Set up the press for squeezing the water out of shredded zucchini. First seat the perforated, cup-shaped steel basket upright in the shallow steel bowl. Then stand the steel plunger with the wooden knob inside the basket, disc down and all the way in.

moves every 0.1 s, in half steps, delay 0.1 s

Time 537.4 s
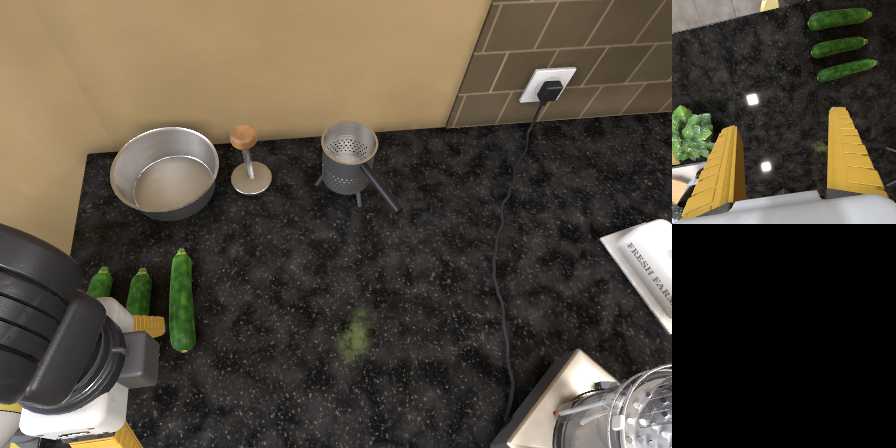C561 R458617266500600500486500599111e355519284

hold
R504502512502504501500
R512506530502512501500
R525510552504520500500
R533512571506524500488
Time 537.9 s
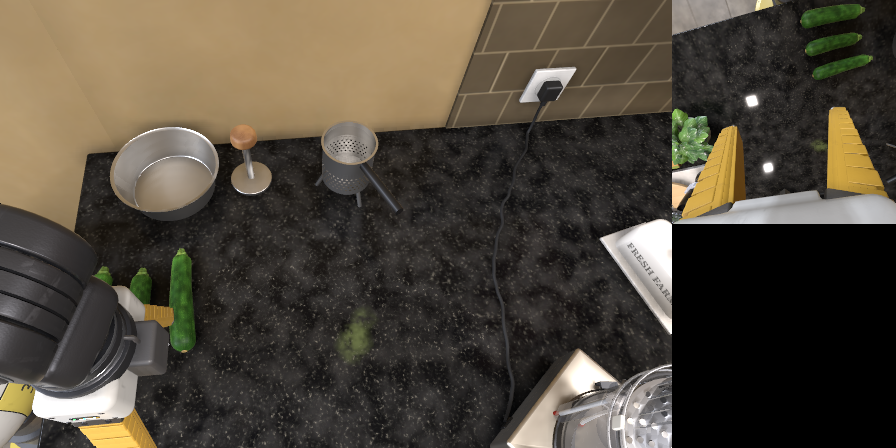C561 R461618272500600501494499600111e358519284

R538514585506528500500
R542518596507530498490
R543518598509528499500
R543516598509528499490
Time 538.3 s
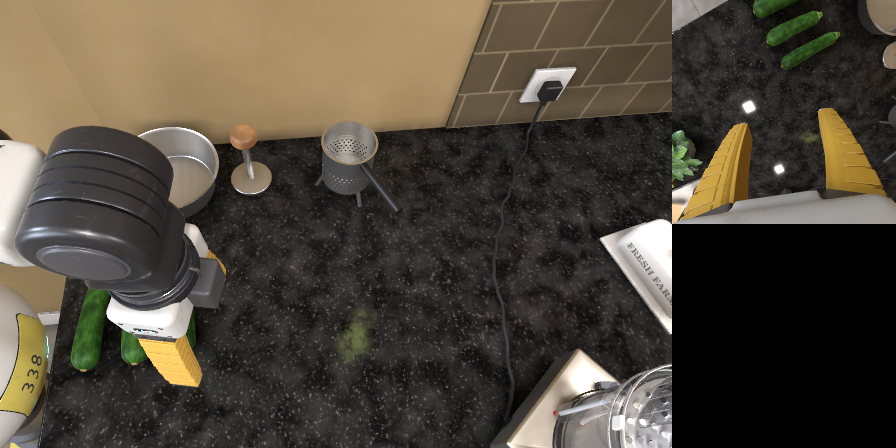C561 R470622291501600505515495599089e366520285

R545518599510530497500
R543518598510528497490
R543518598510528497500
R545518599508530497491
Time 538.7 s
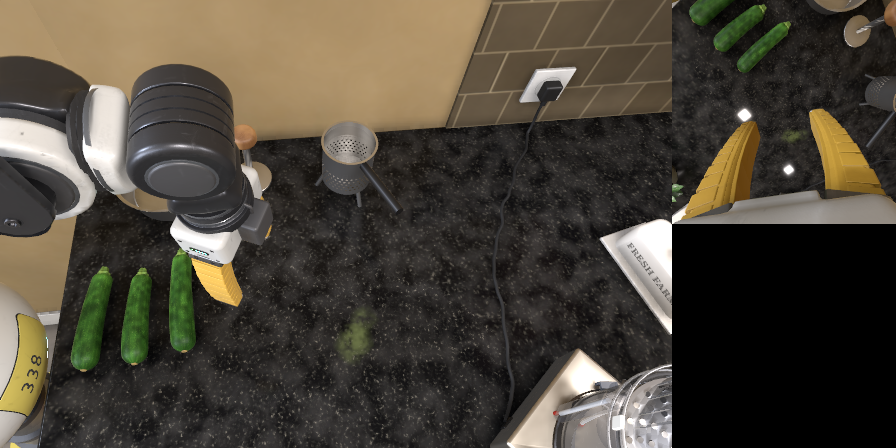C561 R479626312503599510535489593070e377522288

R545518599508530495500
R543516598508528495490
R545518599508528495500
R545518599508528495490
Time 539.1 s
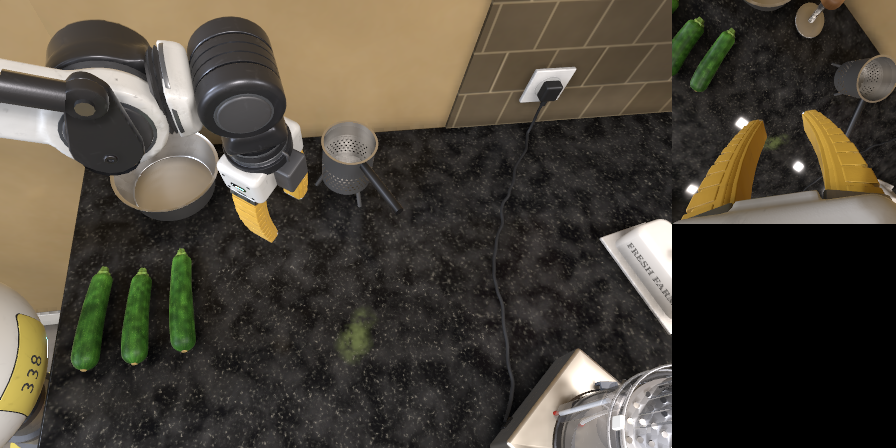C561 R489629333509599513554484583052e386525294

R545520601508530495500
R543522598507530494500
R544526596507528494500
R543530594507528494500
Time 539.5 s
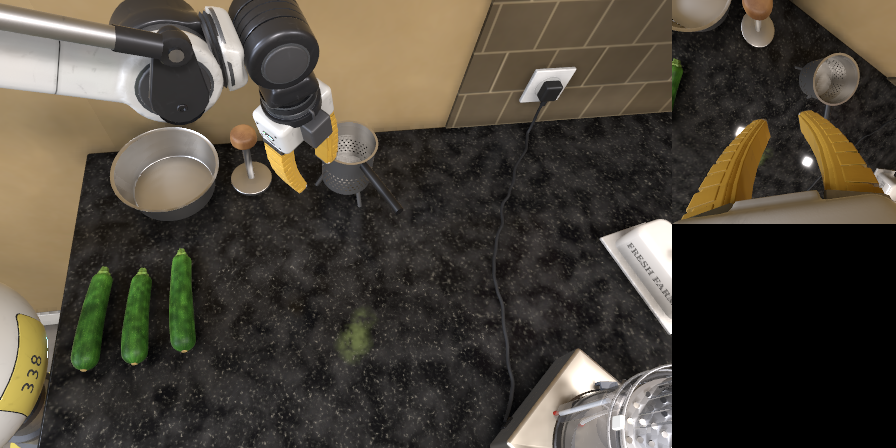C561 R498634354515598514570479568042e396531303

R538534583507528494500
R534538573505530493500
R525534551505526493500
R517526534505522493500
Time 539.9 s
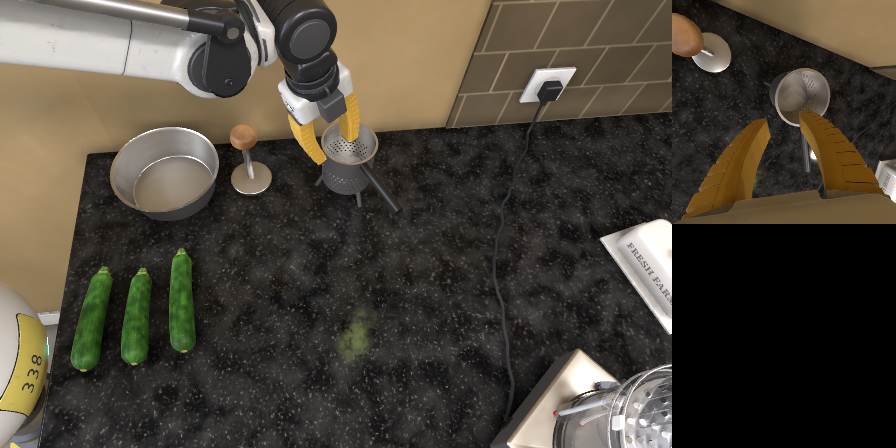C561 R506642369522597513582475552042e403538311

R509514516503514497500
R503506508
hold
hold
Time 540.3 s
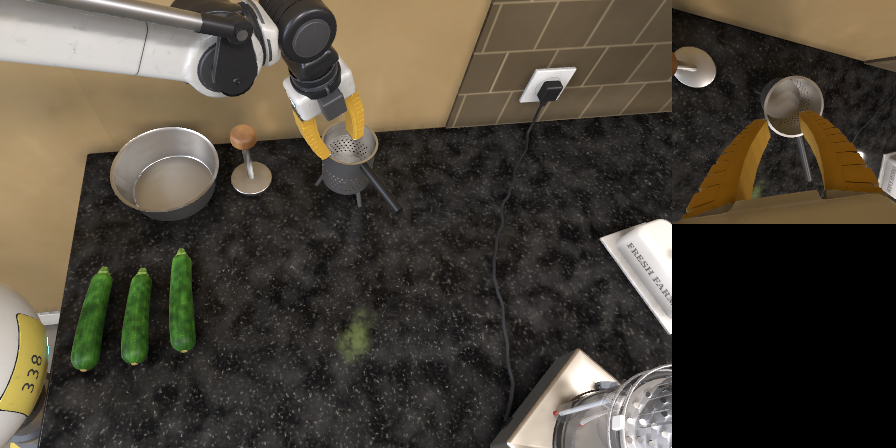C561 R507644372524596513584473546042e405539313

R498500499
R489506500
R478514500
R478530502
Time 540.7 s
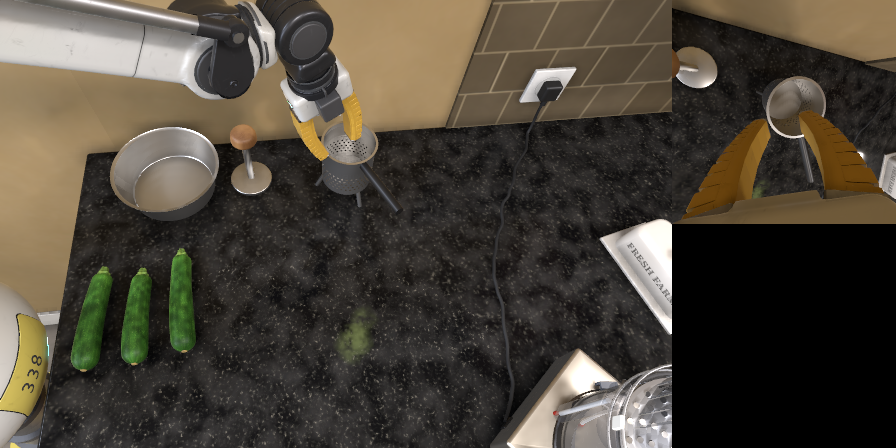C561 R504645372524596514584473546042e404538313

R484546502
R493554502498500499500
R497552501
R500540500500498500500
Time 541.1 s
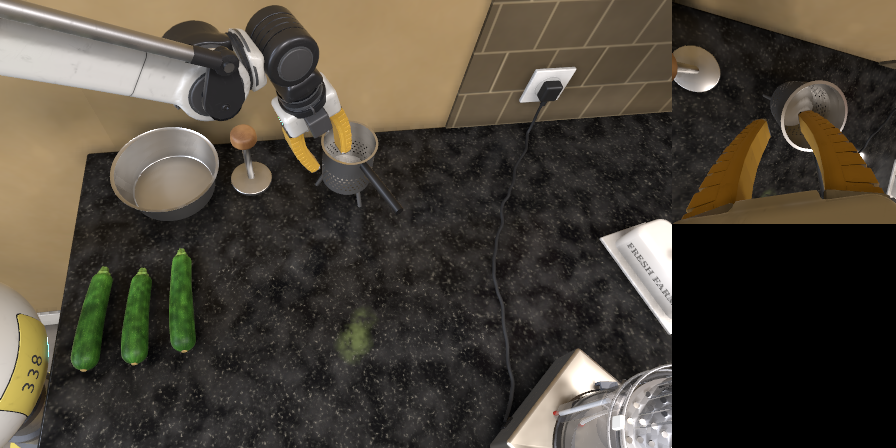C561 R502656372525596513584472546042e406541315

R500528500
R501514498500500500500
R500504500
hold
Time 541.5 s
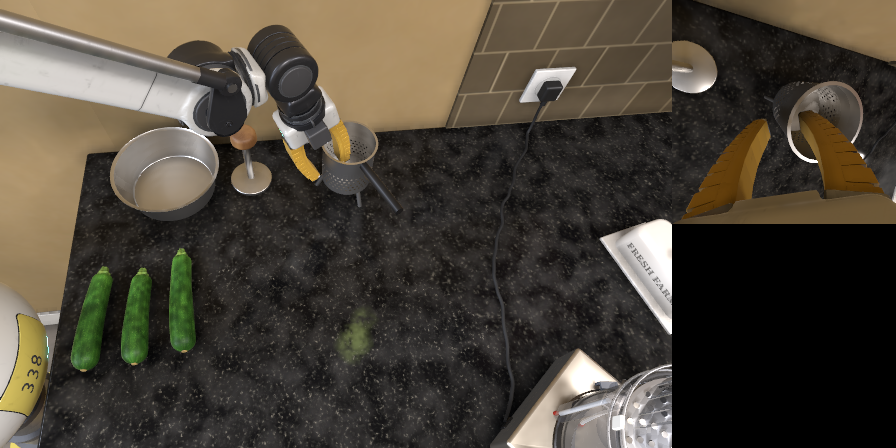C561 R502660372525596513584472547042e408543316

R500500500
R500500500500500500460
R500500500500500500460
R500500500500500500460
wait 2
R500500500500500500469
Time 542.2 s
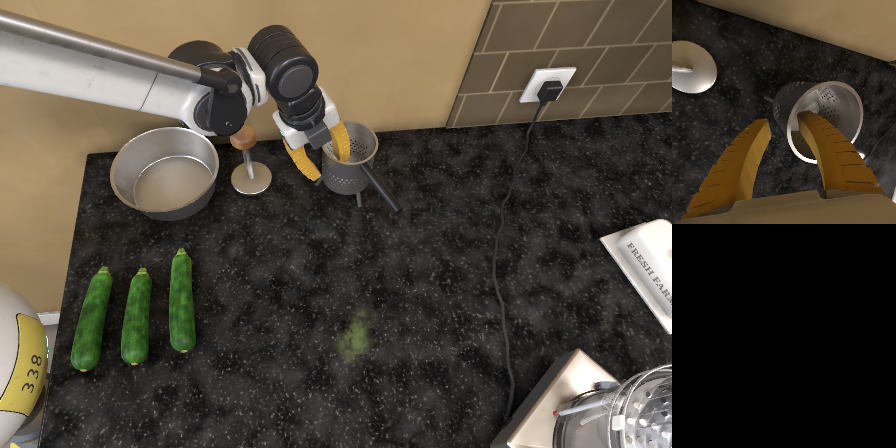C561 R502660372525596513584472547019e408543316

hold
hold
hold
hold
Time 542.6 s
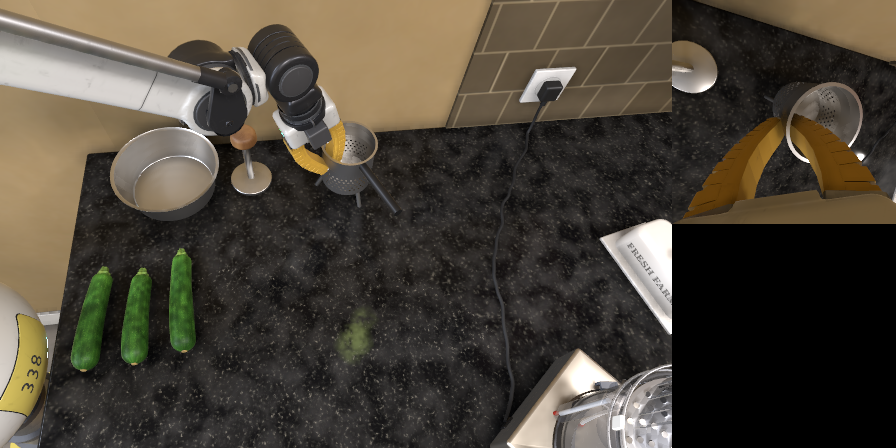C561 R502660372524596513584472547001e408543316

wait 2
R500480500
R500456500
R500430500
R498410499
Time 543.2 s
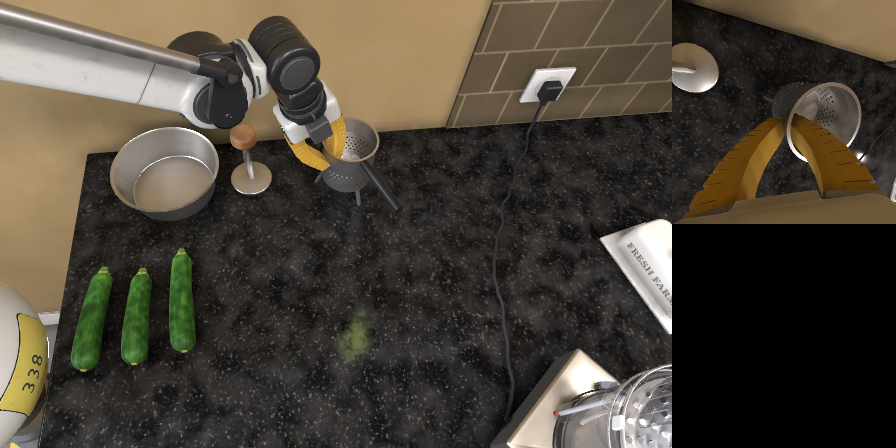C561 R502654372524596513584473547001e405540314

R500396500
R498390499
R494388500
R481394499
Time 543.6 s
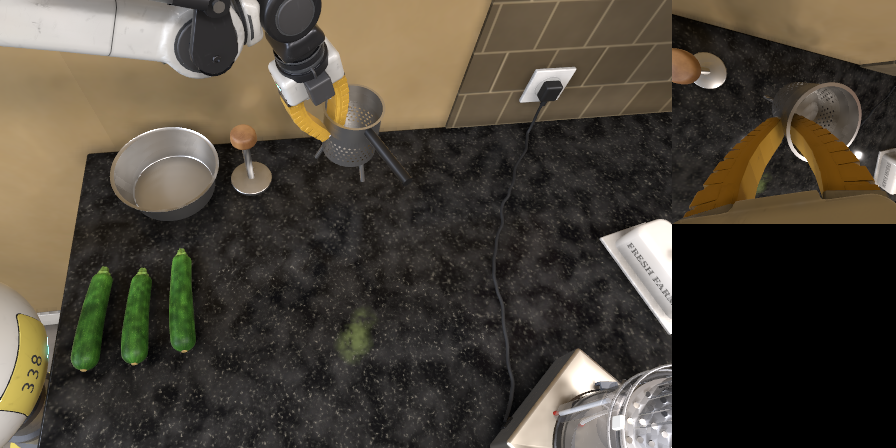C561 R502631372524596513584473547001e396533309

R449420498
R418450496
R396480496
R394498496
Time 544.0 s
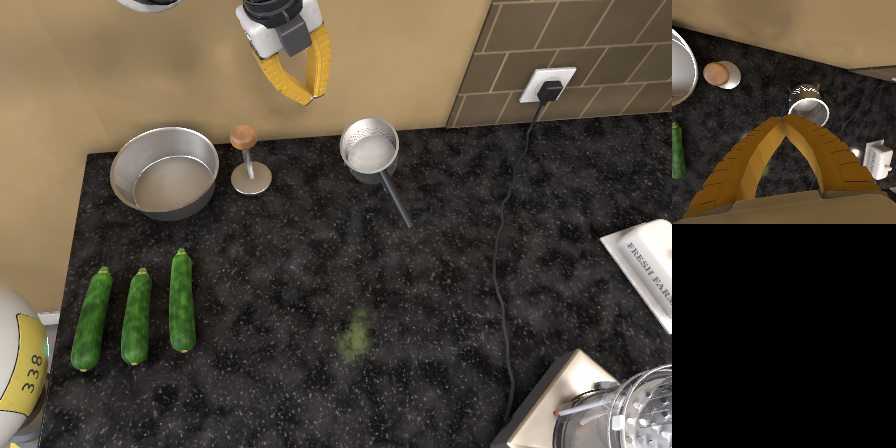C561 R489616372525596513584472547000e382525303

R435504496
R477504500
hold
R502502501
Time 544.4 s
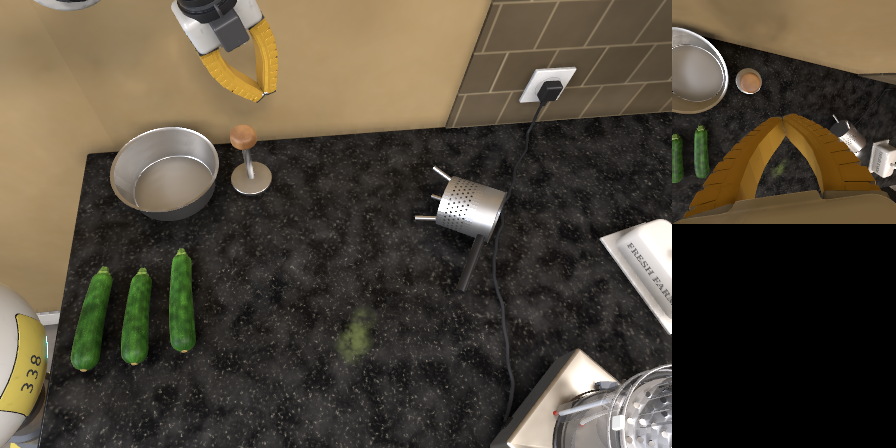C561 R478616371525596513584471547000e376523300

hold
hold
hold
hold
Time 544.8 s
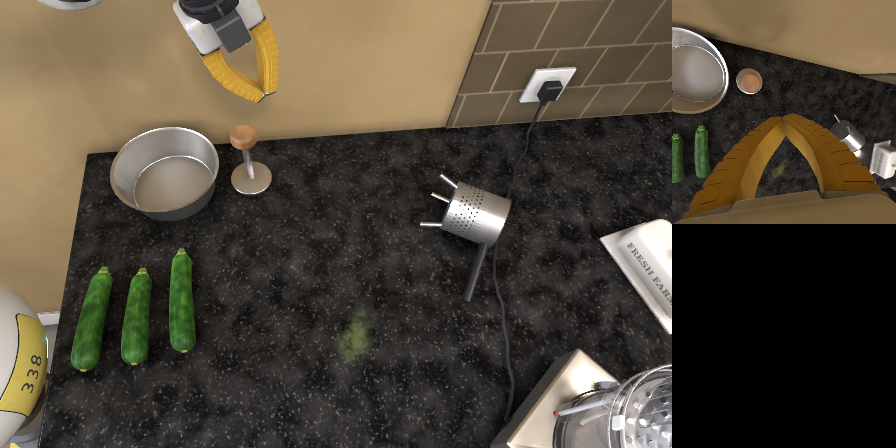C561 R478616371525596513584472547000e376523300

R518508498496494499511
R542518497490490498533
R566528496484486498500
R582534493481482499540
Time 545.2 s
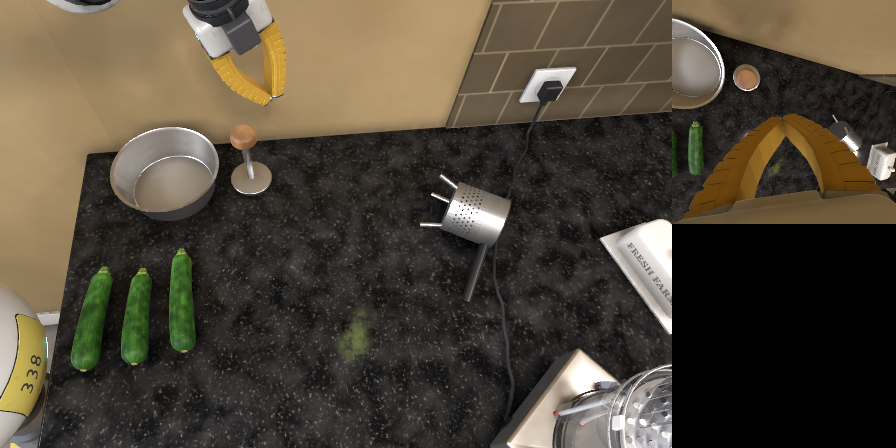C561 R484619371525596510581474552005e383526304

R593538491480480497540
R602542492481480495540
R604544491479480494527
R602544490479482492535
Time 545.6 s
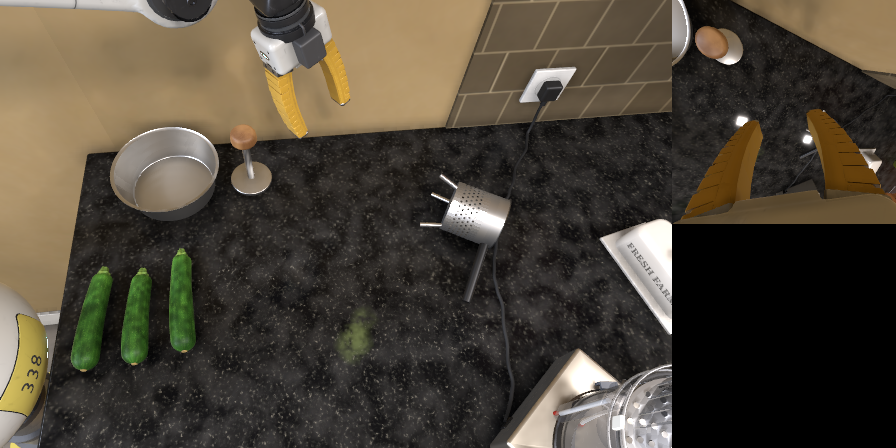C561 R504627369526597499572481567083e400536313

R602544490481482493500
R606544492482482491513
R606544492483482489500
R604546491481482488500
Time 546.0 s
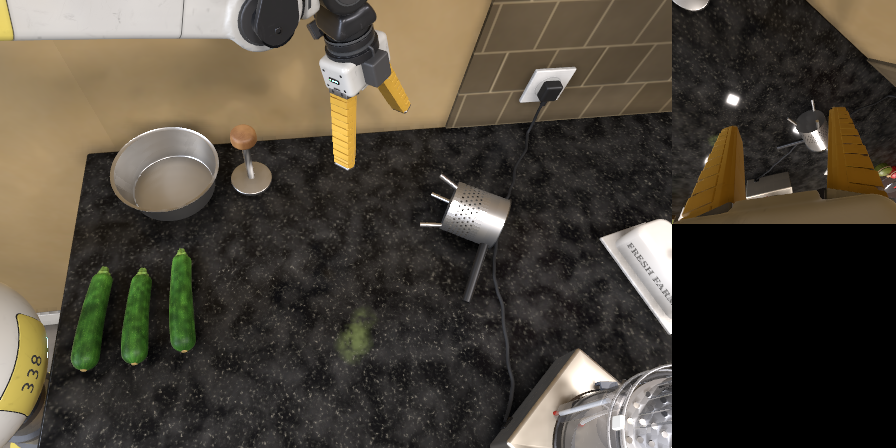C561 R526637367531595490561489578111e415551319

R603550488481482488500
R597554488484482487500
R580554488484482485500
R564550488484482485500
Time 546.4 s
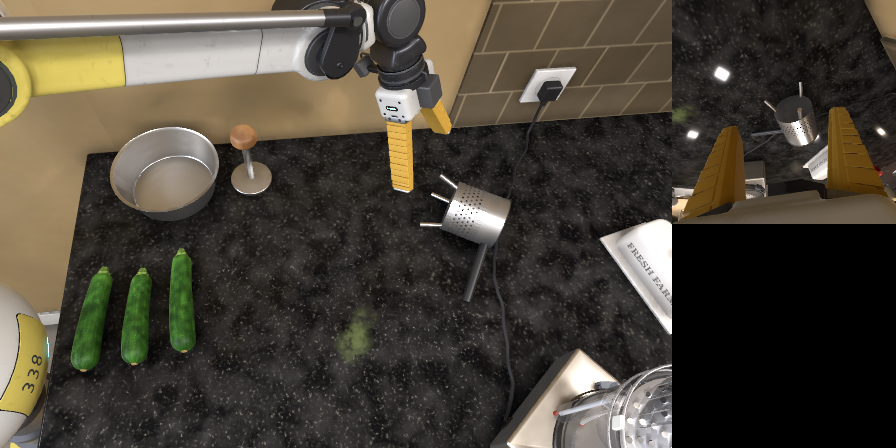C561 R547648364539590482550496587111e427569324

R544540491488486487500
R526528493491490490500
R512514496494494493500
hold
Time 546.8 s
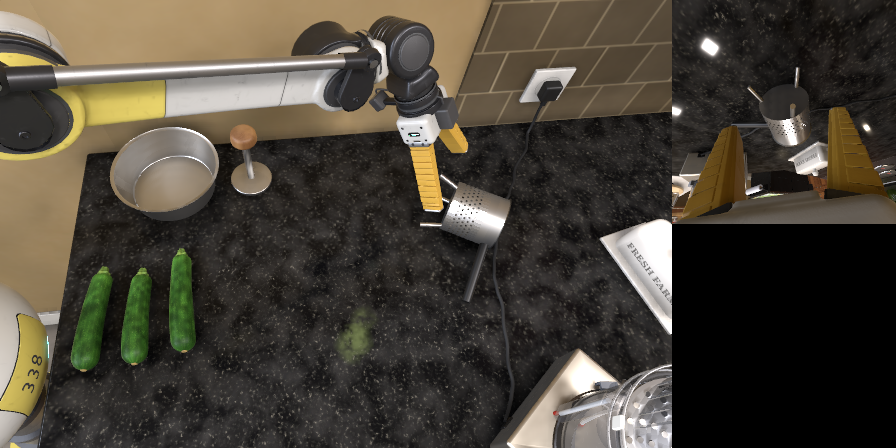C561 R555656362548585479541500591111e430575325

hold
hold
R508512497
R516530493
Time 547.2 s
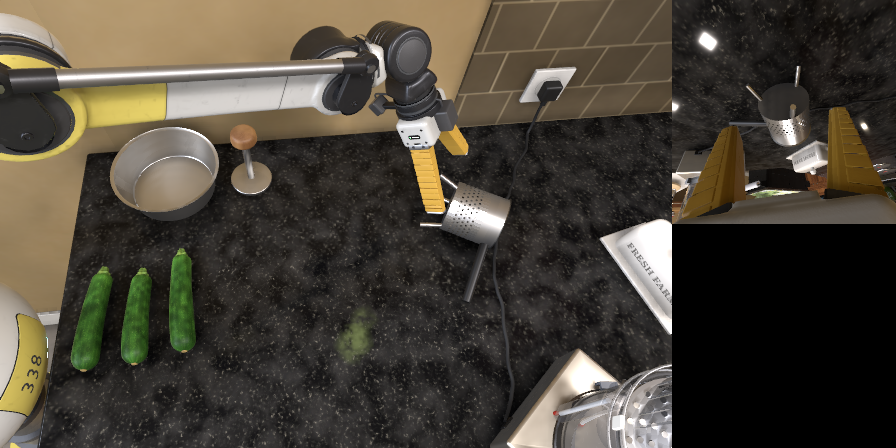C561 R556657362548585478541500591111e430575325

R528546489
R532554489
R535558488
R533556487501498498500
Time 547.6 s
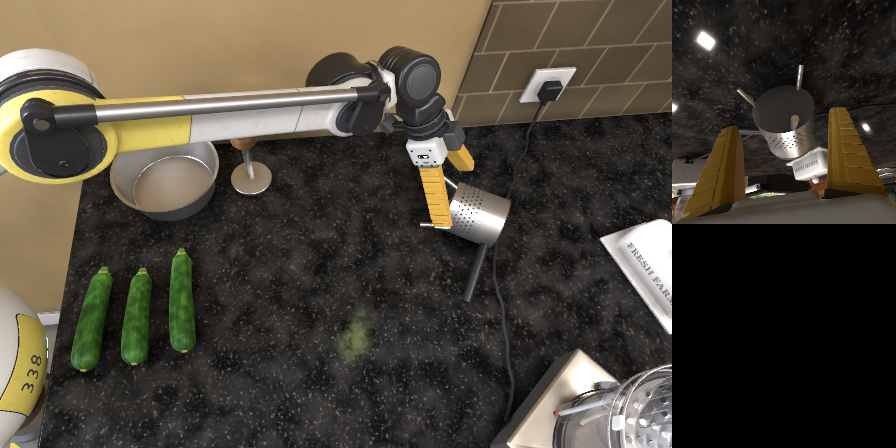C561 R563668359548585478541500591111e435587325

R526542489
R516528493
R507514498
hold
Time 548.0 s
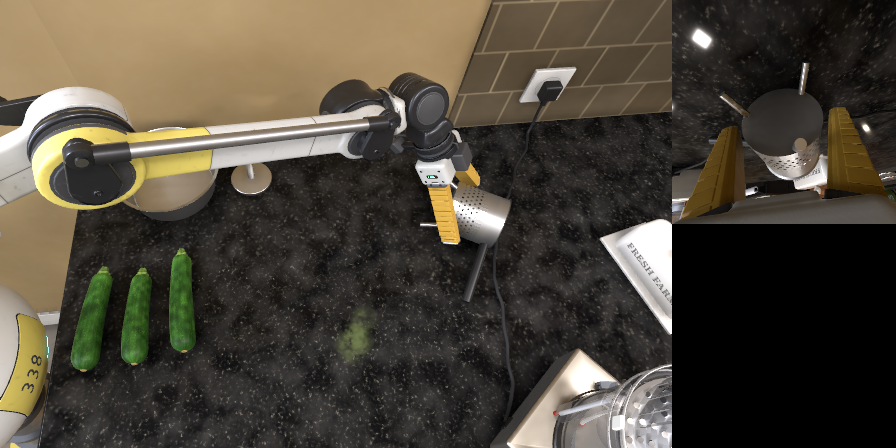C561 R567674358549585479540500591111e438595324

R500500500
R500500500500500500460
R500500500500500500460
R500500500500500500460
hold
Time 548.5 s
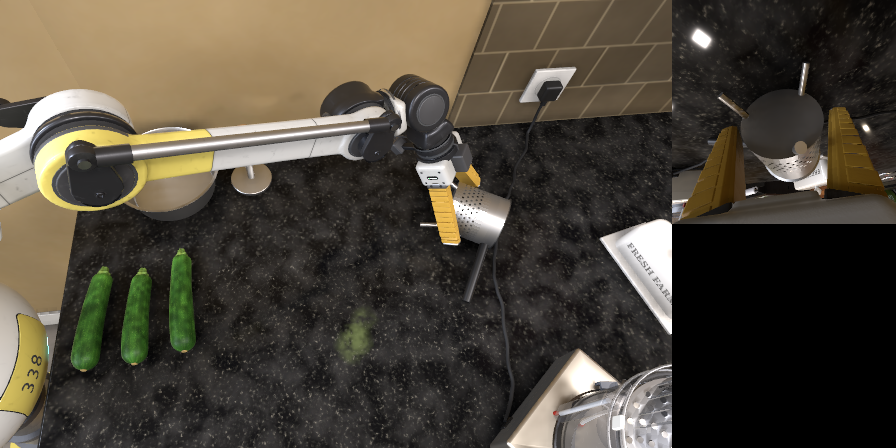C561 R567674357549585479540500592111e438595324

R500500500500500500460
R500500500500500500490
R498498499500500500490
R498498499500500500490
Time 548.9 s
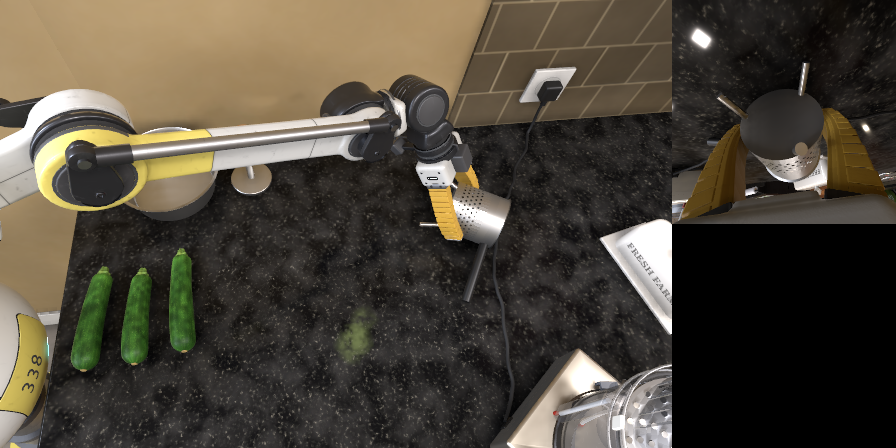C561 R567675357549585479540500592089e438595324

R500498500499500502490
hold
R500498500500500500500
hold
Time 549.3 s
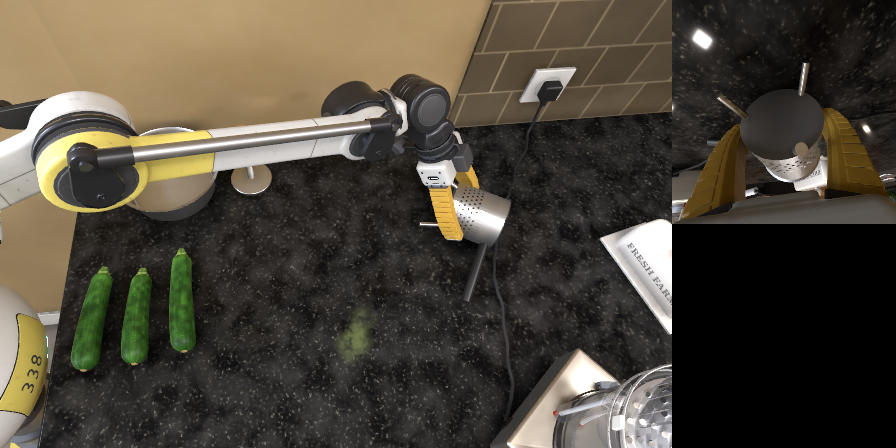C561 R567675357548585479540500591089e438596324

hold
hold
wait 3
R494486498
R489474496
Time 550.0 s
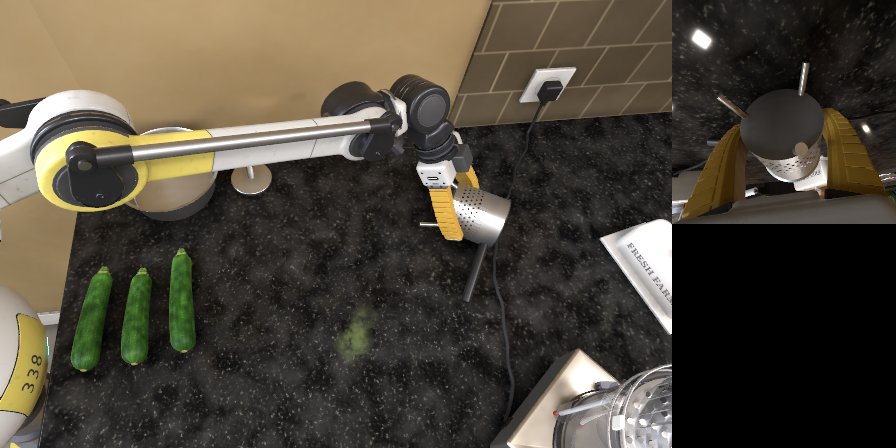C561 R566674357549585479540500592089e438594324

R477464493500508500500
R468458490500516500500
R456462485498526499500
R448470480498532499500
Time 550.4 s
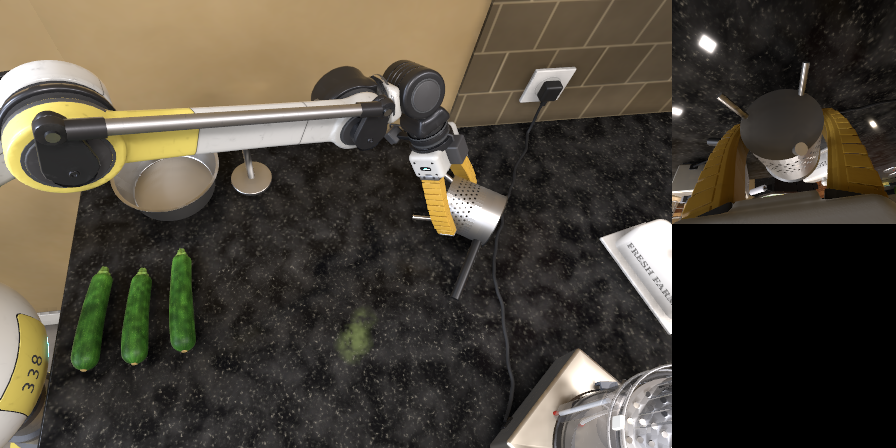C561 R560666355546585474550499587089e434583324

R442484478499536502500
R438492476499538502500
R438498478497536501500
R436498477497538501500
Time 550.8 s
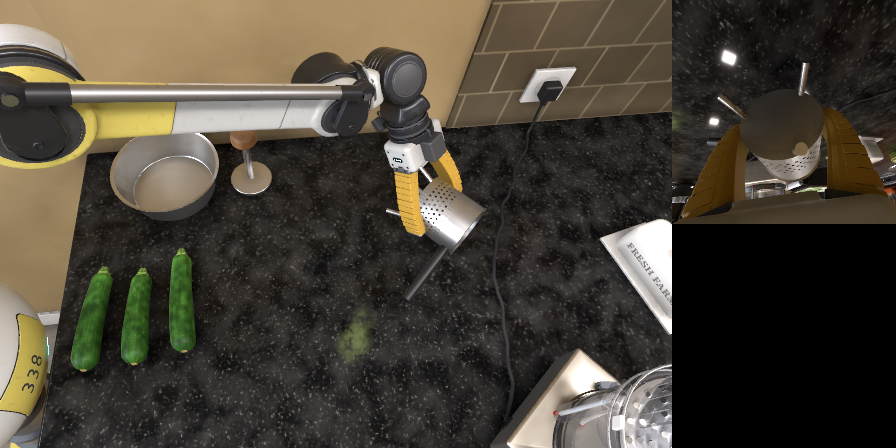C561 R547664350538585463571499571089e430575325

R438498476499538502500
R438498476499538502500
R438498478499536502500
R438500478499536502500
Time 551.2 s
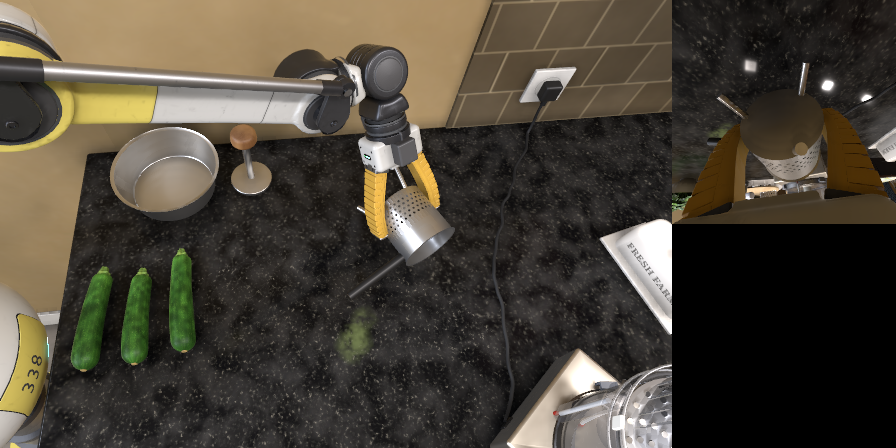C561 R534664346526585454587499549089e427570325

R438498478499536502500
R438500478497538501500
R436502477497538501500
R438508478499536502500
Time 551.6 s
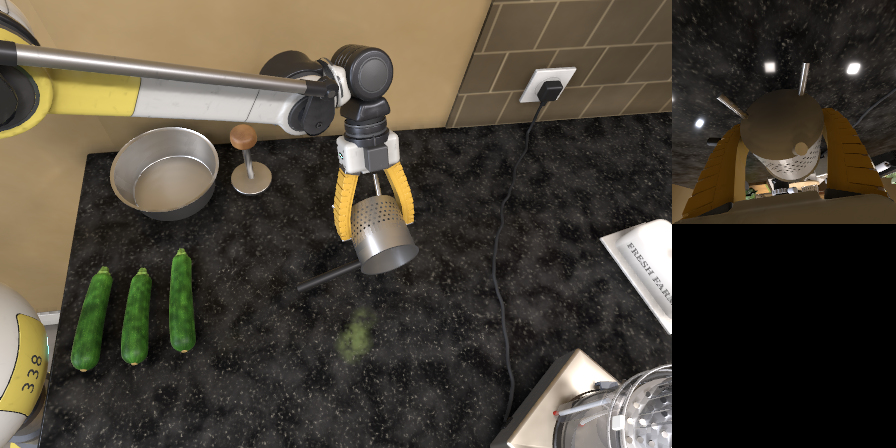C561 R520665341513585448597499524089e425566325

R443520480499538502500
R451532483499536502500
R468536490499522502500
R481532493499510502500
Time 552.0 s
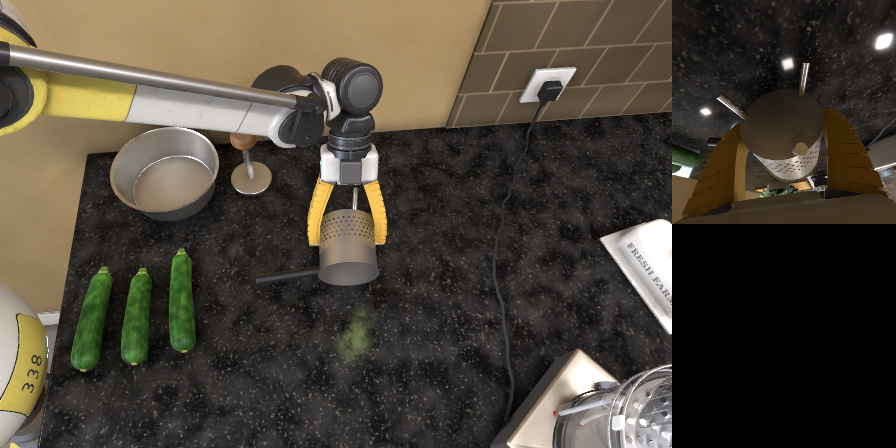C561 R510670337501585447600499501089e425566324

R489522496
R496514499
hold
hold
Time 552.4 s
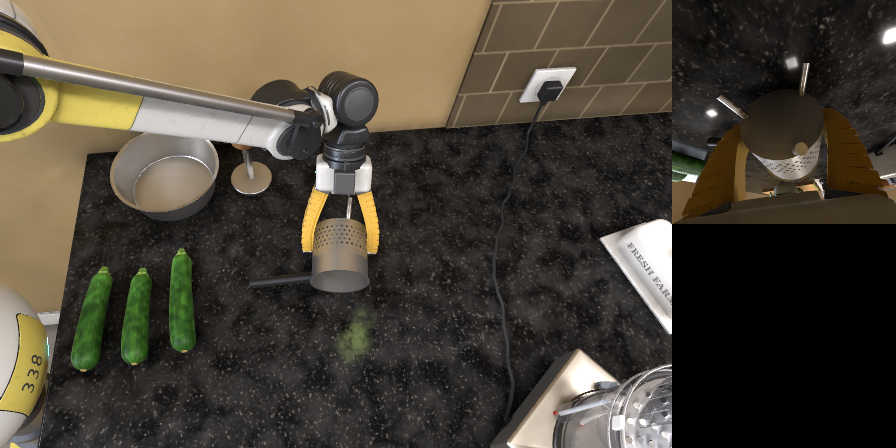C561 R509674337500585447600500500089e426568325

hold
R499502502
R500504500500500500518
hold
hold
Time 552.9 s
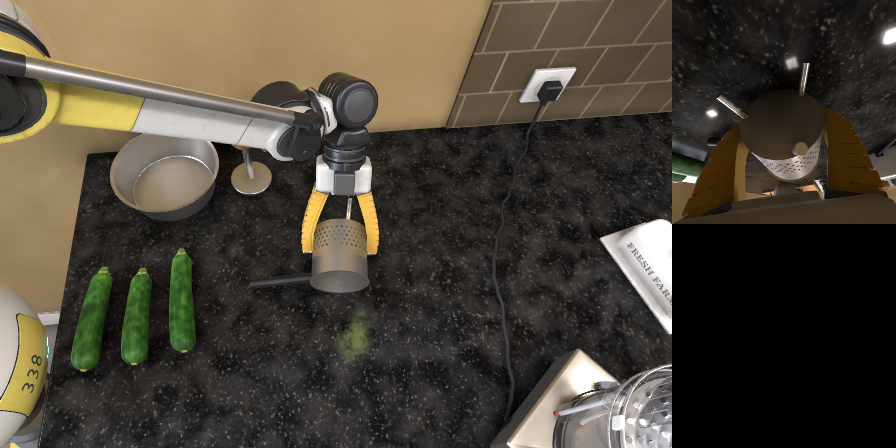C561 R509675337500585447600500500089e427568325

hold
hold
hold
R499498502
R499488508
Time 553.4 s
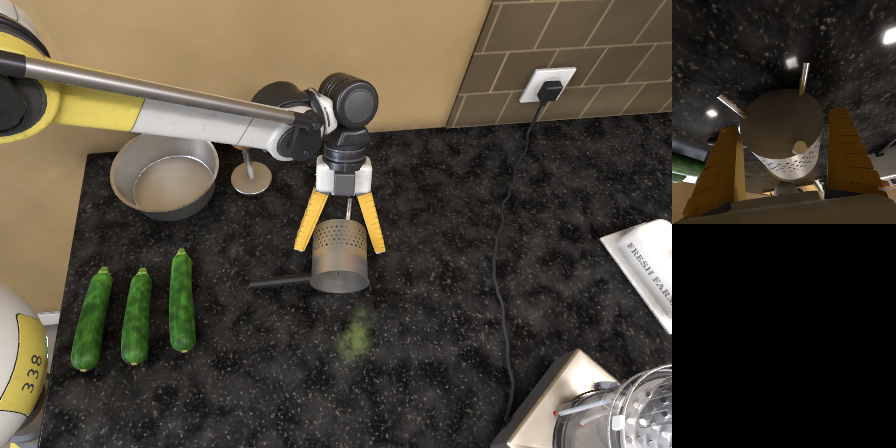C561 R509675337500585447600500500111e426568325

R498476516
R499470519
R499470519
R500472517501496498500
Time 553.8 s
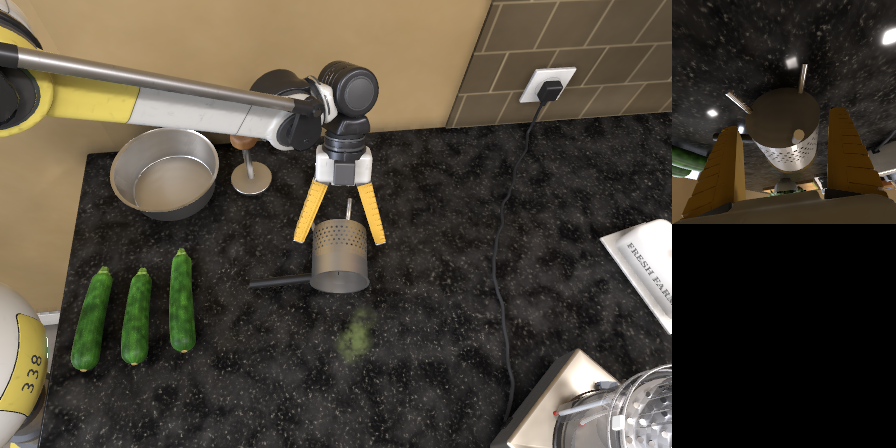C561 R508670340500585447600500500111e425566326

R502470518501492496500
R501468520505482491500
R503470520509472487500
R501468520510466485500
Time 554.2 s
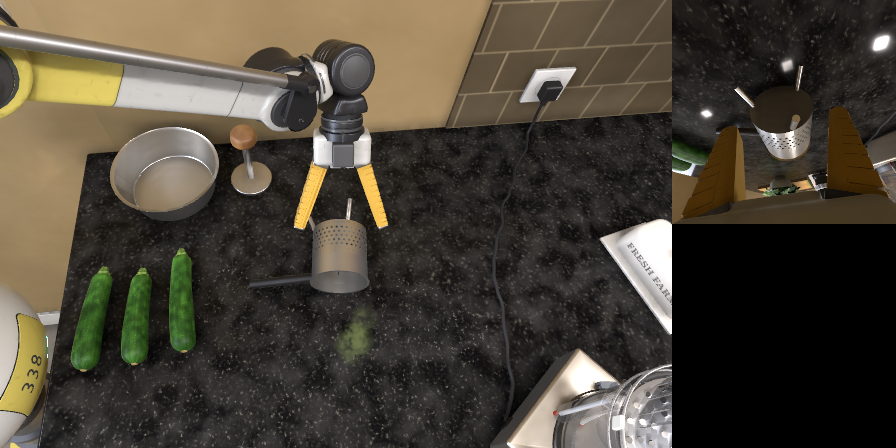C561 R509663344509586450599495509111e419559325

R501468515510466485500
R502466511513466484500
R502464505513466484500
R501466496514466486500
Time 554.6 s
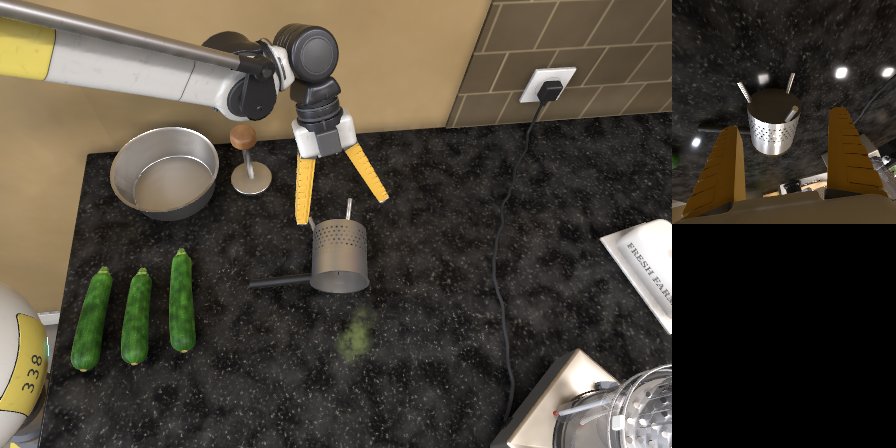C561 R509656347530587462593482532111e410546320

R502470488514466486491
R503474480514468486500
R502478473516468487481
R501486470518468488500
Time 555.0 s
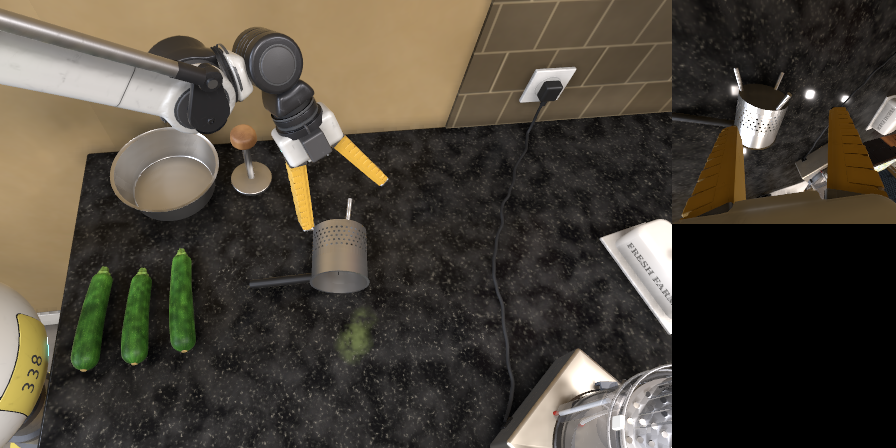C561 R510650344546586480580469552111e401536311

R501490468518468488471
R502490467517468489500
R502490467519468490490
R502490467519470490500
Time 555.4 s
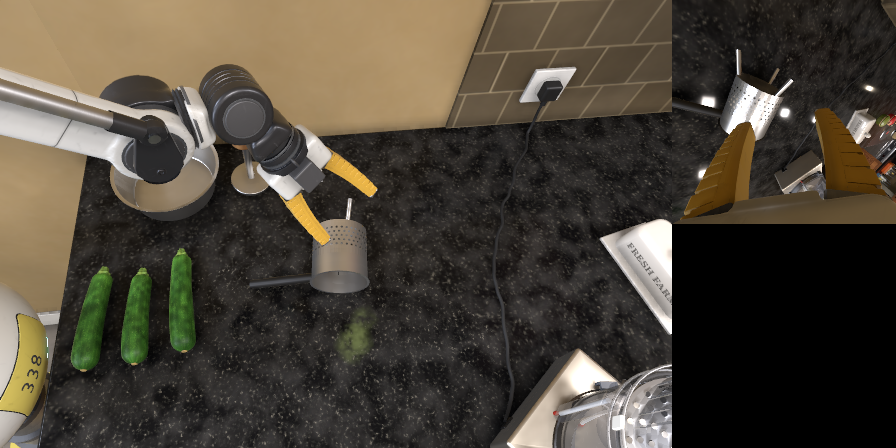C561 R510648338555583503563456564078e396531301

R502490467518470492490
R500490468518470492500
R500490468520470493490
R500490468519470495500
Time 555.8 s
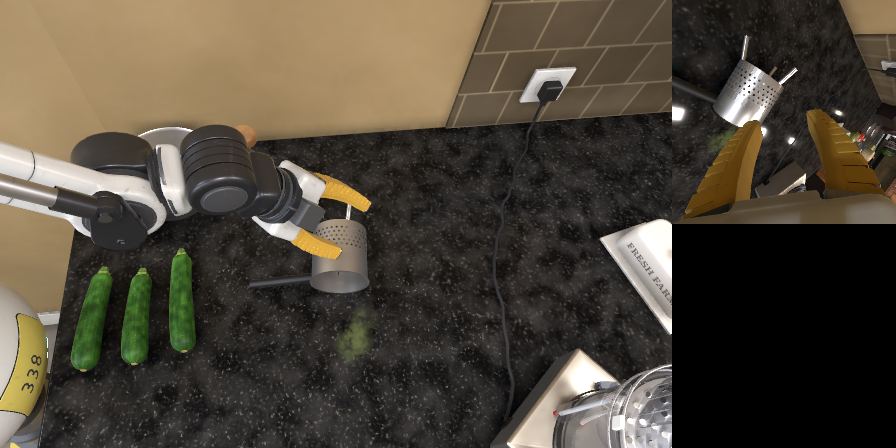C561 R510645331557577527545443569059e395529293

R501492468519470495490
R501496468521472495500
R501496468520472497500
R500498468522470498500
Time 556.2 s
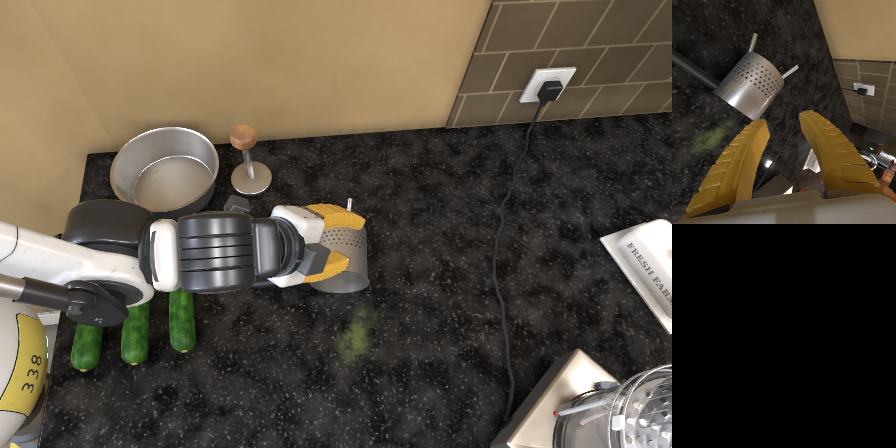C561 R510644323552569549528431567044e399531286

R500504468522470498500
R501510470522472500500
R499516474521472502497
R499524480521472502500
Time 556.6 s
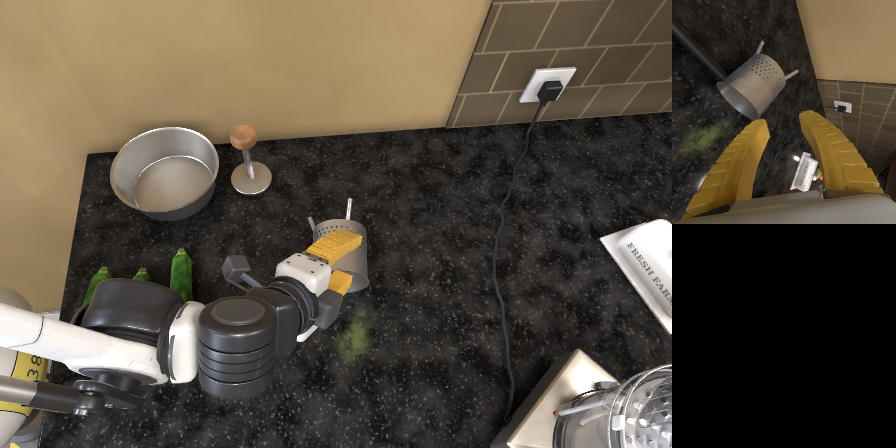C561 R510645317541559570513421560044e410537278

R498530484521472502500
R499534487522472504500
R498534493521474506500
R499534497519474505500
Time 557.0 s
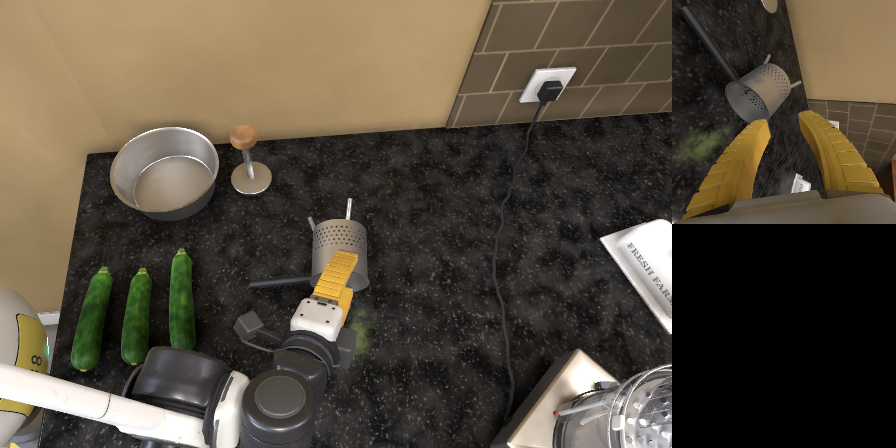C561 R509651314524547585503412548042e423551271

R497534501519474505500
R497532501519476507500
R499528504517478506500
R498522506511482504500
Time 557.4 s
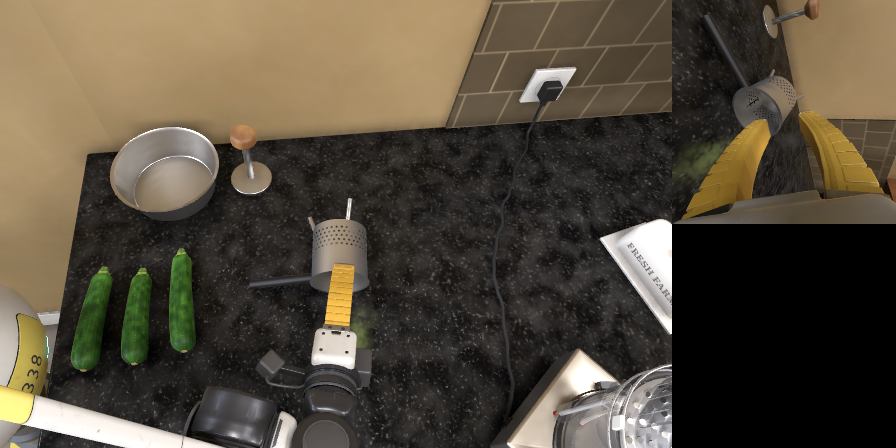C561 R509658314507535594500406535042e434566268

R499516504507488505500
R499508502
R500502500502498501500
hold
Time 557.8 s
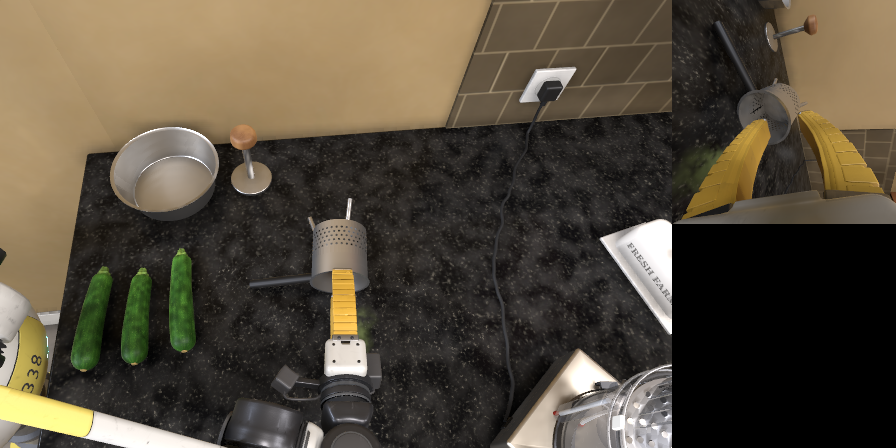C561 R509661314499530595500405530042e437571267

R500500500
hold
hold
R502500501
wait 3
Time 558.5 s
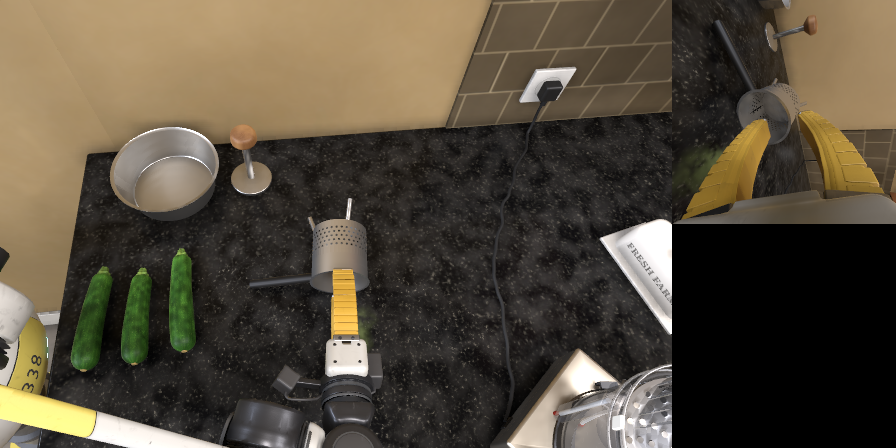C561 R509661314499530595499405530042e437571267

R500502517
R498504538502502501500
R499504558
R499502564
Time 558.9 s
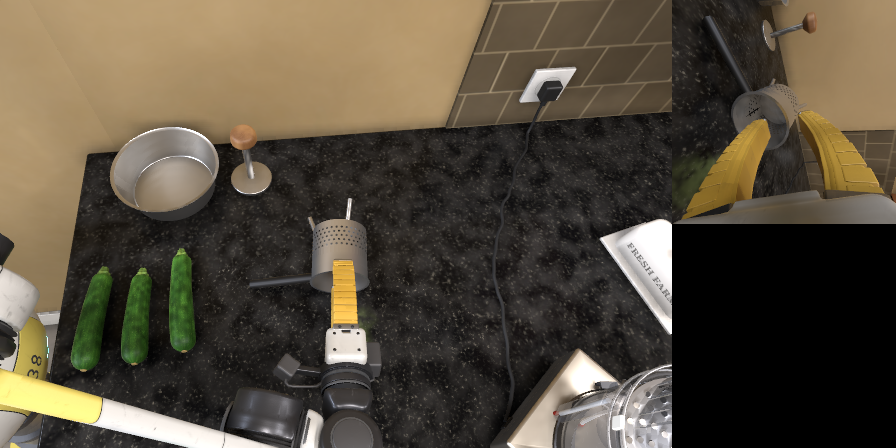C561 R509661322499529596500404529042e437571271

R498502555
R498502538502502501500
R499500519
R500500506
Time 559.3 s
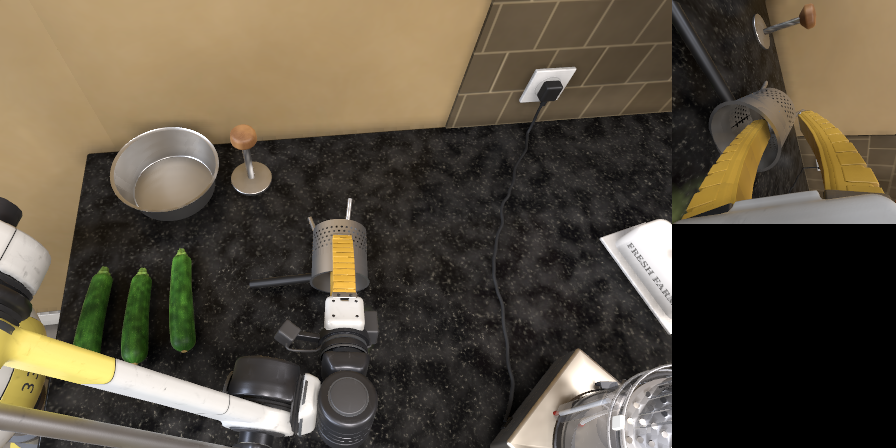C561 R509662330500528596500404528042e438570275

hold
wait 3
R500500500500500500460
R500500500500500500460
R500500500500500500460
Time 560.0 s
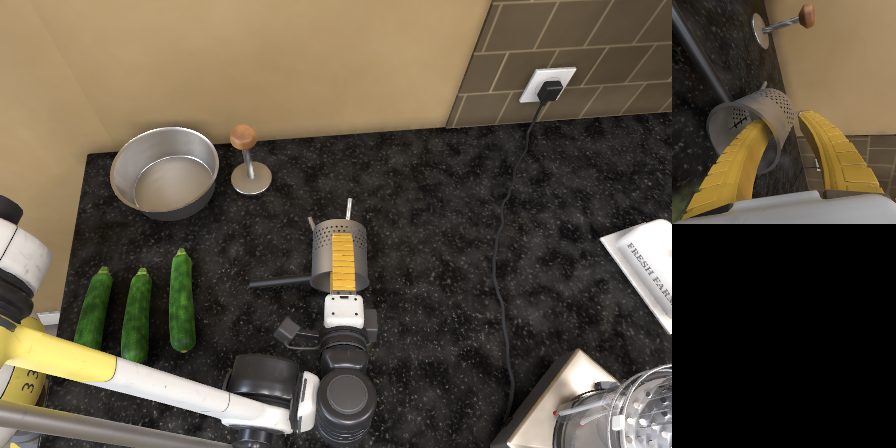C561 R509662330500528596500404528042e438570275

hold
R500500500500500500468
hold
hold
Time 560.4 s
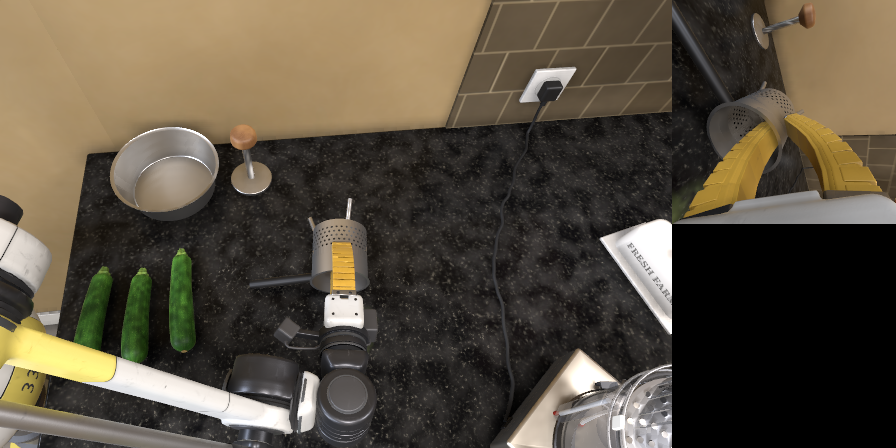C561 R509662330500528596500404528002e438570275

hold
hold
hold
R497490501
R495480502
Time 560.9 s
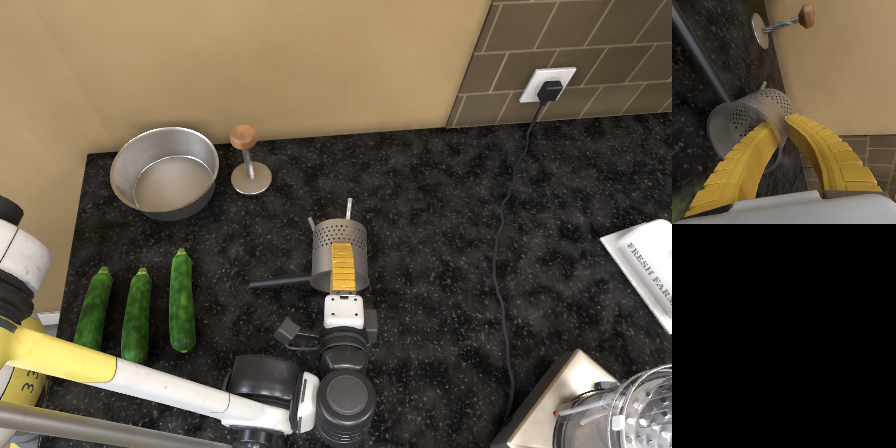C561 R508661330500528596500404528001e438570275

R492466503496496500500
R490458503494492500500
R490452505487484499500
R487448506483476500500
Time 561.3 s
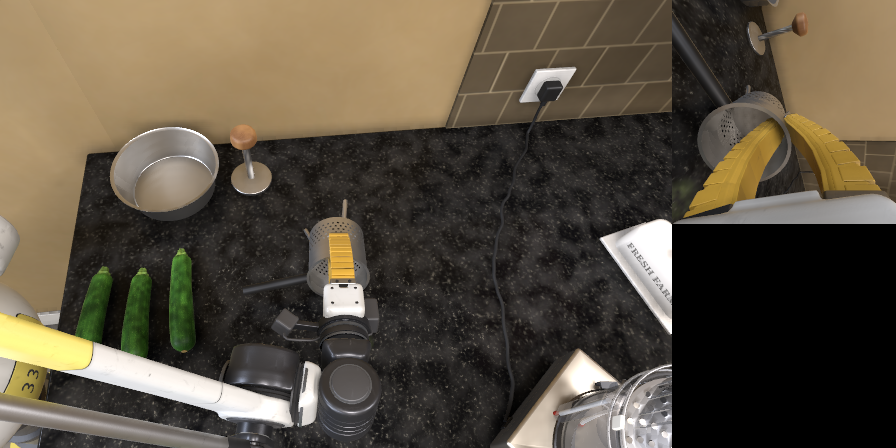C561 R507653331494534594498406534001e433563277

R483446506479474498500
R478448507480474497500
R472452506479474494500
R469456509479474494500
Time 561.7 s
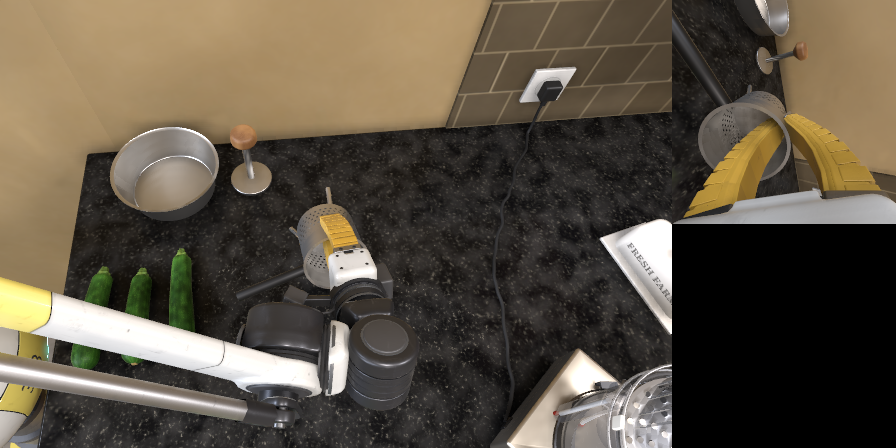C561 R502642332477549584488413547001e427554281

R463460512479472492500
R456466513479472492500
R454474514479472492500
R452478514480472490500
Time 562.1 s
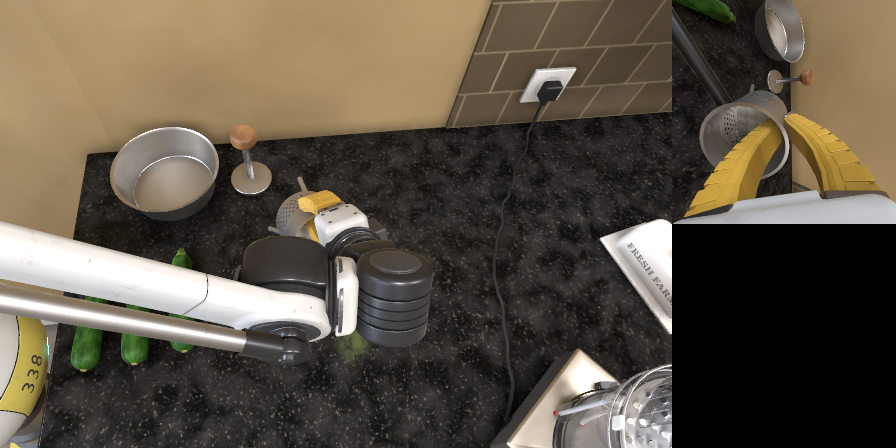C561 R493635335465563569472422556001e420546287

R452484514483474489500
R447486514481474488500
R447490516482472486500
R449492517482472486500
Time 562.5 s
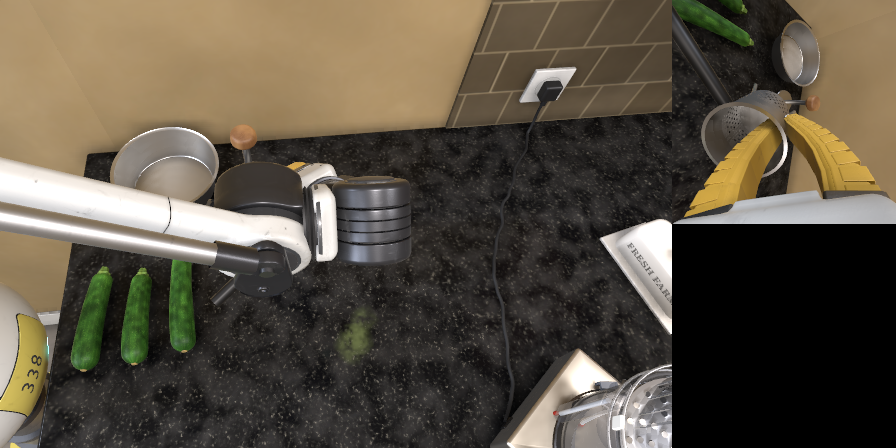C561 R482633338459575552454433559001e412539292

R449492515484472485500
R449492515484474485500
R449492515485474483500
R449492517485474483500
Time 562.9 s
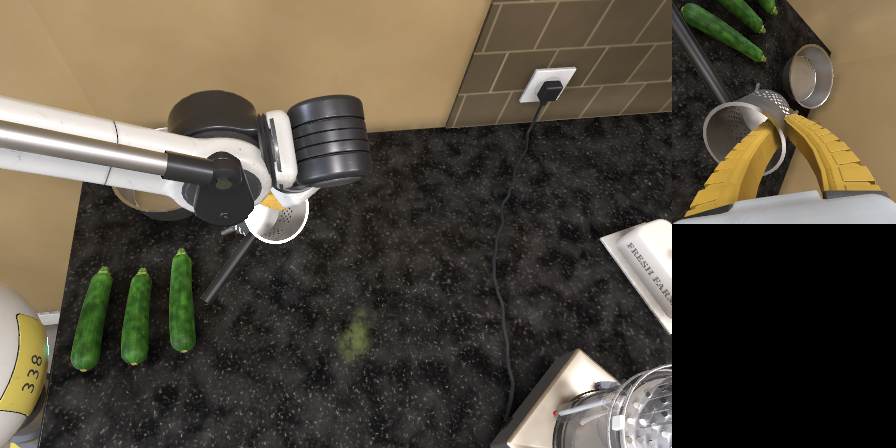C561 R471631342459585534435447554001e401533296

R450494517487474484500
R452494520488472482500
R451494522488472480500
R451494522488474480500
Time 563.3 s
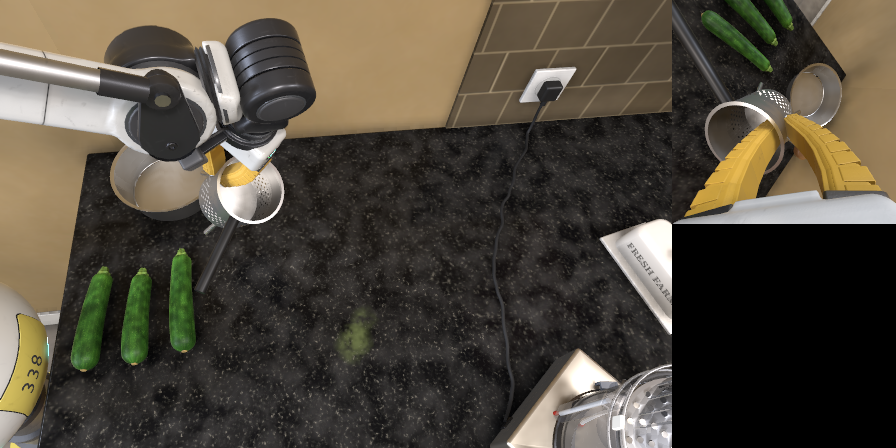C561 R461631346466592518419461544001e390527298

R453496522491474479500
R455498523493474480500
R452498524493474478500
R453498527493474478500
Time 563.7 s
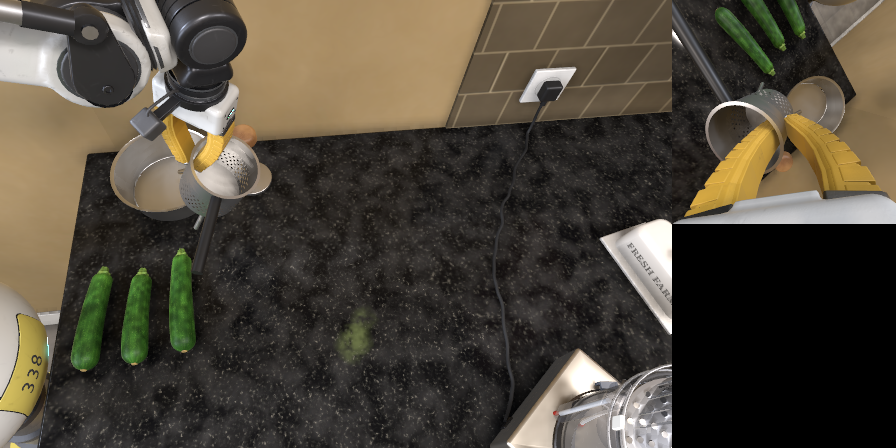C561 R451630351478597506407477529001e378523298

R453498527495472479500
R457500528497472480500
R457500528498474478500
R454500530499474476500
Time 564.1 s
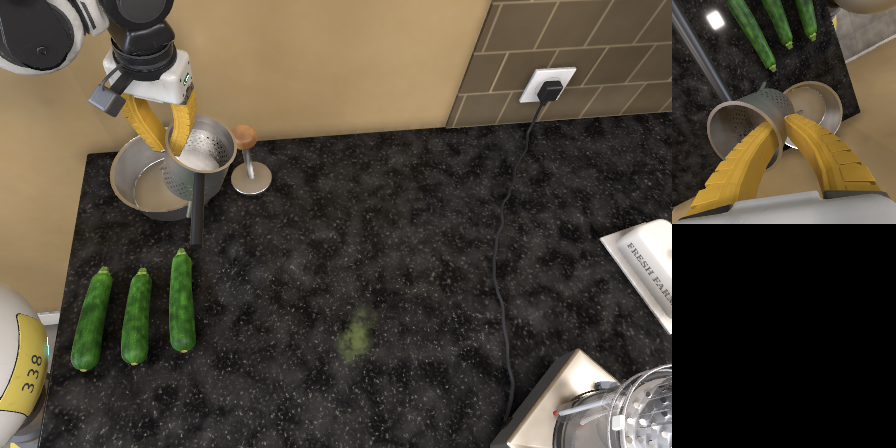C561 R441631357494600500401494509001e368521295

R453502527500474477500
R456504526500474478500
R455504528502472479500
R454508530504472478500
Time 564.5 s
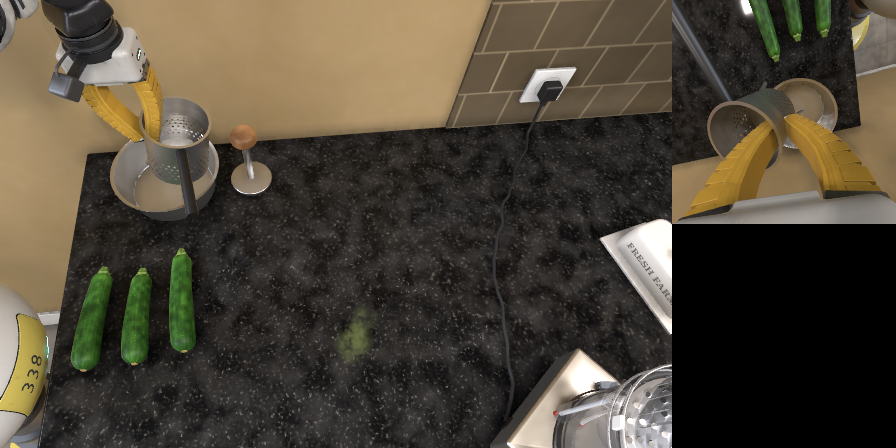C561 R432632364511599500401510489002e360520290

R455512528504474478500
R456514524506474479500
R463516522506480485500
R468516516504488491500
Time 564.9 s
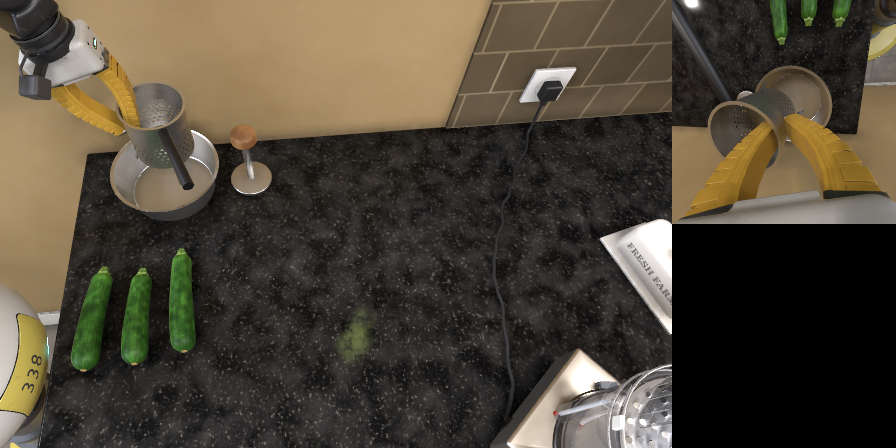C561 R423635369525597507407526472002e356519286

R479514511502494494500
R486510508501498498500
hold
R497500501
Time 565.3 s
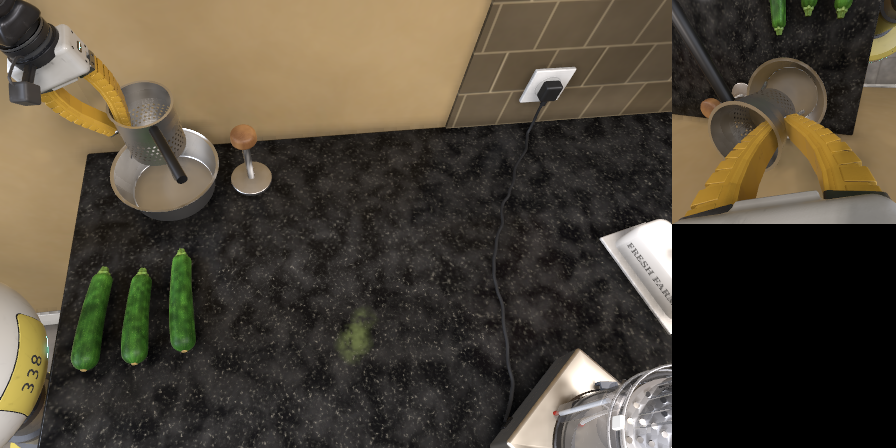C561 R419638371526596508409528470002e356519287

hold
hold
R500510500499500497500
R498526499
R498540499
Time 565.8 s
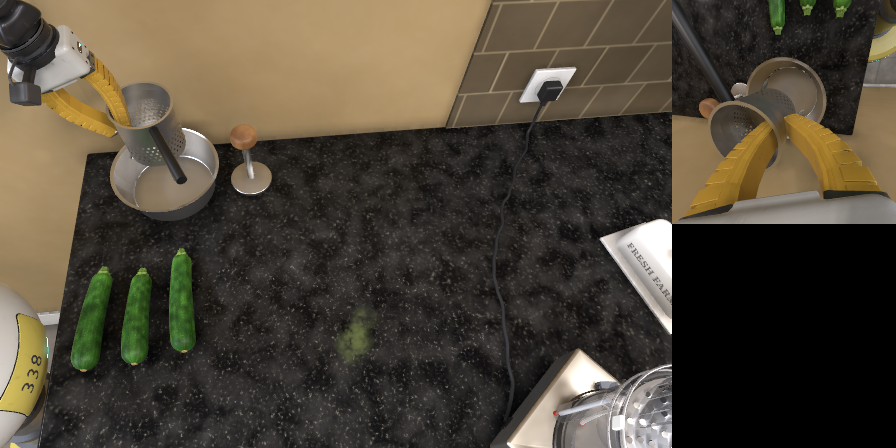C561 R419639371527596508409528470002e358520289

R499550497
R499556497498500499500
R496558499496500499500
R496550499
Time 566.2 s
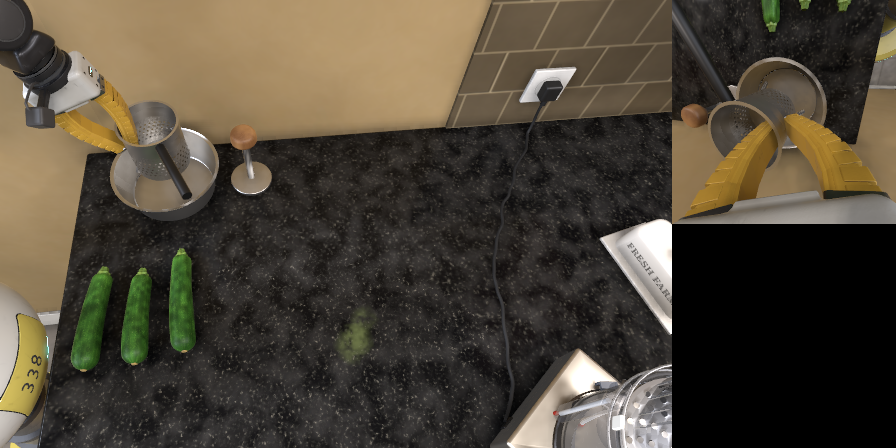C561 R419651370527596508409528470002e363521299

R496538499
R499522497
R500512500
hold
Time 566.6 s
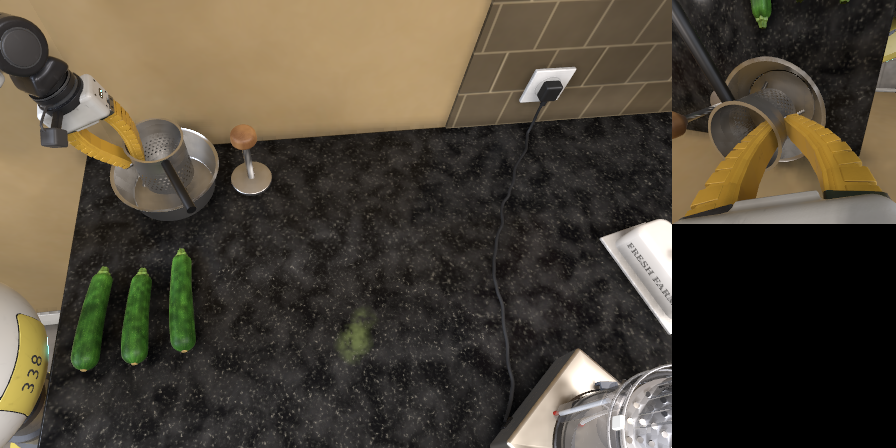C561 R418659370527596507409528470002e367523305

R498500499
hold
hold
R500502500500500500536
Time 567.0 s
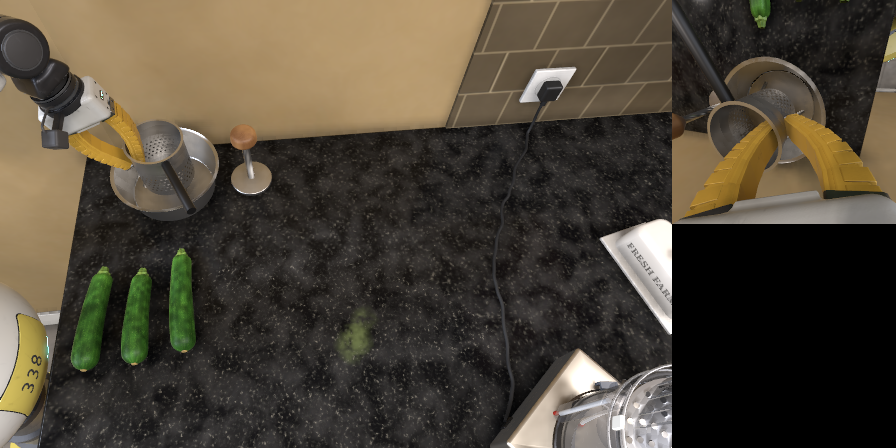C561 R418659370527596507409528470002e367523305

hold
hold
hold
hold
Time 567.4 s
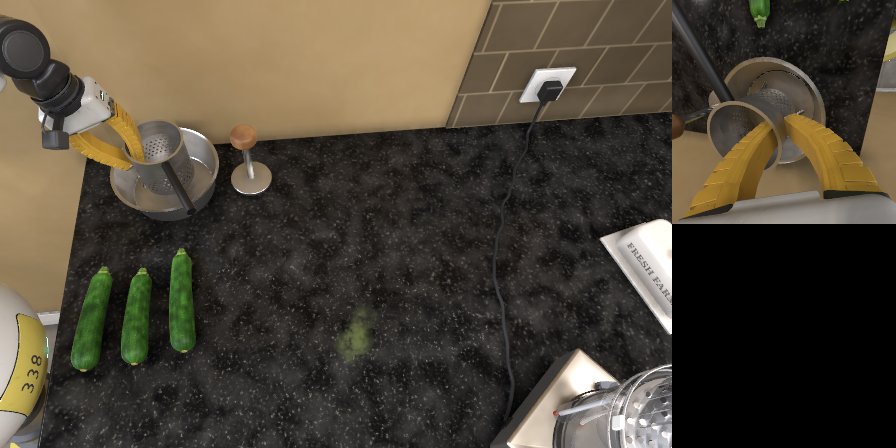C561 R418659370527596507409528470021e367523305

hold
hold
hold
R500480500
R500456500
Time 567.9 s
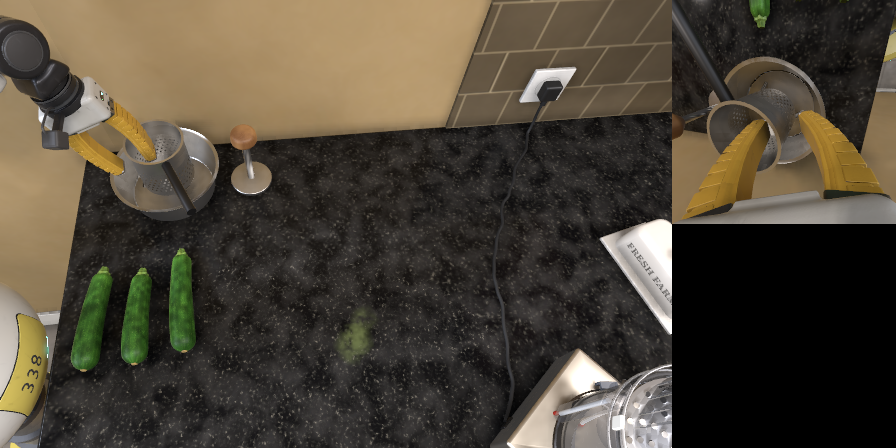C561 R418659370527596507409528470042e366522304

R501434498499500502500
R504418500498500506504
R522416504498500510500
R543418510498500512516
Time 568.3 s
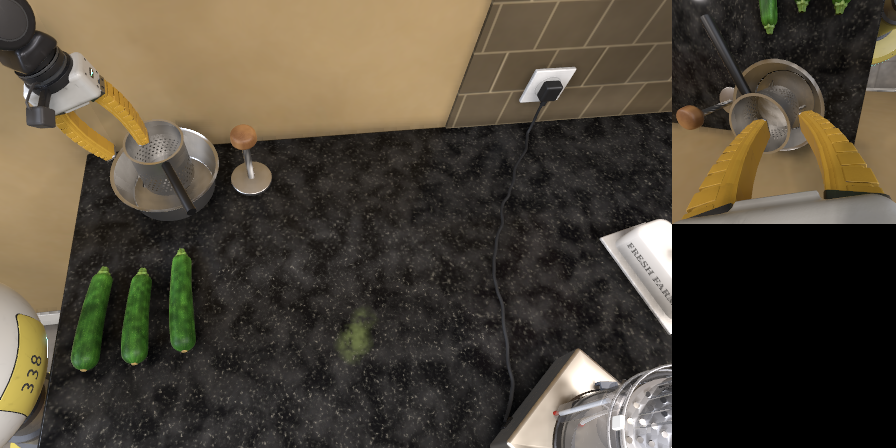C561 R419644370524597505408525469042e359520291

R571448517498500512500
R592478523497500514527
R604500525497500514500
R607506524497500514508
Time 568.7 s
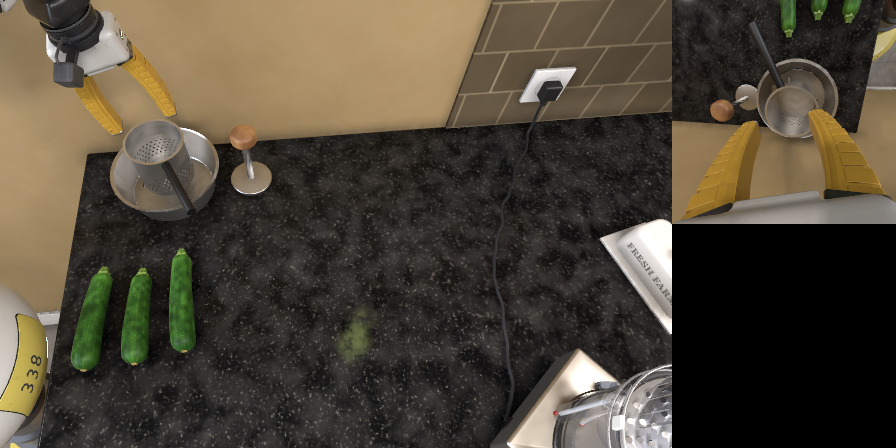C561 R435634374514599503406514469070e367521299

R603510523498500512500
R601516522498500512500
R587526519496500511500
R567532515497500507500
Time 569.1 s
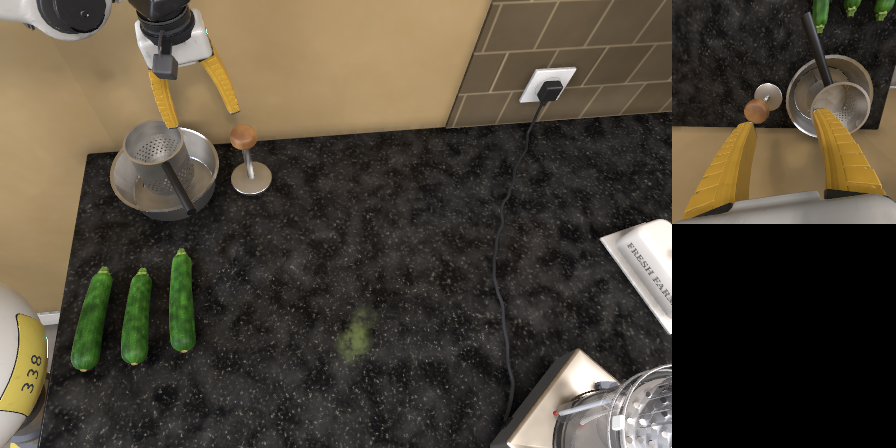C561 R457637378503600501405503469078e385529312

R543530510
R526522506500500500500
R514512503
hold
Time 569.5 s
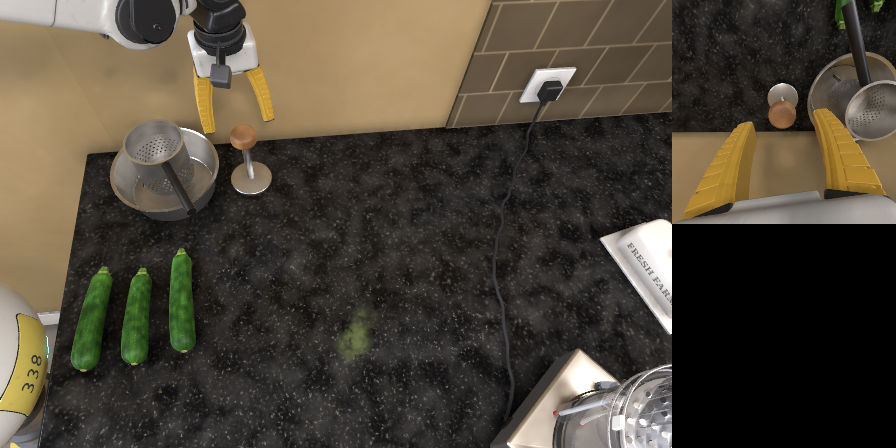C561 R465643380500600500405500469078e391533316

hold
hold
hold
hold
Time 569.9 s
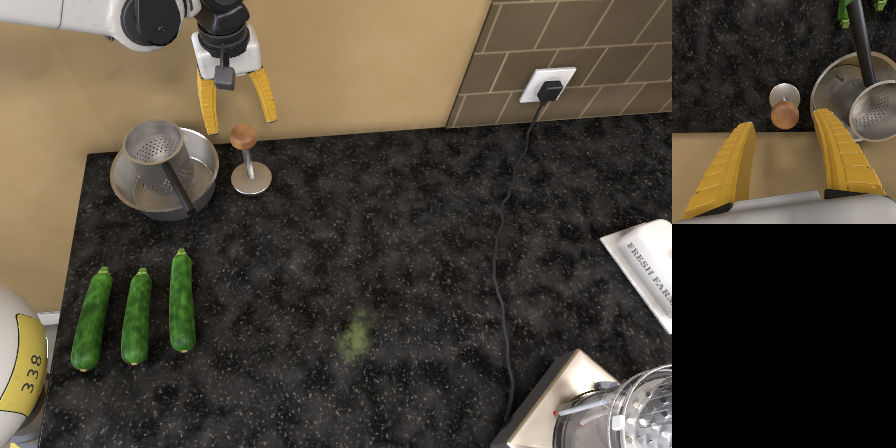C561 R466643381500600500405500469078e391533316

R498512499
R498528499
R500542500
R500550500
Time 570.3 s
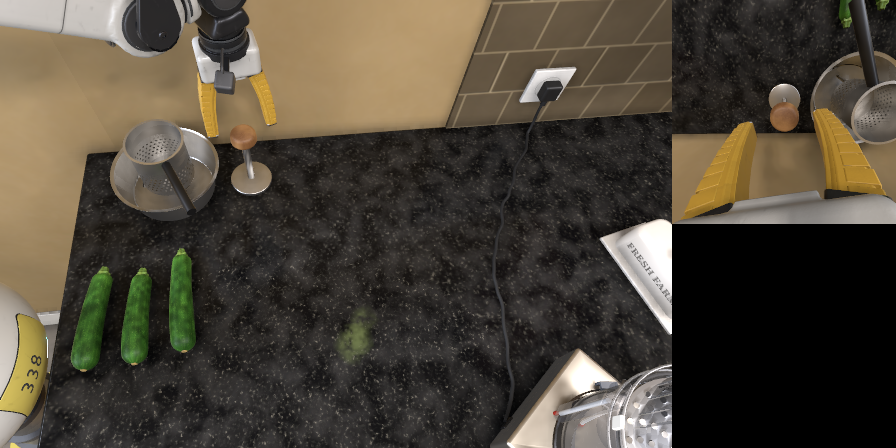C561 R465647380500600500405500469078e393534317

R501542498
R501530498
R500514500
hold
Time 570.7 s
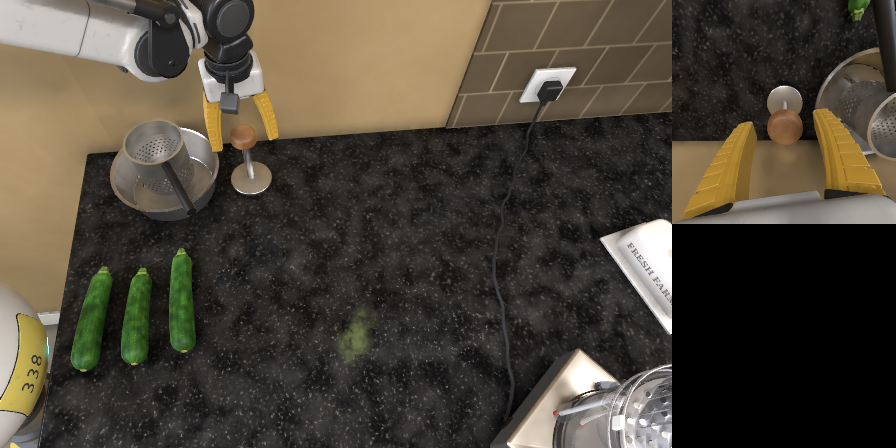C561 R465655380500600500405500469078e395536319

hold
hold
R500500500500500500460
hold
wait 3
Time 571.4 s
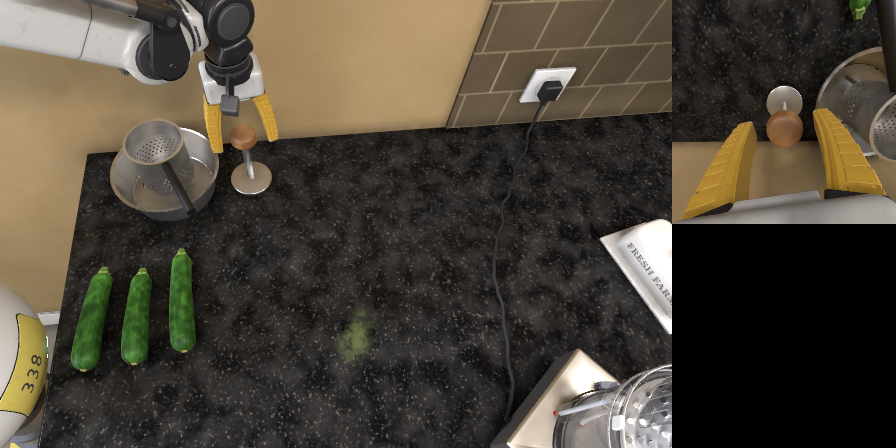C561 R465655380500600500405500469075e395536320

hold
hold
hold
R500498500499500502494
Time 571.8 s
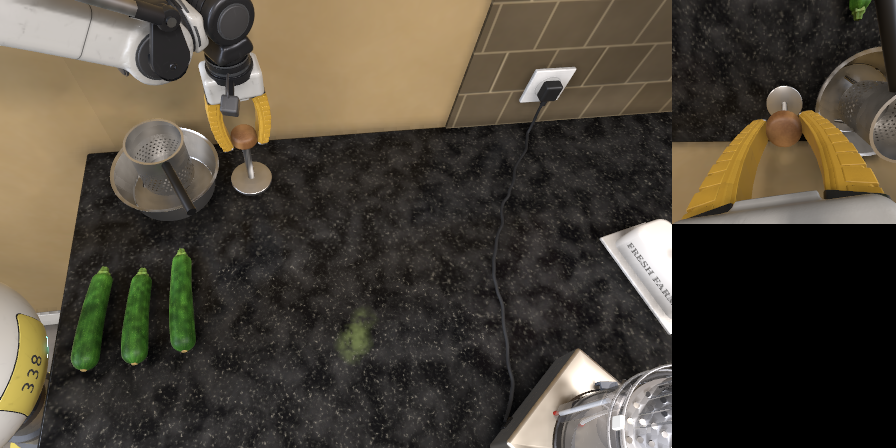C561 R465655380500600500405500469043e395536320

hold
hold
hold
hold
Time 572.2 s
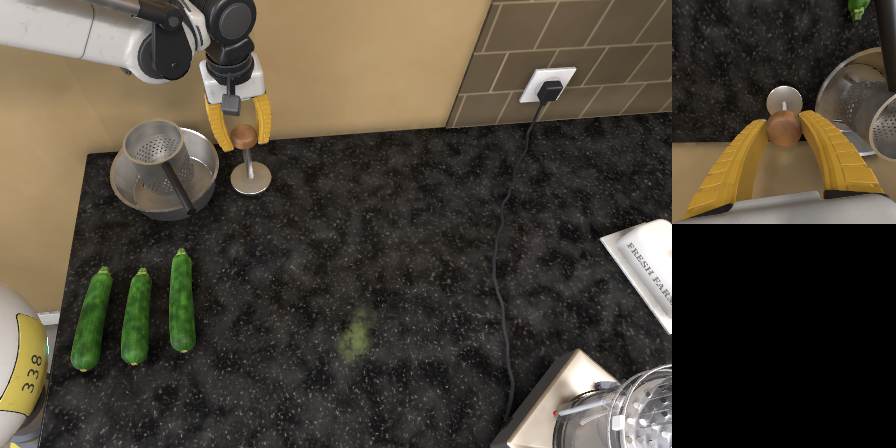C561 R465655380500600500405500469043e396537320

R500478500
R502454501
R503430499
R503410499503500499500
R502400501
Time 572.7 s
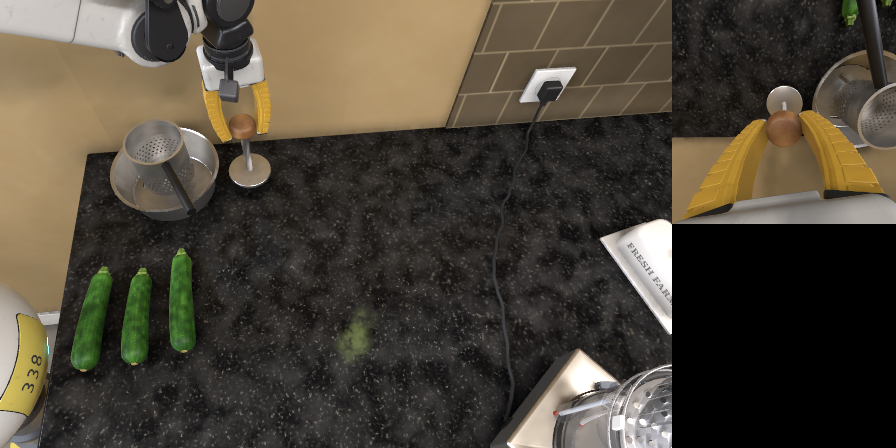C561 R466644380499600500405499469043e391532315

R500390500
R486390497
R468400494
R436422488
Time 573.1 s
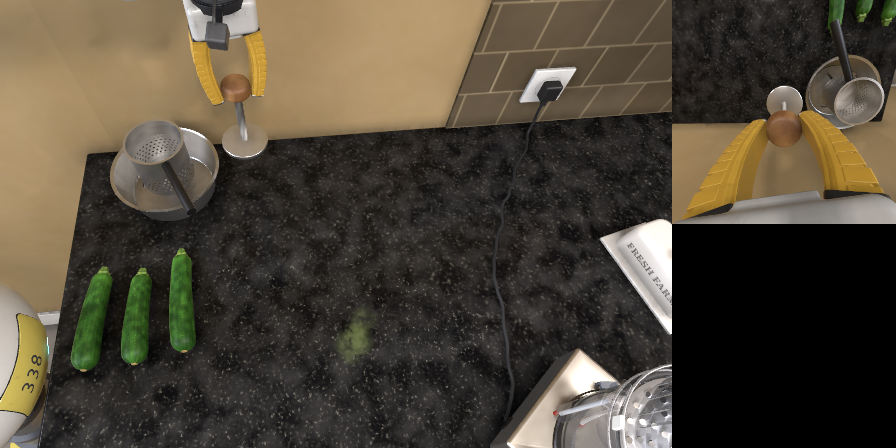C561 R464622380500600501405500469043e383527309

R410450482
R397480479
R395498479
R405508480
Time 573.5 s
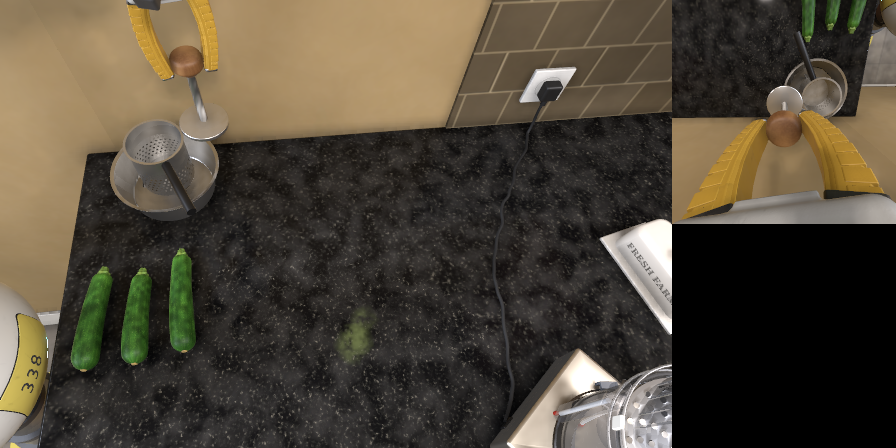C561 R445613377501600501405501469043e368521298

R420512484499500502500
R442514490
R464512494
R484508498
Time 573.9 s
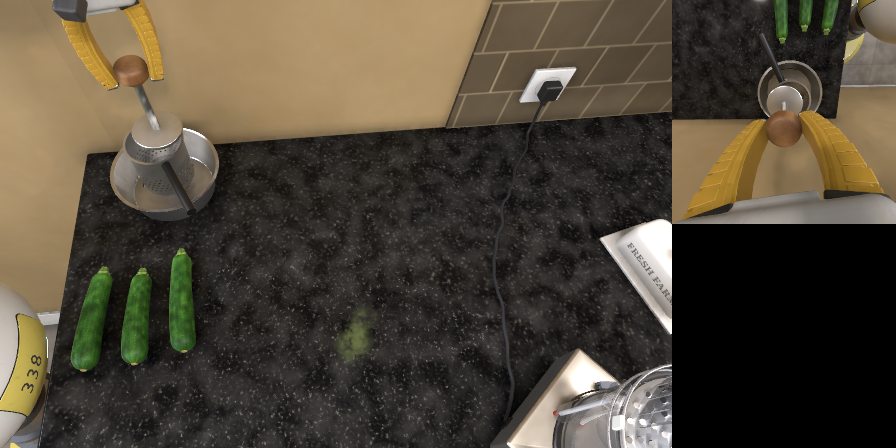C561 R430615374501600501405501469043e361520292

R494502498
hold
hold
R502508501
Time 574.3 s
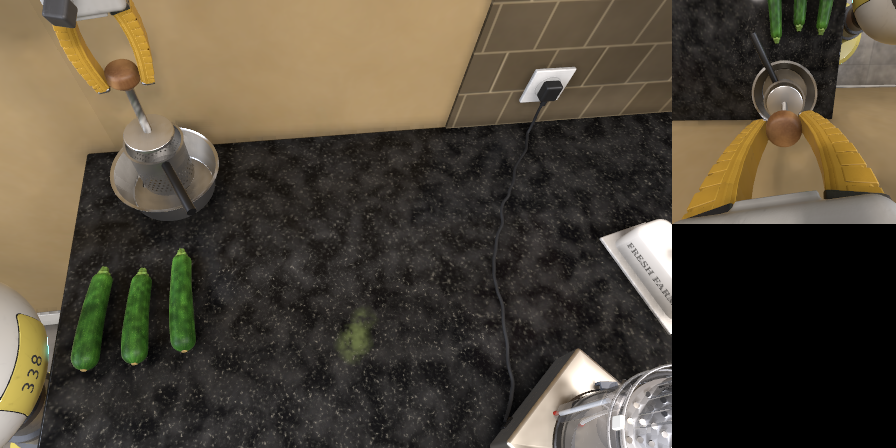C561 R428616373500600501405500469043e361520292

R502520501
R502534501
R500544500
R500554500
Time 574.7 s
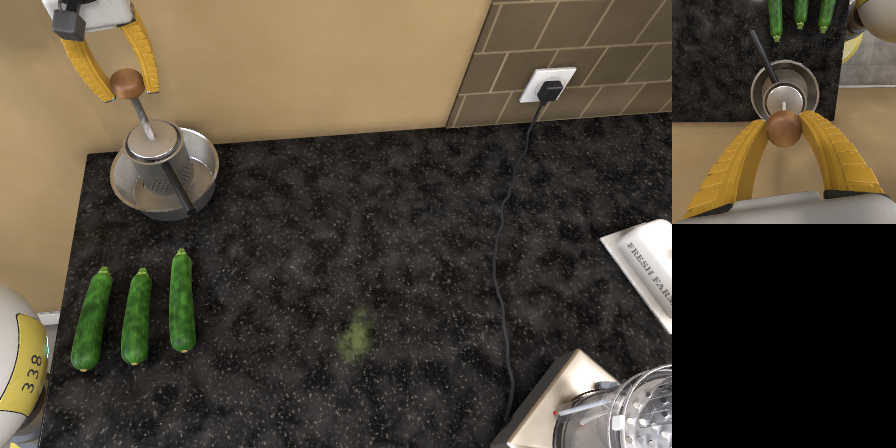C561 R429623373500600501405500469043e363520294

R500562500
R500566500
R500564500
R500552500
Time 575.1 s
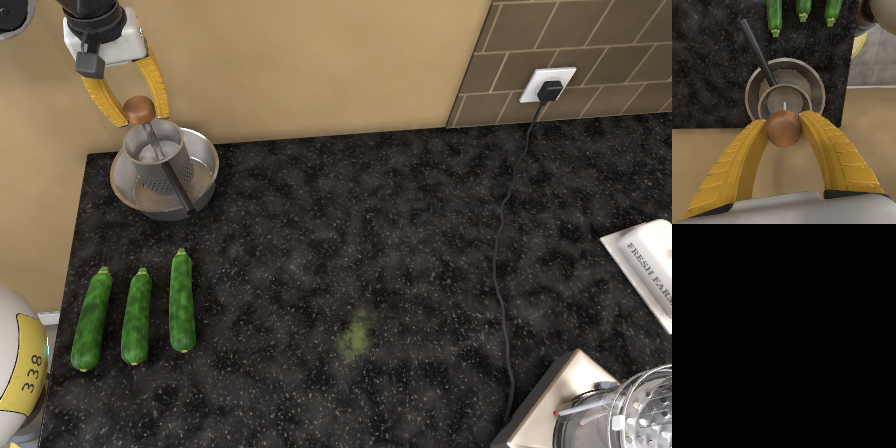C561 R429637373500600501405500469043e368522300

R500538500
R500522500
R500512500
R500504500
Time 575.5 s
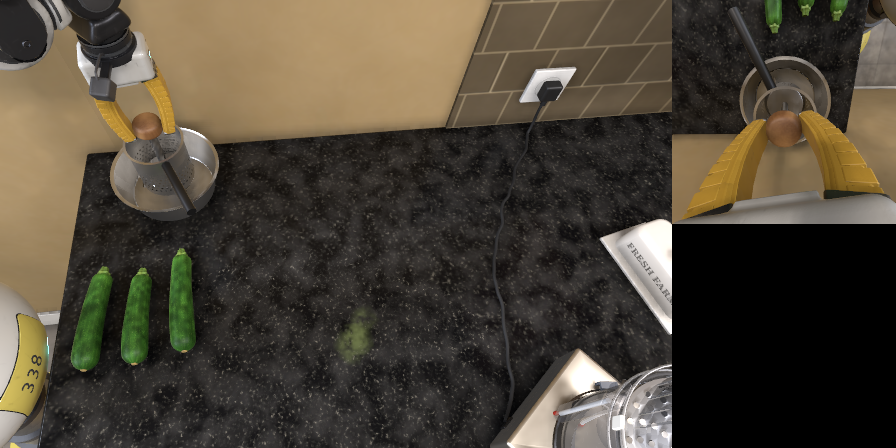C561 R429643374500600501405500469043e370523303

hold
R500500500
hold
R500502500500500500535
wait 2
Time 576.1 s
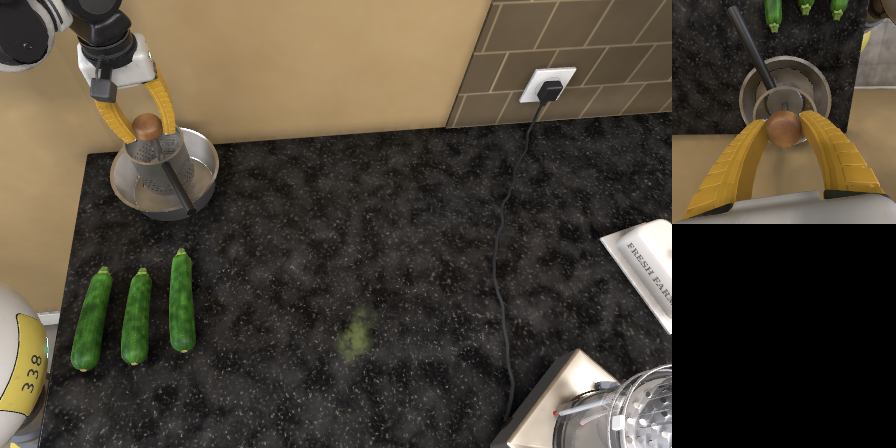C561 R429643374500600501405500469042e371523303

hold
hold
hold
hold
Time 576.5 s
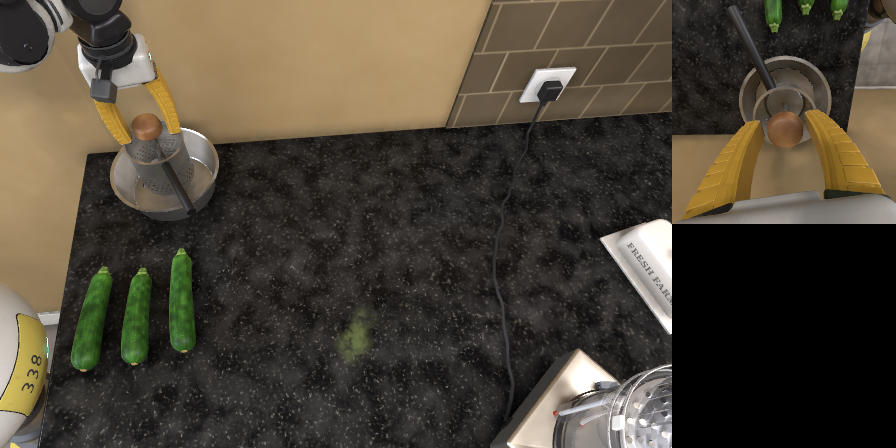C561 R429644374500600501405500469079e371523303

hold
R500496500
R500480500
R500460500
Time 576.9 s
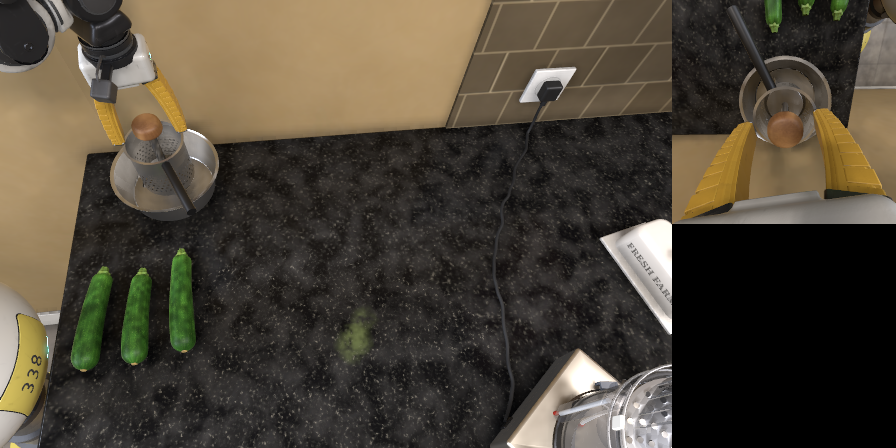C561 R429643374500600501405500469079e370522302

R498434499
R500418500
R501418498
R500430500
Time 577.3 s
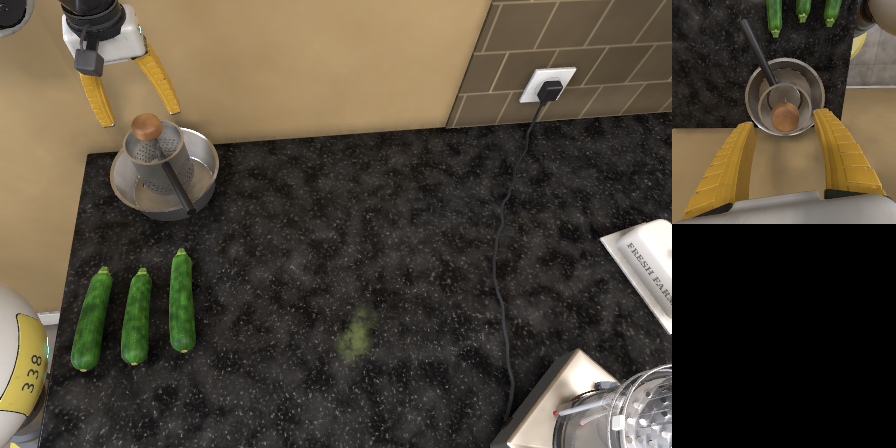C561 R429628374500600501405500469079e364521295

R500450500
R500468500
R500486500
hold
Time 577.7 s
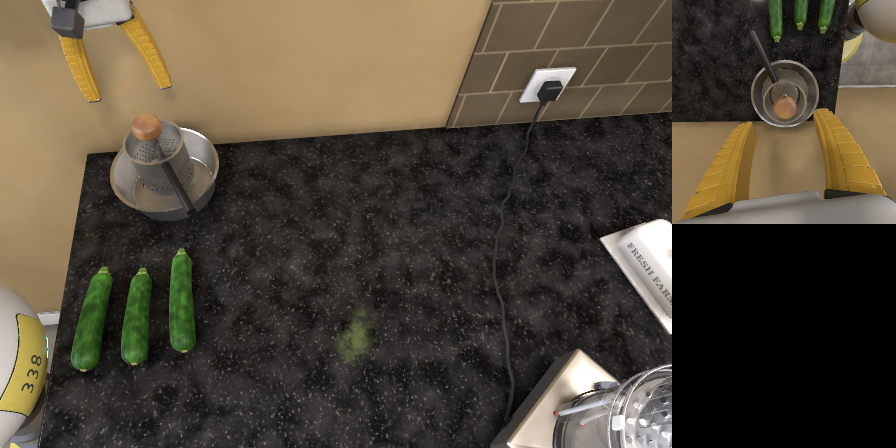C561 R429619373500600501405500469079e362520293

hold
hold
hold
hold
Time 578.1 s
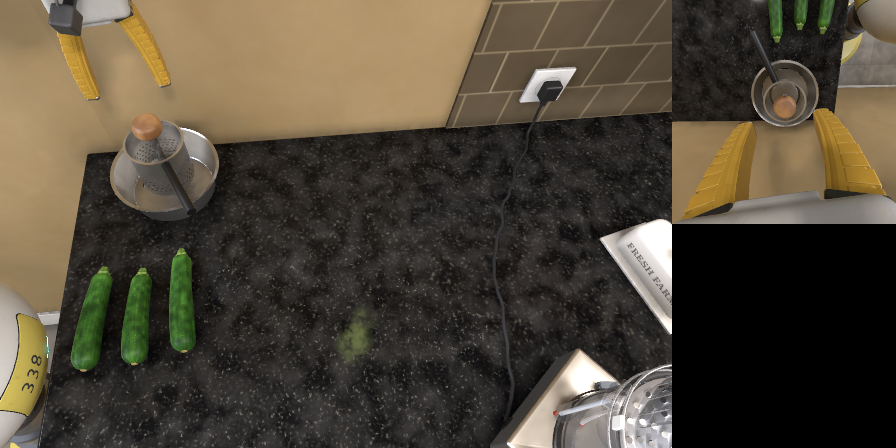C561 R429619373500600501405500469079e362520293

hold
hold
hold
hold
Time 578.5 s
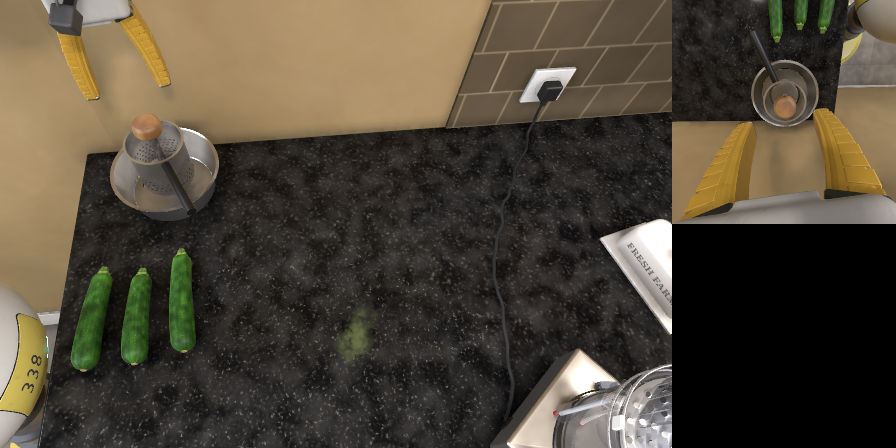C561 R429619373500600501405500469079e362520293

done
